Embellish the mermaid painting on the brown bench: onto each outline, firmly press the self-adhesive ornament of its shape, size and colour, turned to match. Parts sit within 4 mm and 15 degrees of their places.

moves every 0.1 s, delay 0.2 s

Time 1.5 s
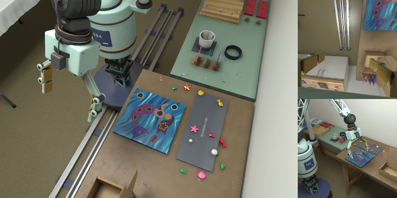C557 R437645336472591468585508448176e452476437

hold
R500498500
R500493500e500493500
R500487500e500486499
R500481500e500480499
R500476500e500478502
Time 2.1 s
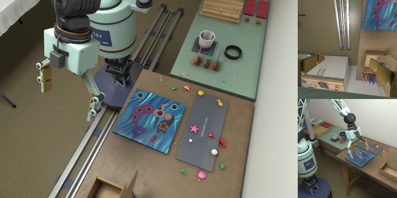C557 R437642336472591468585508448176e452475438

R500474500e500477504
R500477500e500479502
R500480500e500480500
R500480500e500480500
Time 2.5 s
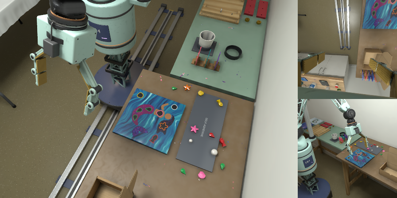C557 R437632336472591468585508448176e452466439

R500479500e500479500
R500479500e500479500
R500480500e500479499
R500479500e500479499
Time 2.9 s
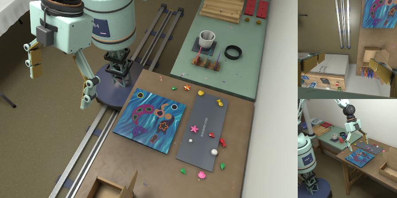C557 R437623336472591468585508448176e452457439

R500479500e500479499
R500479500e500479500
R500480500e500480499
R500482500e500480498
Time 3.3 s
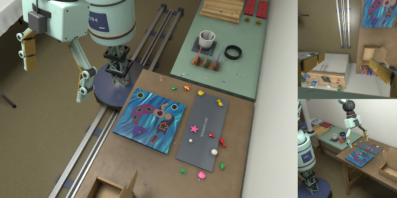C557 R437613336472591468585508448176e452446439

R500486500e501482495
R500493500
hold
hold
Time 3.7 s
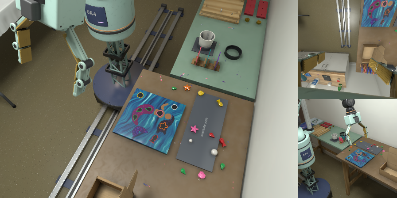C557 R437607336472591468585508448176e452440438

hold
hold
R501500500
R504501499498504497500
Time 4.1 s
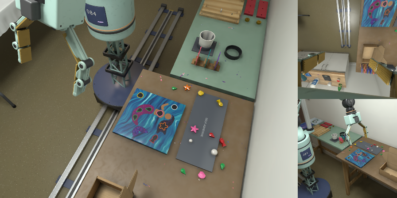C557 R437607336472591468585508448176e452439437

R509504498495508493497
R521511495493511489500
R534518492492514485500
R546524488493515482491
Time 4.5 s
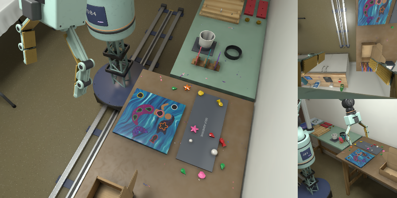C557 R440609336476591466581499441174e452439437

R552527488494515480479
R555530487495514480500
R558532487497514479481
R558532487499513479500
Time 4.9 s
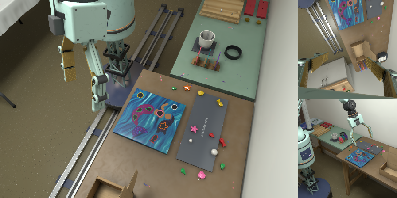C557 R460619331490592461561475425152e456443431

R556531487500512480475
R543525491500508485500
R527516495500505490500
R517510498500503492500
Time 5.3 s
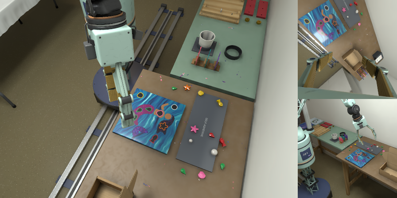C557 R484632326506592461536461415120e464452419

R516510497500502492500
R517511496501502493500
R516510497502503493500
R520512496502504493482
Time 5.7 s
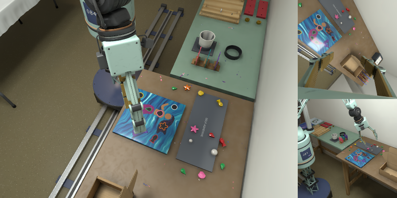C557 R492637324513591460527458413118e467456414

R535520491503507489500
R550529488505510484465
R556533486506511482500
R555532487506511482463
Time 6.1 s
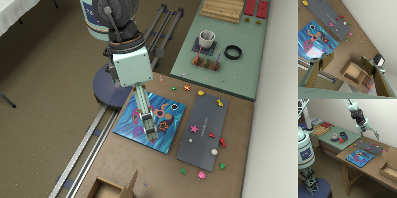C557 R505644321521590462513459410111e471462408

R556532486507511483500
R556534485508511483479
R555535486508510483500
R554535487508509483488
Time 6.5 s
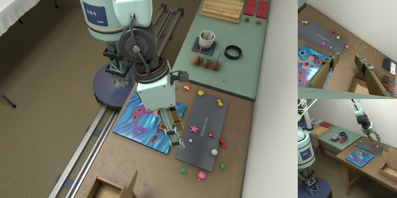C557 R529659316536587467488469406064e480477395

R554536486508509484500
R553538486508508484496
R552539487508507485500
R548540487507506487500
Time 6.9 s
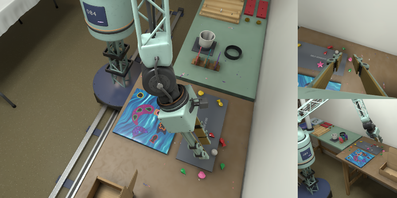C557 R552675311550582473470488405044e490497383

R541539489503503492500
R531536491499499496500
R519529494
R510521496
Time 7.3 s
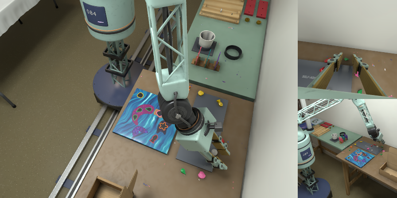C557 R571692307559578478464501407043e500519375

R504510498
R501503499
hold
hold
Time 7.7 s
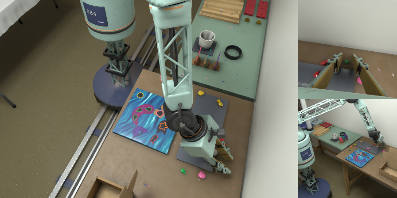C557 R575700305560577478465500406043e504529372

hold
R500500499
R500504498
R501509498500499500500
R501512499
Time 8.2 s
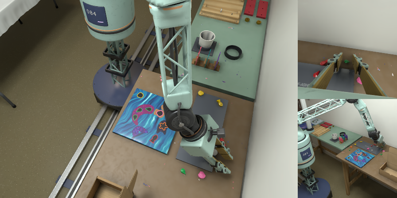C557 R575700305560576477465500406043e504529372

R500512500
R500508500
R500505499
hold
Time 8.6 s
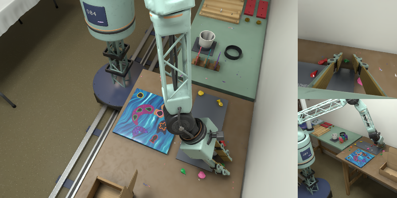C557 R575705305560577478466500406043e504533371

hold
hold
R500500500500500500460
R500500500500500500460
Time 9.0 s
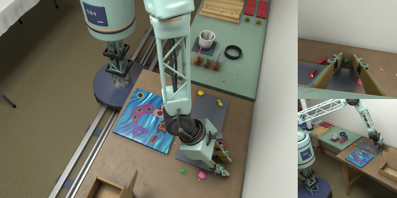C557 R575706305561576478465500406043e504535370

R500500500500500500460
R500500500500500500470
R500500500
hold
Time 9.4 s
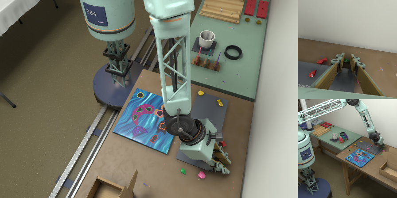C557 R575706305561576478465500406025e504535370

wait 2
R500492500500501500500
R498485502500503500500
R492481508500508500500
R486483514500513501500
R480486518500516501500
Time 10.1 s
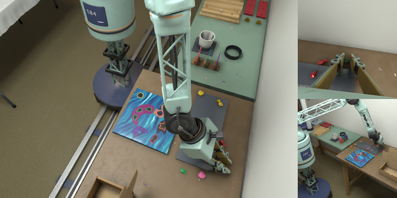C557 R575702305560576475462500407025e504529372

R475489522501516501500
R473492524501515501500
R471493527501516501500
R466493531501518501500
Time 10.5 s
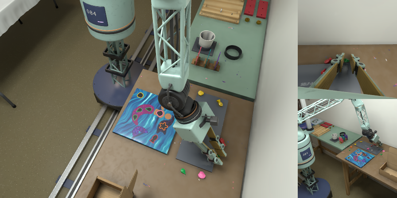C557 R567696312554576464444500417025e506520377

R460494535500520501500
R457495537500521501500
R455497540500522502500
R454498541501523502500
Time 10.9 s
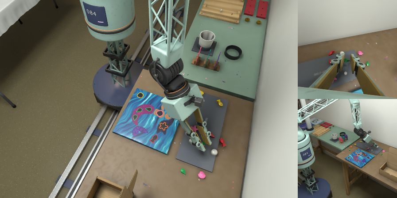C557 R552693325544576452425501434025e508512382

R454498541500523502500
R454500540500523502500
R454502540500524502500
R453504541500525502500
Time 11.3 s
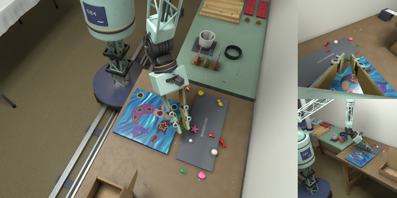C557 R533691342527576441408502460025e513509387

R455504540500525503500
R459507536500525503500
R465510531500524503500
R477511521500520503500
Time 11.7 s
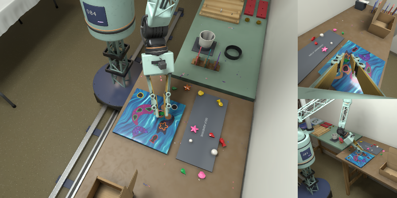C557 R513692360507577436400502493025e523512390

R488510512500514502500
R496507505500508502500
R500503501
hold
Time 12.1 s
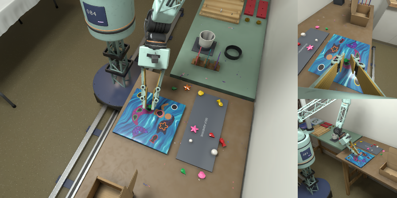C557 R502696370487576437402501521025e536519396

hold
hold
R500501500
R500505500
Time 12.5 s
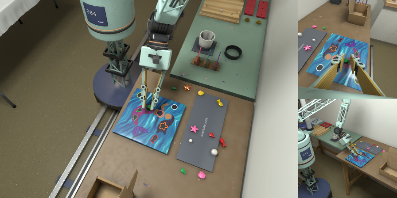C557 R502696370485576437403500523025e536519396

R500509501500500499500
R500511501
R500511501
R500509500
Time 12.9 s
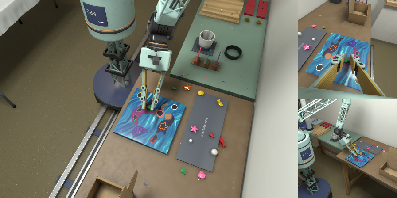C557 R502698370485576437403500523025e536521395

R500506500
R500503500501500500500
hold
hold
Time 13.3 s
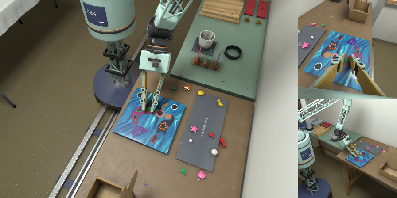C557 R502702370486576437403500523025e538525394

R500502500500500500511
hold
hold
hold
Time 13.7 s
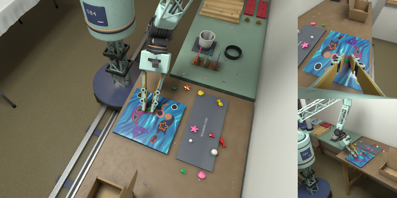C557 R502702370486577437403500523027e537525394

R500499500
R500493500
R500487501500500500464
R500490501
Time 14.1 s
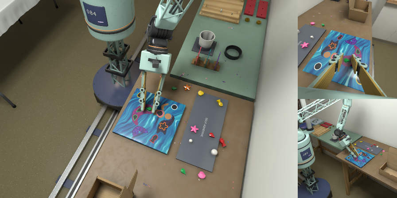C557 R502702370486577437403500523036e537525394

hold
hold
R500500500
hold
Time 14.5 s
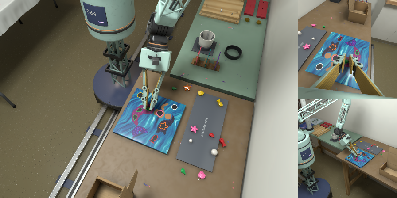C557 R502699370486577438403500523008e536521395

hold
R500503500
R500505500
R500507500
R500506500
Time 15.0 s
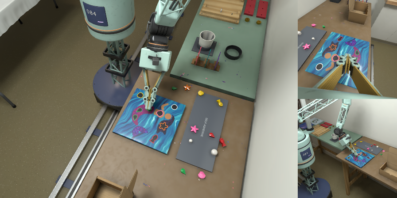C557 R502699370486577438403500523000e537522395

R500505500
R500506499
hold
hold
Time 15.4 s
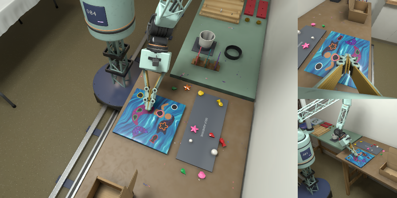C557 R502701370486576437403500523000e537524395

hold
R500498499501499500500
R502491500501497500510
R511482506501492500509
R522477515501486500526
R536481522501481500500
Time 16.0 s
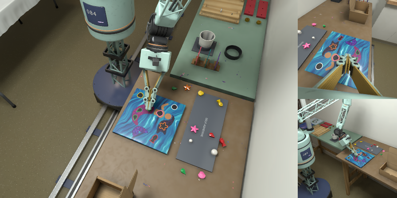C557 R503699370487577437402500521000e536522395

R545488528502479499536
R550494531502479499500
R551498532502478499526
R551502532502478500500
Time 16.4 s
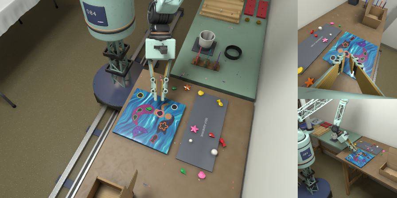C557 R519691381504578438400500492032e543513406

R550506531503478500500
R546509529503479499500
R539512524503480499500
R528514517502483499500
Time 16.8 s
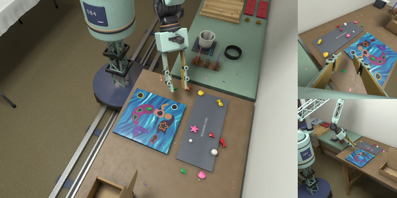C557 R538692393519580442406498466051e551514414

R516514511502487499500
R507509505502492498500
hold
R500500500501499499500
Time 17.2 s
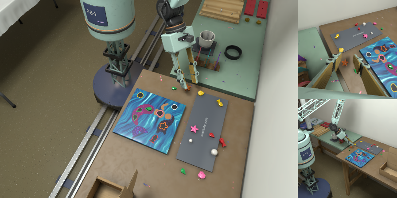C557 R550698401532581450417498444051e555520414

hold
hold
R500507500
R500514501500501500500
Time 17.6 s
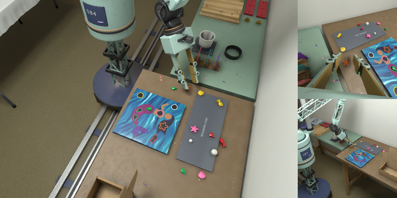C557 R550698401533581452418500443051e555519413

R500518500
R500516501
R500512500
R500508501
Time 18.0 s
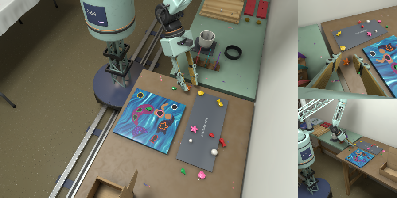C557 R550703401533581451417500444051e557525412

hold
R500500500
hold
R500500500501500500460
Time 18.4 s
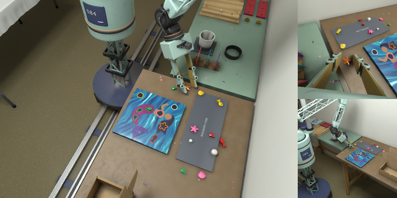C557 R550706401533581451417500444051e558530411

R500500500501500500460
R500500500500500500460
R500500500500500500460
hold
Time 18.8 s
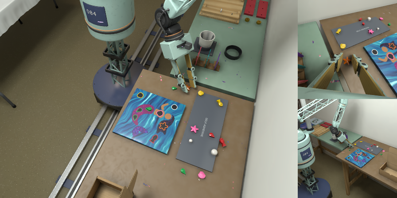C557 R550706401533581452417500444035e557529411

hold
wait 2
R500493500
R499486498500501500500
R495480491500504500500
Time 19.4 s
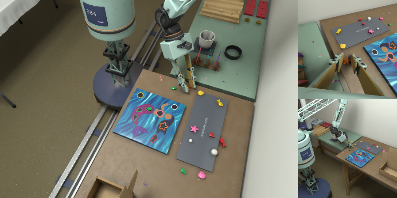C557 R550706401533581452417500444034e557528411

R489478482500506500500
R482479470500508500500
R476483460500509500500
R473488455500510500500
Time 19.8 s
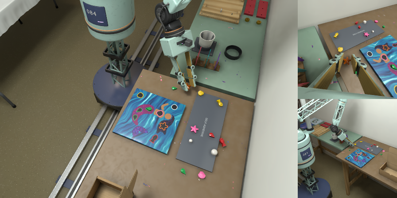C557 R548699397531581450415500448034e553520411

R472490453500510501500
R472493453499510501500
R472496452499510501500
R472499453499510500500
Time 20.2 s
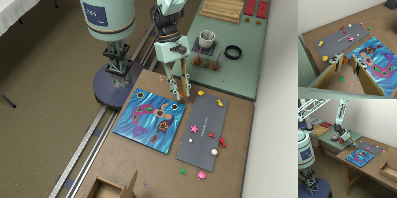C557 R537693379524581447408501460034e535509401

R472501455500510500500
R475505459499509500500
R479507466499508501500
R486510476499507501500
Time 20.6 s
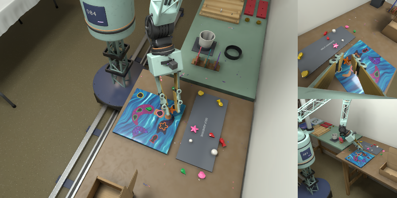C557 R525692359517582445404501473034e520506392

R492511486499506501500
R497508494
hold
hold
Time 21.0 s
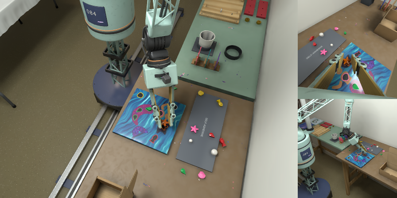C557 R518696347511582443401501483034e514509387

hold
hold
R500505501
R500510501
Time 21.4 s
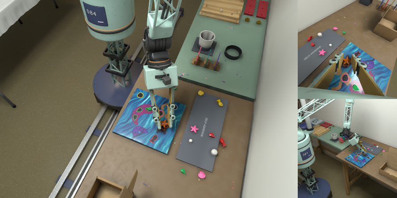C557 R518697347510581442401500484034e515510387

R500512500
R500511500
R500508500
R500506500
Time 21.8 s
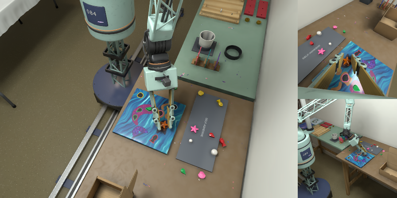C557 R518700347510581443401500484034e516514385

hold
hold
R500502501501501500510
hold
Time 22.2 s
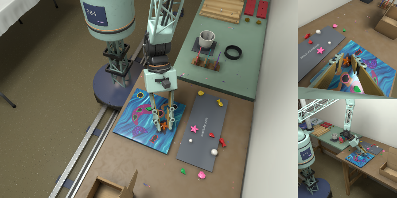C557 R518702347510581442401500484034e517516384

hold
hold
R499500501
R499494502
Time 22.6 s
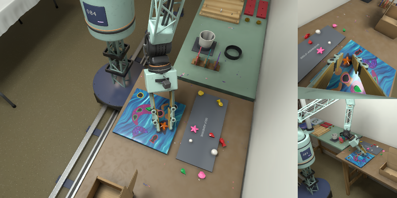C557 R518702347509581443401500484043e517516384

R499488503
R500490502
hold
hold
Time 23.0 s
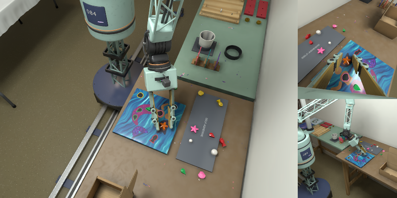C557 R518700348509581443401501484044e516514385

R500500500500500500460
R500499500500500500460
R500500500500500500460
hold
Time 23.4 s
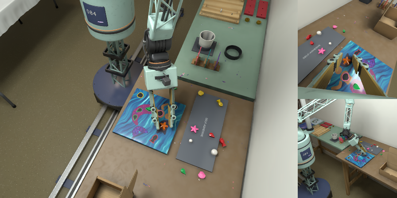C557 R518699348509582443401501485044e516513386

R500500500499500500467
hold
hold
hold
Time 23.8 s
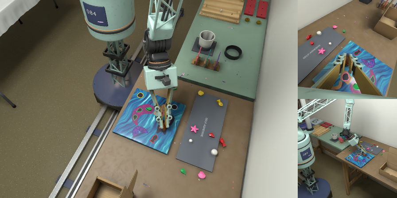C557 R518699348509581442401500485000e516513386

hold
R500503500
R500506500
R500507500
R500506500
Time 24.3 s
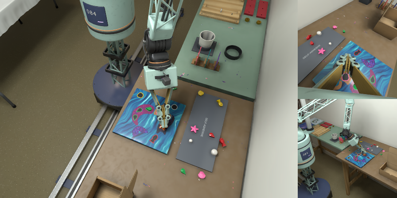C557 R518699348509581442401500485000e517513386

R500507500
hold
R500508500
hold
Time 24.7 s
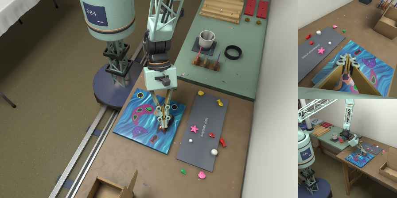C557 R518700348510581442401501485000e517515385

hold
R500500500501499500500
R502492499501498500510
R512482492500495500508
R525476486499491500520
R538480478499489500500
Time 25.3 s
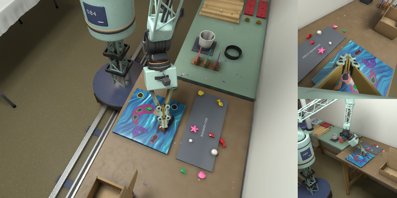C557 R518699348510581442401500483000e516513386

R547486473499487499520
R551492471499487499500
R552495470498487498511
R553498470498486498500
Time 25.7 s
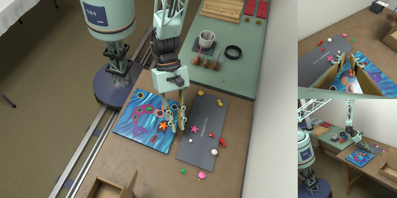C557 R533691340519580443405500468030e516505390

R551502470498486498500
R547506473498487497500
R540510477498488497500
R528513484498490497500
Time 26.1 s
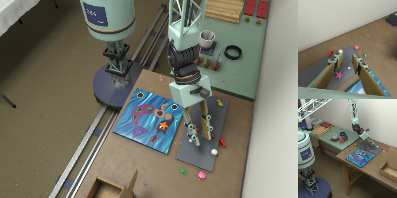C557 R556690327529579446413499451041e519508391

R517513490498492498500
R507509496499495498500
hold
hold
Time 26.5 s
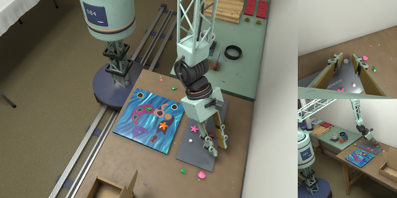C557 R569695319538578449420499439041e521515387

hold
hold
hold
R500501500
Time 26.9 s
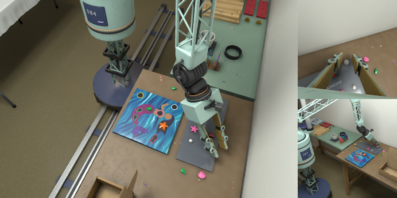C557 R569696319540577450421500438041e521516386

hold
hold
hold
R500506500
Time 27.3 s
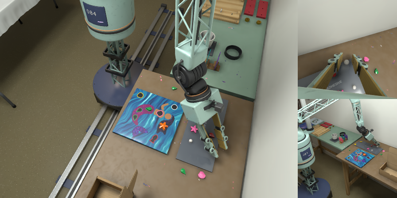C557 R569696319540577450421500438041e521517386

R500513500
R500517500
R500515500
R499510500
R499507500
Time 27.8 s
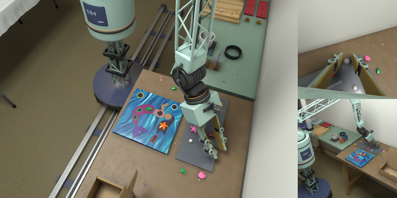C557 R569702319540577450421500438041e522522384

R500503500
hold
hold
R500500500500500500460
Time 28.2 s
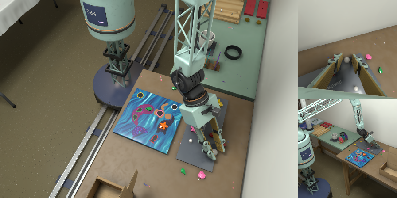C557 R569704319540577450421500438041e522524384

R500500500
hold
hold
hold
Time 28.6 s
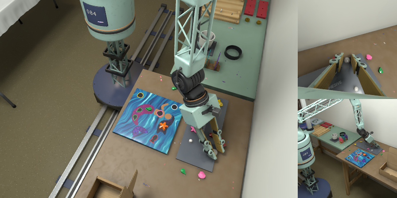C557 R569704319540577450421500438026e522524384

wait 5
R500499500
hold
hold
hold
R500493500
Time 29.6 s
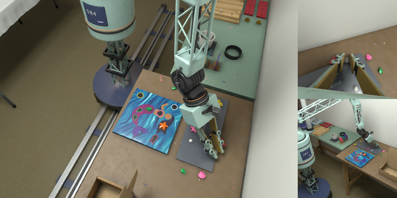C557 R569704319540577450421500438023e522524384

R499485502
R493479510
R486479519
R479481530
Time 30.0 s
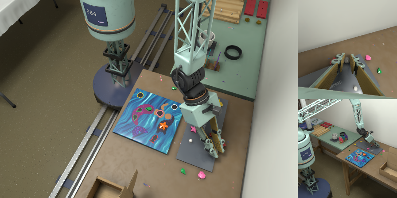C557 R569701319540577450421500438023e521521385

R473485540
R469490545
R467494546
R467497546501501500500
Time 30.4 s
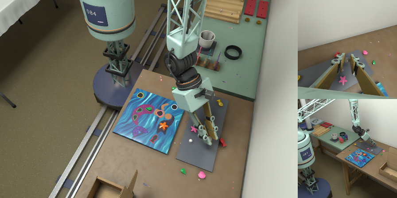C557 R561692332540577450421500438023e518511388

R468500546
R468503546
R468505545
R471508541
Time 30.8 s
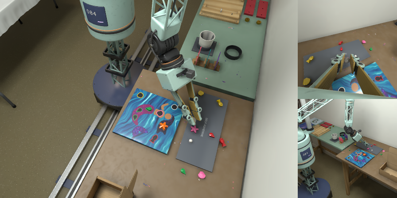C557 R546690352540576449421500439023e516508389

R476510535
R484513524
R490513515
R495509507
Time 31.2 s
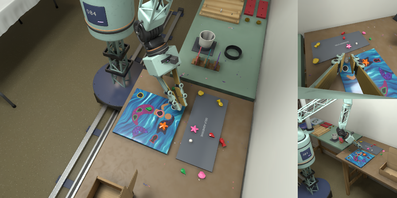C557 R534693369540577449421500439023e516514385

R498504503
hold
hold
R500505499500501500500
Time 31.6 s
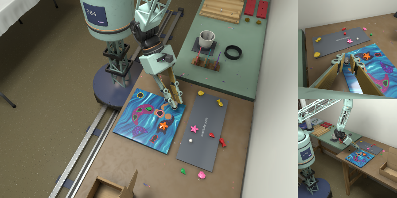C557 R531696373540577449421501439023e517520383

R500510500
R500512500
R500511500
R500508500
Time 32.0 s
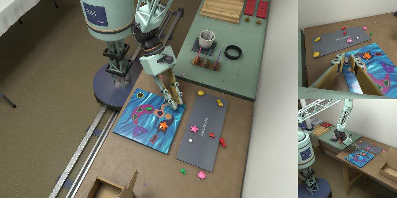C557 R532699373539577449420501439023e518523382

R500506500
R499503500
R500502500
R500501500
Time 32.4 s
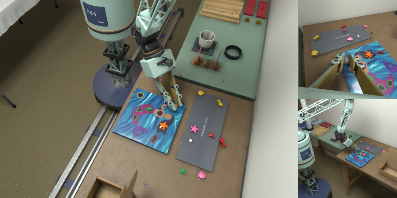C557 R531702373539577449420501440023e519527380

hold
R500501500500500500510
hold
hold
hold
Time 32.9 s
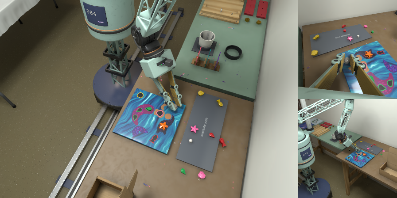C557 R531702373539577449420500440023e519527380

hold
hold
R500499500
R500492500
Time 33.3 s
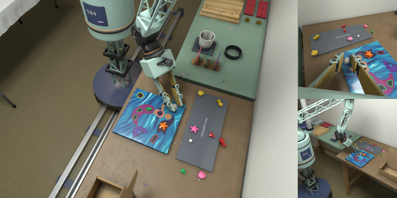C557 R531702373539577449420500440033e519527381

R500486500500500500467
R500488500
hold
hold
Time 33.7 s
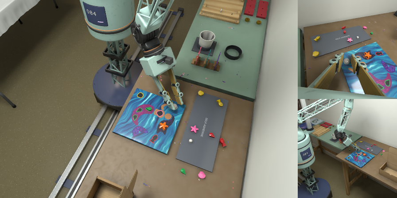C557 R531699373539577449420500440033e518523382

hold
hold
hold
R499503500
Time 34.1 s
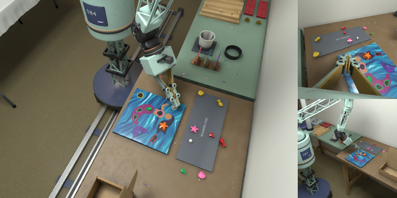C557 R532698373539577449420500440000e518522382

R500505500
R500507500
R500506500
R500507500
R500507500
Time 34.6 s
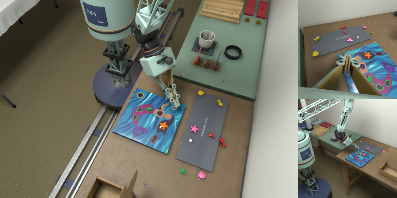C557 R531699373539576449420500440000e518524381

R500508500501500501500
hold
hold
R500500500
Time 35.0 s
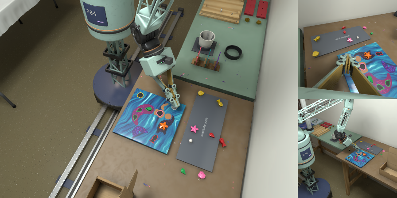C557 R531700373539576449420500440000e518524381

R500492503501497501511
R501484512501490501500
R501480524502482501533
R502486537502475501500
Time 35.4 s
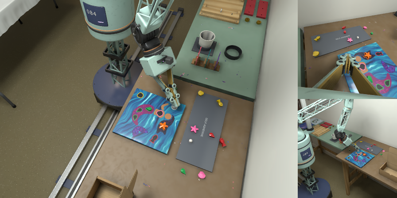C557 R532698373539577450421500438000e517522382

R502495547503471502500
R502503546503471501500
R502509540503474501500
R501512528502479500500
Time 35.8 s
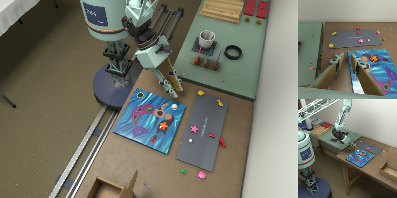C557 R532693388550579465445498417033e508515380

R501512517502485500500
R499508507502492500500
R500503502
hold
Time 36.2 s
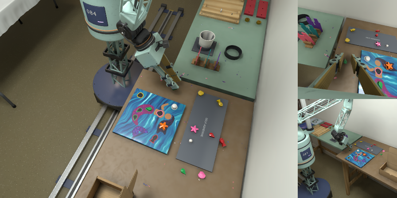C557 R532698401556581483473499404033e502520375

R500500500501499500500
R500500500
hold
R501501500
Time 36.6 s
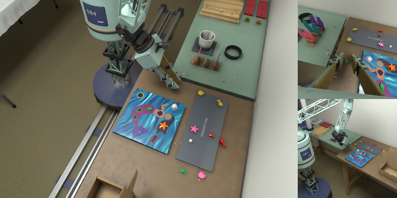C557 R532698401557581485474500403033e501519375

R500506500500499500500
R500512500500498500500
R500516500
R500516500
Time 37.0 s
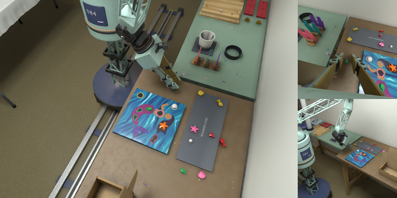C557 R533700401557581486475500403033e501522374

R500512500
R500507500
hold
hold
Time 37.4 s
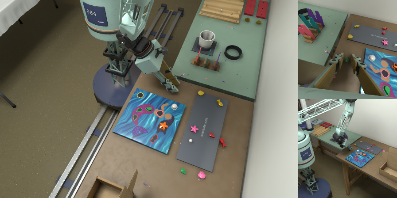C557 R533705401557581486476500403033e501527372

R500500500500500500467
hold
hold
hold
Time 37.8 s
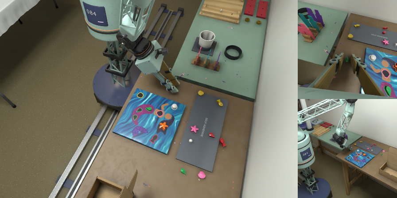C557 R533706401557581486476500403030e502528371

hold
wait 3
R500494500
R499487499500502501500
R496482495501508503500
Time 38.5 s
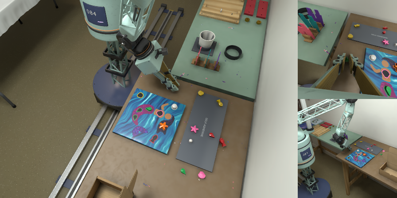C557 R533706401557581486476500403015e502528371

R493482488502516504500
R487483479502522505500
R481484470501526505500
R476487465501529505500
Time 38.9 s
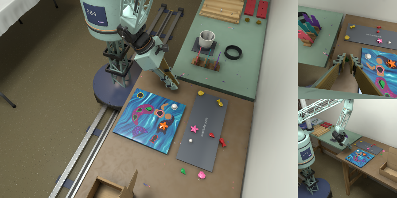C557 R531699398553583481465501406015e503519376

R473490464501530504500
R472492465500530503500
R470494466500530503500
R468496469499531503500
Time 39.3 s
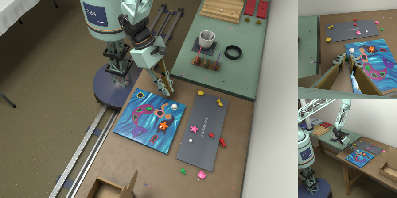C557 R522694385539586466432502427015e503508382

R466497471499531503500
R465499474498531502500
R465501478497530502500
R466503481496530502500
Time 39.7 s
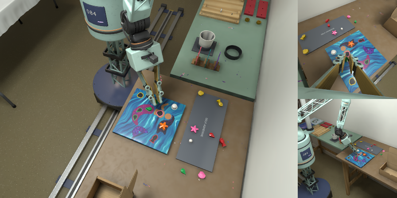C557 R508692371521587455407502462015e502503384

R467505484495530503500
R472507488495527503500
R479508491494523503500
R487508495495518503500
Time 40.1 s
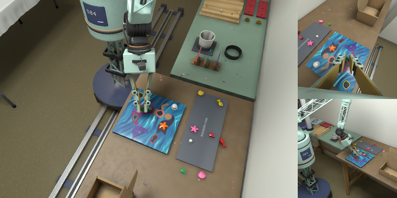C557 R492693362497585447400502508015e506507384

R493508498496513503500
R497505500497508503500
hold
hold
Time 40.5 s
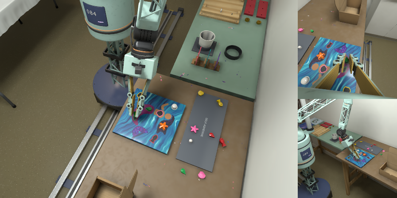C557 R487696360483581445405501531015e514512385

hold
R500505499
R500510499
R500512500
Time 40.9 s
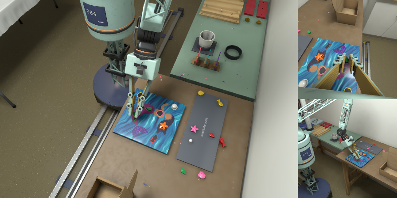C557 R487696360481581444405500532015e515513385

R500511500
R500509500
R500507500
R500503500
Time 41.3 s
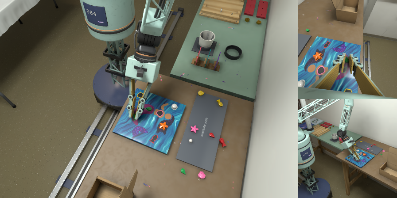C557 R487701360481581444405500532015e517519383

hold
hold
R500502500501500500510
hold
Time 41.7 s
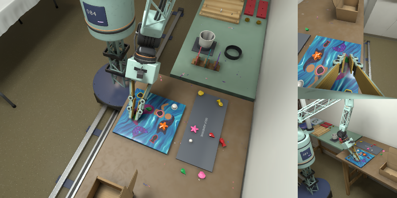C557 R487702360481581444405500532015e517519383

hold
hold
hold
hold
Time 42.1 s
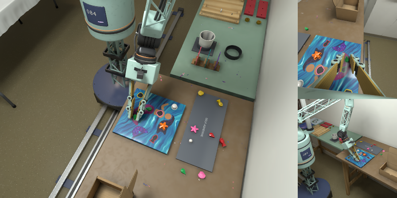C557 R487702360481581445405500532025e517519383

R500497499
R500490499
R500488500500500500474
R500493500
hold
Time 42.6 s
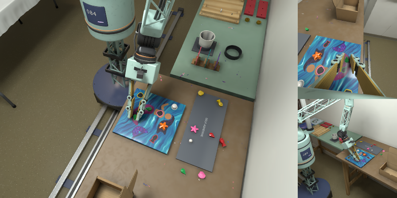C557 R487701360481581445405500532026e516517383

hold
hold
hold
R500502500
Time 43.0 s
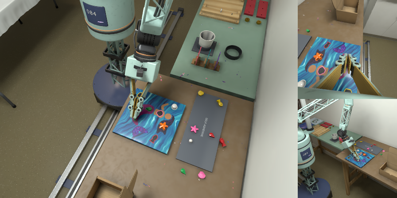C557 R487699360481581445405500532000e516515384

R500504500
R500506500
R500506500
R500506500
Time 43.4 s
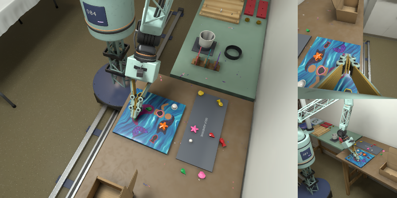C557 R487700360481581445405500532000e516516384

R500507500
hold
hold
hold
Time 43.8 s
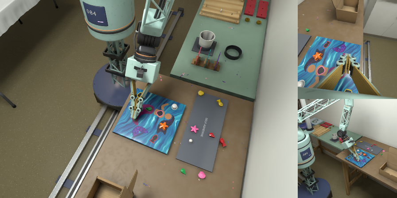C557 R487701360481581444405500532000e516517383

hold
R500500500501499500500
R501493498501497500500
R506485491500491500500
R514480482499485499509
R524482470499480499500
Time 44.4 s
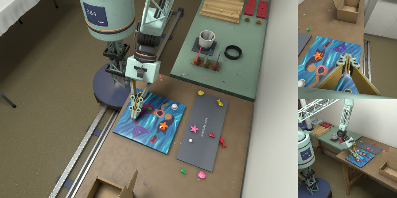C557 R487700359482581444405499530000e515516384

R531487462499477500517
R535491457499476499500
R536494457499476498508
R535496456498476498500
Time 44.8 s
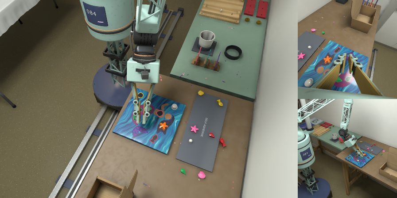C557 R498692346499580440400499500017e504507383

R536498455498476498507
R536501455499476498500
R536502456499476497500
R535504457499476497500
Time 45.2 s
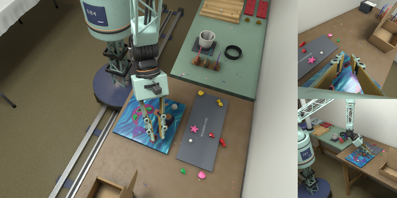C557 R512691329516579441404498471030e498506380

R533506459499476497500
R529509464499478497500
R525510469499479497503
R517511479499483497500
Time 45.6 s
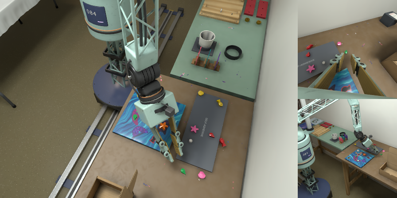C557 R527693311535579450419499441031e490510375

R509510488499487497500
R503507495499492498500
R501503498
hold
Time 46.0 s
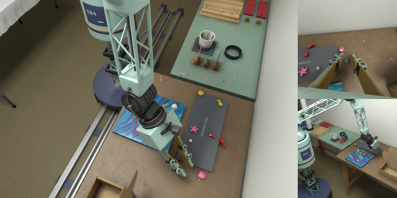C557 R535697301548578460436500423034e484519369

hold
hold
hold
hold
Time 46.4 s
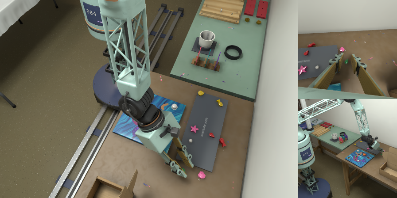C557 R535698301550577461438500421034e483520368

R501506500
R501513500500501499500
R501517500
R500516500499501500500
R500510500
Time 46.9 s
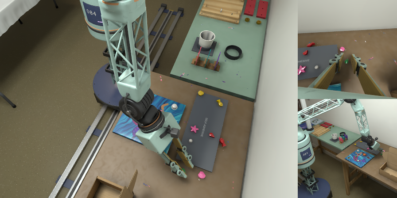C557 R536701301550577461438500422034e484523367

R500507500
hold
hold
hold
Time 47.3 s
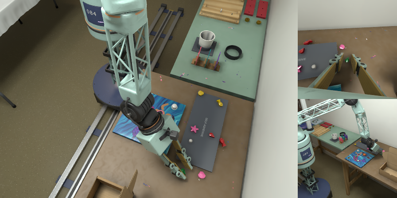C557 R535706301550577460437500422034e485527366

R500500500500500500466
hold
R500500500
hold
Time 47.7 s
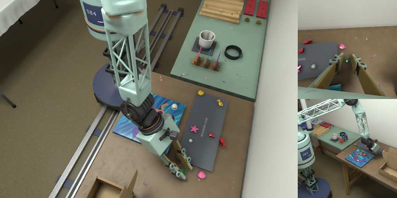C557 R535706301550577459437500422032e485528366

hold
hold
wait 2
R500493500500501500500
R499485502500503500500
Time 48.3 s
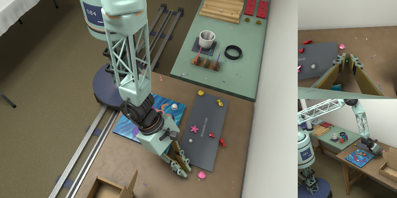C557 R535706301550577459437500422015e485528366

R495481509501510500500
R490481517501516500500
R485484524500520501500
R481488530500521501500
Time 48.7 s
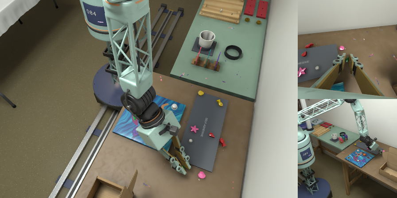C557 R534700303547576455430501429015e486522368

R479491533500522501500
R475492539500524502500
R471492546500527502500
R468494550500529502500
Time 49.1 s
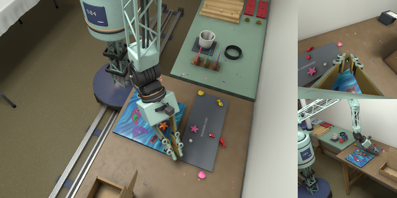C557 R526694316532576443412502453015e493513375

R466496551500530503500
R466498552500530503500
R467499553500530503500
R467502552501531503500
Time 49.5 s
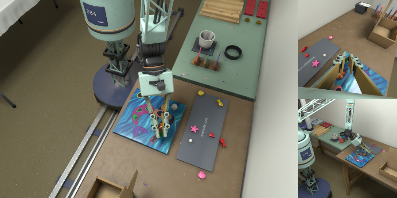C557 R512692337508576436400503491015e507509383

R467504552501532503500
R471507546501531503500
R476509539501528504500
R484511526501522503500
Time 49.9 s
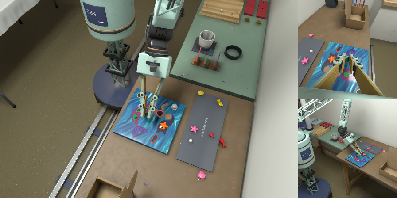C557 R497693361478577440407503538015e529512395

R492511515501516502500
R496507506501510501500
R499503502
hold
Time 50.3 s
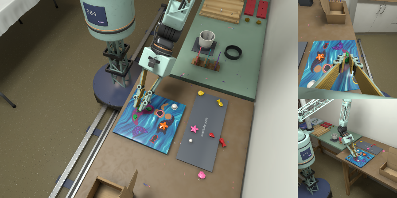C557 R493696369463576447419501558015e536515398

hold
R500505500
R500509501
R500512500
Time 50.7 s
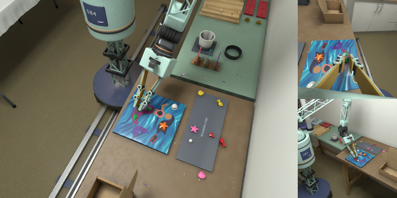C557 R492697369462577448420500560015e537516398

R500511500
R500508500
R500506500
hold
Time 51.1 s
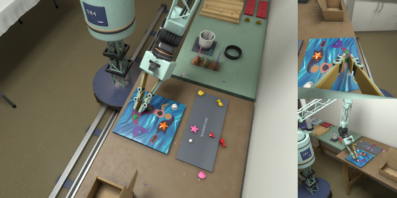C557 R492702369461576448420500560015e538520397

hold
R500502500501500500510
hold
hold
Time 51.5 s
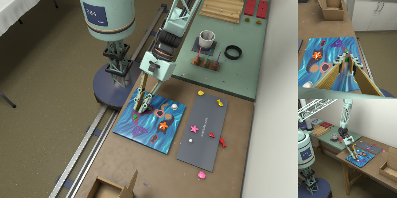C557 R492702369461576448420500560015e538521397

hold
hold
hold
R500500500
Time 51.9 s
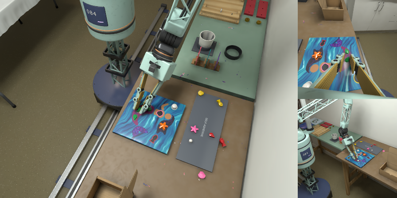C557 R492702369461577449420500560025e538521396

R500494500
R500488500500500500475
R500489500
hold
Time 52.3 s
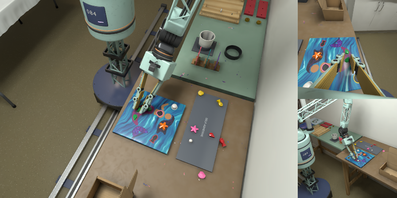C557 R492700369462577449420500560026e537519397

hold
hold
hold
R500501500
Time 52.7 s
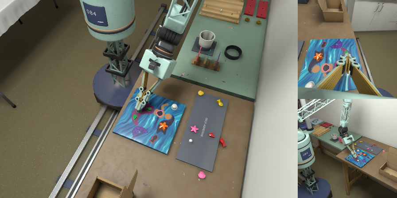C557 R492699369462577449420500560000e537517398

R500503500
R500505500
R500506500
R500506500
R500506500
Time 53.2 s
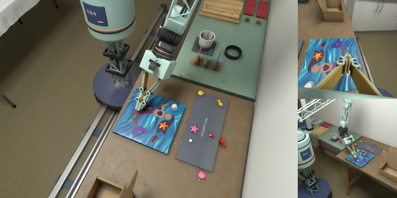C557 R492700369461577449420500560000e537519397

R500507500
hold
hold
hold
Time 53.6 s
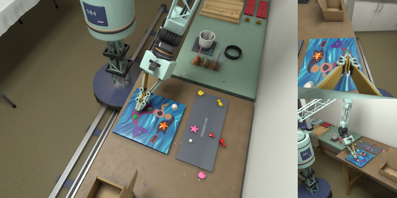C557 R493701369461576448420500560000e538520397

R499499499
R502492498501498500500
R512484494502493500500
R527480489502488501508
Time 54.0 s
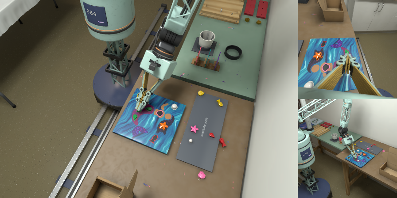C557 R493700369462576448419499559000e538519397

R540483483503485502500
R549487479503484502513
R552491477502484502500
R554493476502484502508
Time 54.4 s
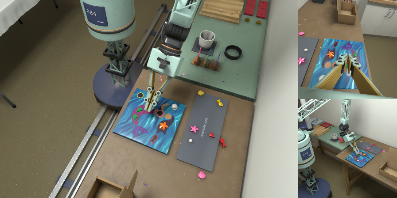C557 R506693364469578445410495544009e537510402

R556496476502484502500
R555497476502484501507
R555499477502484501500
R555500476501484501505
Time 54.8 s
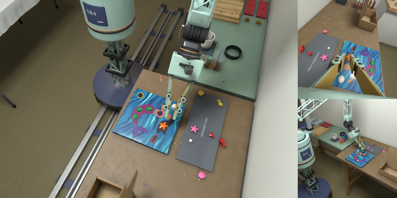C557 R529690354478579442403490522024e541506408

R555501476501484500500
R555502477501484500500
R554504477501483501500
R554506477501482501500
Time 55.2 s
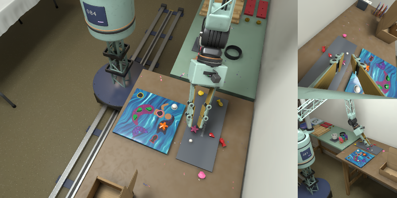C557 R553690344488580441401486500032e544507411

R548508478501483501500
R541508481501485501503
R530510487500486500500
R519511492500488499500
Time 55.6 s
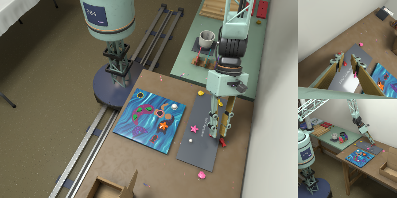C557 R574693335498581441404481477032e548512411

R508507496500493499500
hold
hold
hold
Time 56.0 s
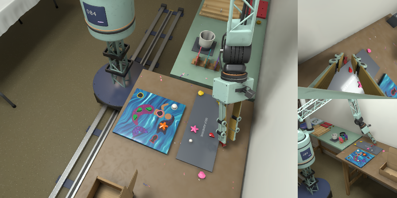C557 R581697332505581442408480465035e549517409

hold
hold
R500507500
R500514500500501500500
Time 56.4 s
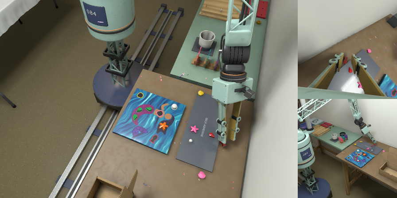C557 R581697332506581442408481465035e548517409

R500517499
R500514500
R500511500
R500508500
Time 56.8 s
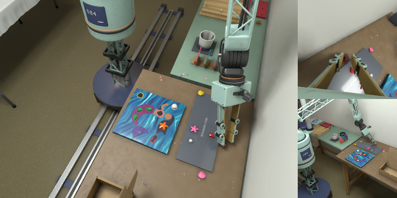C557 R581702331505581442408481466035e550521407

hold
hold
R500500500500500501500
R500500500500500501465
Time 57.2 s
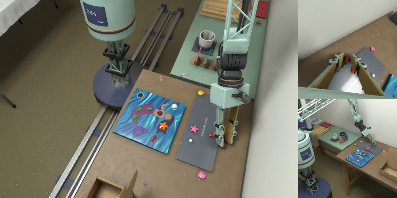C557 R581705332505581442408481466035e551524407

hold
hold
hold
hold
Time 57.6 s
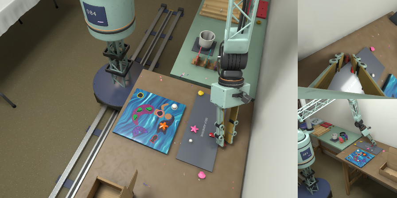C557 R581705332504581442408480466028e551524407

hold
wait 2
R500493500500501500500
R497485500500503499500
R485478501499509498500
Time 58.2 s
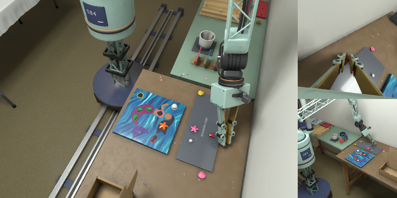C557 R581705332504581442408480466016e551523407

R471478502498515497500
R457481502497519497500
R445485503497521498500
R440490503496522498500
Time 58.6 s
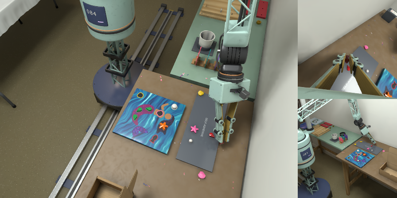C557 R575697332501580440404484477016e548517408

R439494503496523498500
R438497503496522498500
R438499503496522499500
R438501503495522499500
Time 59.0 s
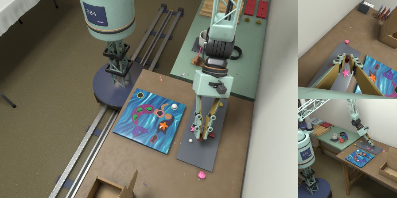C557 R551691333487578439401490508016e542511406

R439504504495522499500
R445506503495521500500
R452509503495520500500
R467512502496517500500
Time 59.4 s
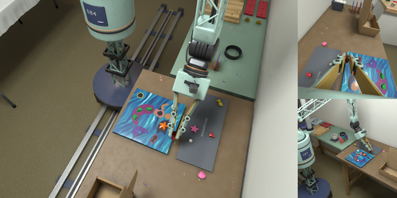C557 R525692334472575440407496538016e536512400

R480512501497513501500
R491508501498508501500
hold
hold
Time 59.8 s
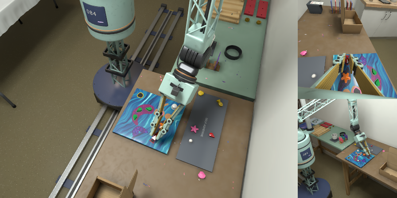C557 R510696335459572445420500560016e535519395

hold
R500505500
R500509500
R500512499
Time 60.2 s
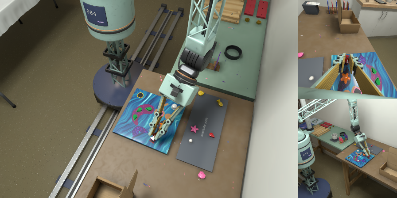C557 R509697335458572445421500561016e535520395

R500511500
R500509501
R500506500
R500503500
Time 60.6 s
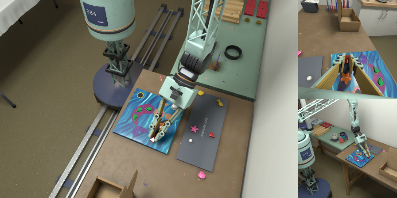C557 R509702335457572445421500561016e536524393

R500502500501500499500
hold
hold
R500502500500500500511
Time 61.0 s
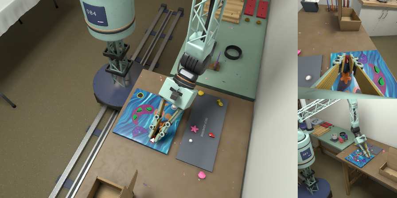C557 R509702335458572445421500561016e536524393

hold
hold
hold
R499497500
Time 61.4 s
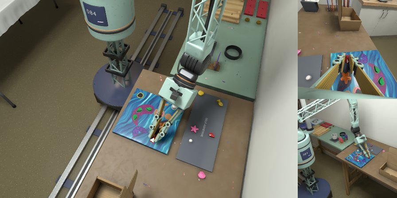C557 R510702335458572445420500561023e536525393

R499490499
R499488499500500500473
hold
hold
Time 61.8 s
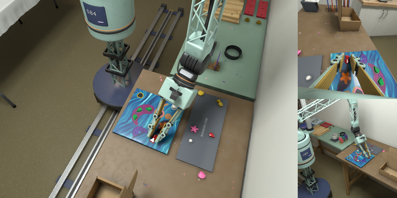C557 R509701335458572445420500561027e536523394

hold
hold
hold
R500501500
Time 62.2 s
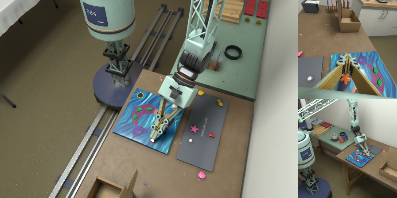C557 R509699335458572445420500561000e535521394

R500503500
R500506500
R500507500
R500506500
R500507500
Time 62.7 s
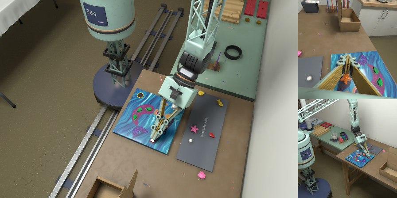C557 R509700335458572445421500561000e536523394

hold
hold
hold
hold
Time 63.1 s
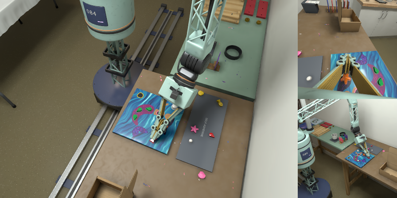C557 R509701335457571444421500561000e536523394

R500499500
R502491498502498499510
R510482490501495499509
R521478481501491499523
R534481471502488499500
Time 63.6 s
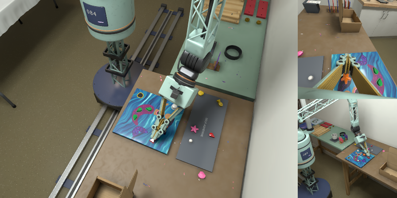C557 R510698334459572444419500559003e535521394

R541487465502487499524
R545493461501486499500
R547498460501485498513
R547501460501485498500
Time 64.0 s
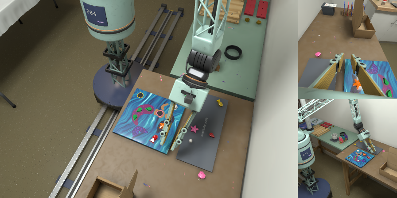C557 R527691319471574440409498542038e533515396

R546504460501485498500
R542509464501486498500
R535512469500487497500
R525513478500488497500
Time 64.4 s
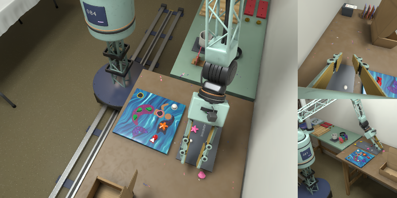C557 R546693303483576438403498524045e533520393

R515514487500490498500
R507508493499494498500
hold
hold
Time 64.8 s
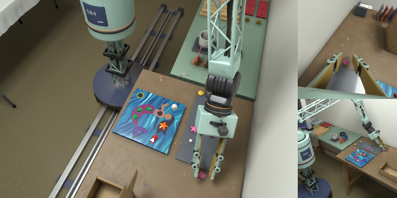C557 R554698297491577437401498513045e533525390

hold
R500508500
R500514500
R500517500500499500500
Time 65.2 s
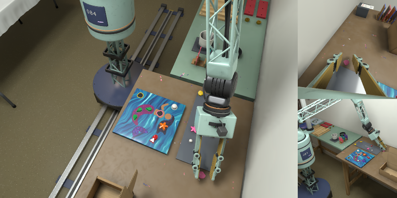C557 R554698297493577436401500511045e532525390

R500515500
R500510500
R501508500
hold
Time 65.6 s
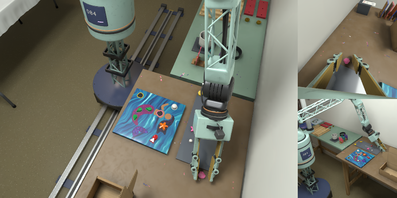C557 R554705297493577436401500511045e533531388

hold
hold
R500500500500500500460
R500500500500500500460
R500500500500500500460
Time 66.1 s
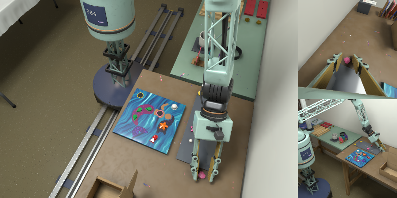C557 R554706297493577436401500511045e533532388

hold
R500500500500500500466
hold
hold
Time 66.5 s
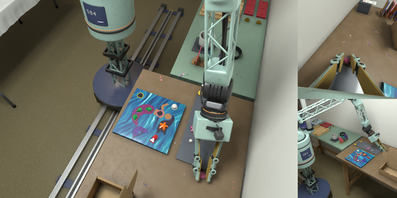C557 R554706297493577436401500511028e533532388

hold
R500493500500499500500
R499485501500498500500
R495480508500493500500
R490482516501487500500
R486485522501484499500
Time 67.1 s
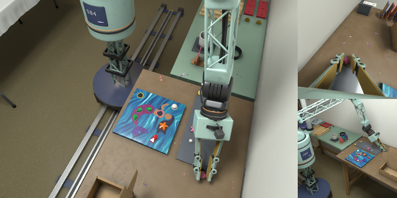C557 R554703297494576436400500509028e532530388

R483489526501484499500
R483491528501484500500
R481492532501483500500
R477493538501482500500
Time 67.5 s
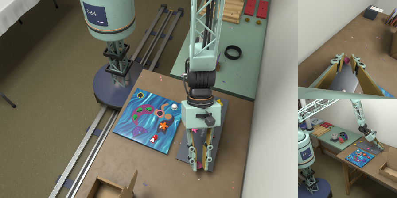C557 R549696305508576436401500488028e524518388

R475494542501480499500
R473496547502477499500
R471497550502476499500
R470498551502476499500
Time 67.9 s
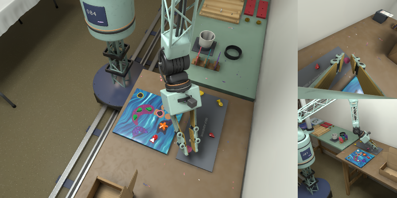C557 R540693321523576439407499463028e513511385

R470500551502475499500
R470503550502474499500
R471505549502474498500
R475508544502475498500
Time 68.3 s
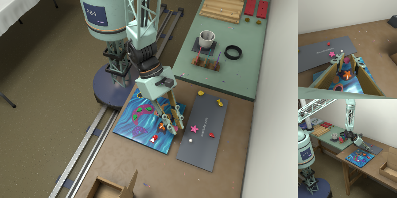C557 R527691343541577451425498434028e495509378

R479510535502477499500
R486511523502481499500
R492510512502487499500
R497506504502493500500
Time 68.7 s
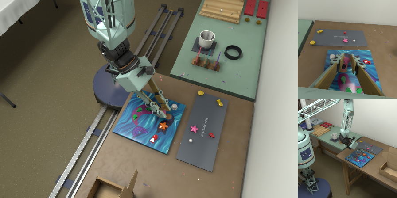C557 R516695362557577470454498411028e470514368

R499502501
hold
hold
R501505500
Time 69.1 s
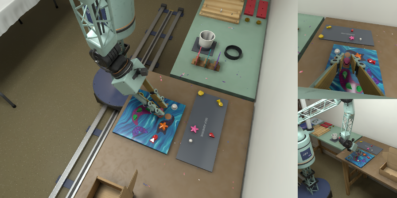C557 R514697364560577476463501407028e467515367

R500509500
R500512499499501499500
R500511500
R500509500
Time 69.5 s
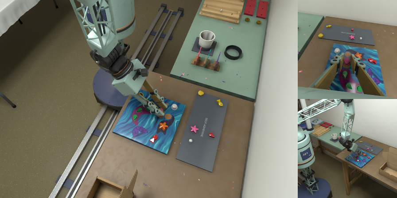C557 R514699364559577476462500407028e467519365

R500506500
hold
hold
R500503501500500501510
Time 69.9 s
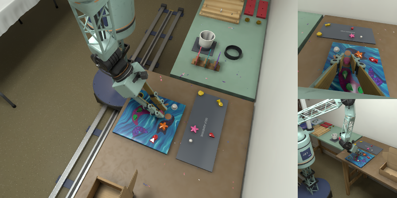C557 R514702364560576475462500408028e467522364

hold
hold
hold
R500500500
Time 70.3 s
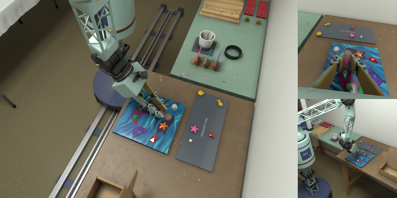C557 R514702364560576475462500408033e467522364

R499494500
R499488501
R499490501
hold
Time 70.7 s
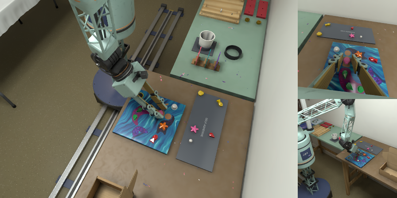C557 R514700364559577475462500408038e467519365

R500500499
R500500500500500500462
hold
hold
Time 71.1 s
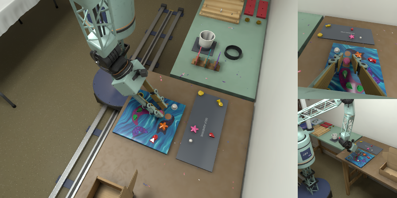C557 R514699364559577475462500408038e467518366

hold
hold
hold
hold
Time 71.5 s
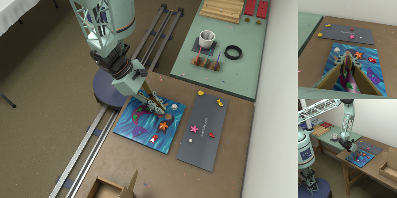C557 R514699364559577475462500408001e467518366

R500502500
R500505500
R500506500
R500506499
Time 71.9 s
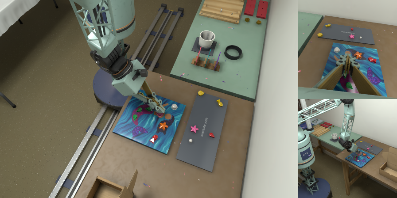C557 R514700364559577475462500408000e467519365

R500506499
R500507499
hold
hold
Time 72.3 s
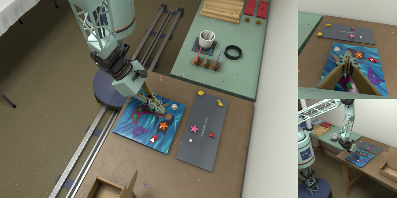C557 R514700364560576475462500408000e467520365

hold
R501499500501499501500
R503491501501497501510
R513481507500490501500
R525477514501483503521
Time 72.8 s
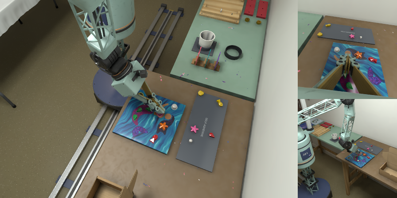C557 R514700364560576476462500407000e467519365

R539481520501478504500
R548486526501475504525
R552491528501475503500
R554495529501475503511
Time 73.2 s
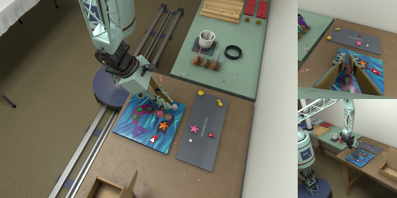C557 R524692370561579489483500401020e474508372

R554499530500475503500
R553503529500475503500
R548507526499477503500
R540511522499479502500
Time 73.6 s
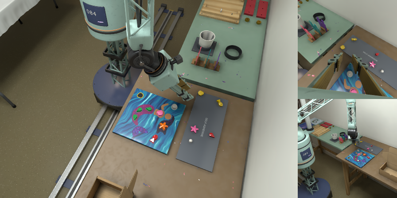C557 R549690384555582514524500403041e501503384

R527512516499483501500
R515512508500487501500
R506507503500493500500
hold
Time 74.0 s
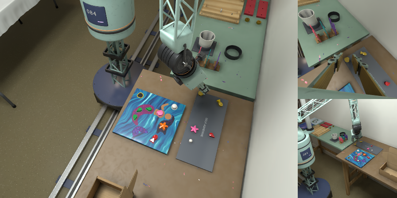C557 R564694392546585526549500413041e514506388

hold
hold
R501507500
R500513500
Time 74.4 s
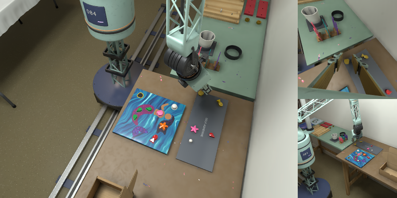C557 R565696392544585529555500417041e516508388

R500517500
R500515500
R500511500
R501507499
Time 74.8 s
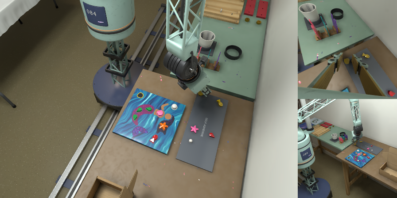C557 R565701392544585529555500416041e517513386

R500503500
hold
hold
R500500500500501500460
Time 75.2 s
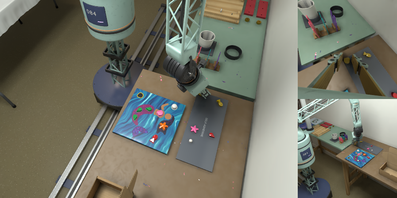C557 R566704392544585529555500416041e518516385

R500500500
hold
hold
hold
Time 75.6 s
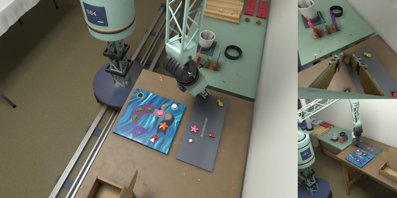C557 R565704392544585529554500416029e518516385

hold
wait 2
R500493500
R500487500500503500500
R497484499500510500500
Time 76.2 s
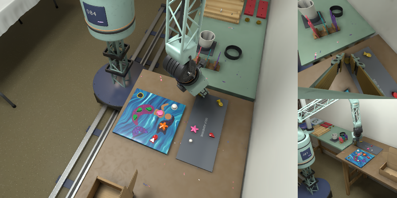C557 R565704392544585529554500416024e518516385

R494486498500517499500
R490489496500522499500
R487490495500523500500
R485492495500524500500
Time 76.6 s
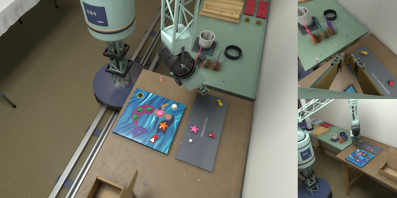C557 R564698392549585520538500407024e515510387

R482493494500525500500
R481494493500525500500
R479495493500526501500
R477495493500528501500
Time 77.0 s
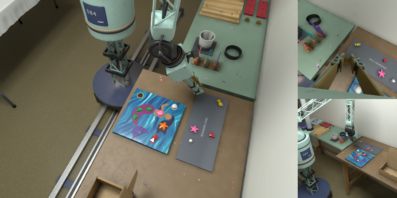C557 R557694389554584501502500400024e512505388

R474496494500530501500
R472497494500531501500
R472498495499531501500
R471498496499531502500
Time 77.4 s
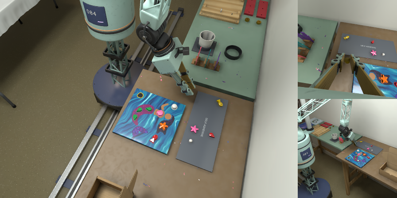C557 R546692386550584480461501408024e512503389

R470499497499531502500
R470499498499531502500
R469500499499532502500
R469500500499532502500
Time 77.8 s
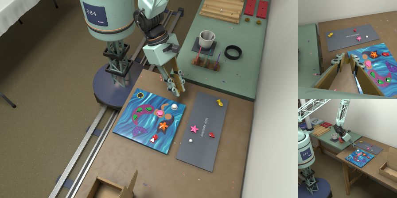C557 R531691385534585459421502438024e520506392

R469501501499532502500
R469502501499532502500
R469502502499532503500
R468503504500532503500
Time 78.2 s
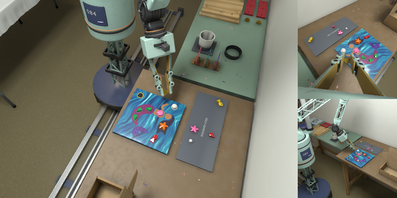C557 R517691385513585449402502479024e529507398

R469504505500532502500
R470505505500532502500
R472506505500532502500
R474507505500531502500
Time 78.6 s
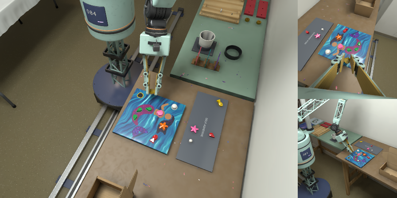C557 R504692386491585448402502519024e534508402

R479508504500528502500
R486508503500525501500
R493508502500519500500
R498507501501513500500
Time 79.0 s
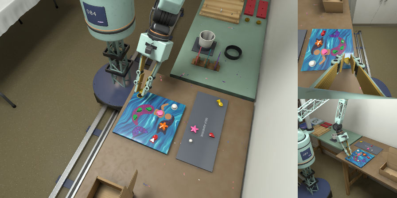C557 R493695388467584458421500562024e538508404

R500504500501507500500
hold
hold
hold
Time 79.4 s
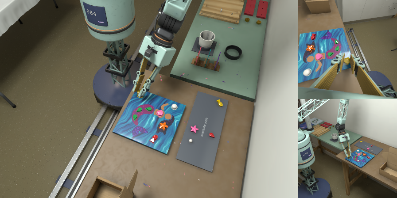C557 R492697388462585463430500571024e538509404

R500505500
R500510500
R500512500
R500511500
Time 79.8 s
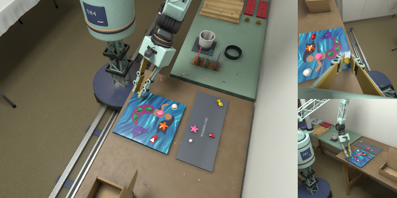C557 R492698388462585463430500571024e538510403

R500508500
R501506499
R501503500
hold
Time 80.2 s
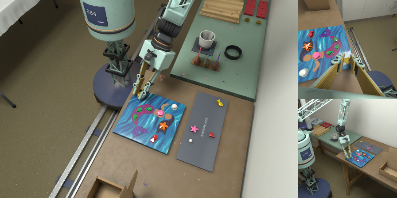C557 R492702388462585463430500571024e540515401

hold
R500503500500500499510
hold
R501503500500500500500
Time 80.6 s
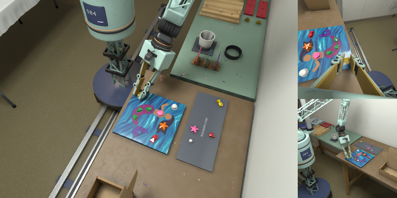C557 R492702388462585463430500571024e540515402

R500501499
R500497499
R500490499
R500488500
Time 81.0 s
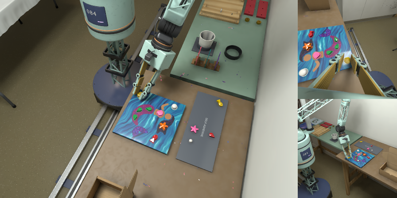C557 R492702388462585462430500571034e540516402

hold
hold
hold
R500499500500500500465
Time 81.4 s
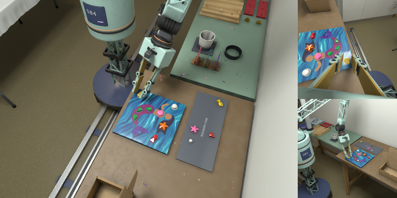C557 R492699388462585463430500571035e539512403

hold
R500500500
hold
hold
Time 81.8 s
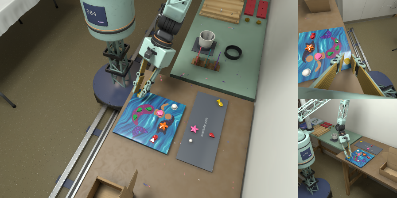C557 R492699388462585463430500571022e539511403

hold
R500502500
R500504500
R500506500
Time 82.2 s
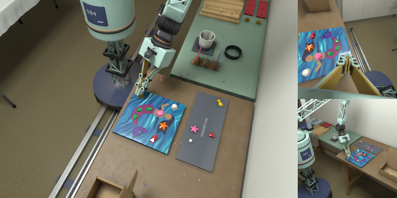C557 R492699388462585463430500571000e539512403

R500506500
R500506500
R500507500
hold
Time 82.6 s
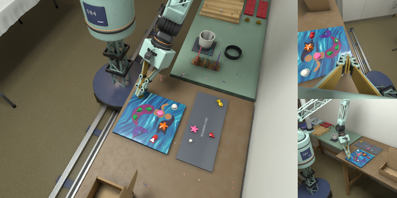C557 R492701388462585462430500571000e539513402

R500507500
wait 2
R500499500
R501490501
R503476504499500501500
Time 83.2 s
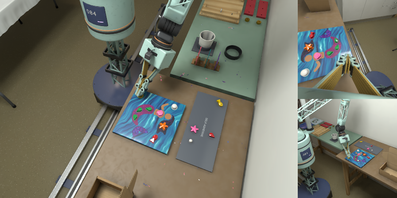C557 R492701388462584462430500571000e540514402

R508464509498500502515
R516457517497500503500
R522455523496500505540
R524459526496501506540
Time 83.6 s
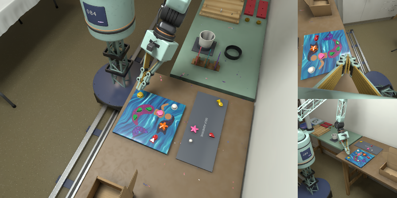C557 R494689391461583461430501571000e540504409

R522465525496501505540
R516474518497501504531
R510481512498500504500
R505490505
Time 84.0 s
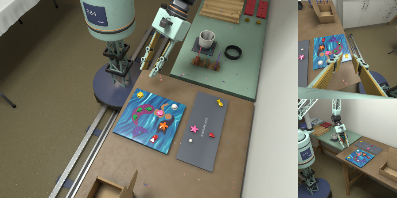C557 R504672402457579456429501571051e547489431

hold
hold
hold
hold
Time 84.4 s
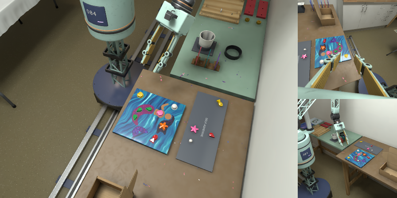C557 R506669404455577455429500571060e550486438

hold
hold
hold
hold
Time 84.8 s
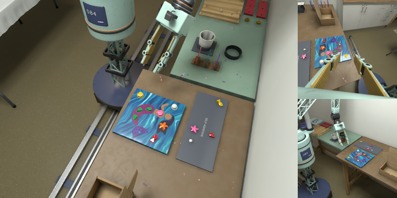C557 R506669404454577455430500571060e550486438

hold
hold
hold
hold
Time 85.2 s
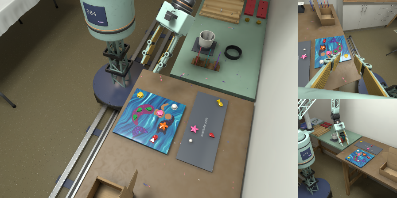C557 R506669404454577455430500571060e550486438

done
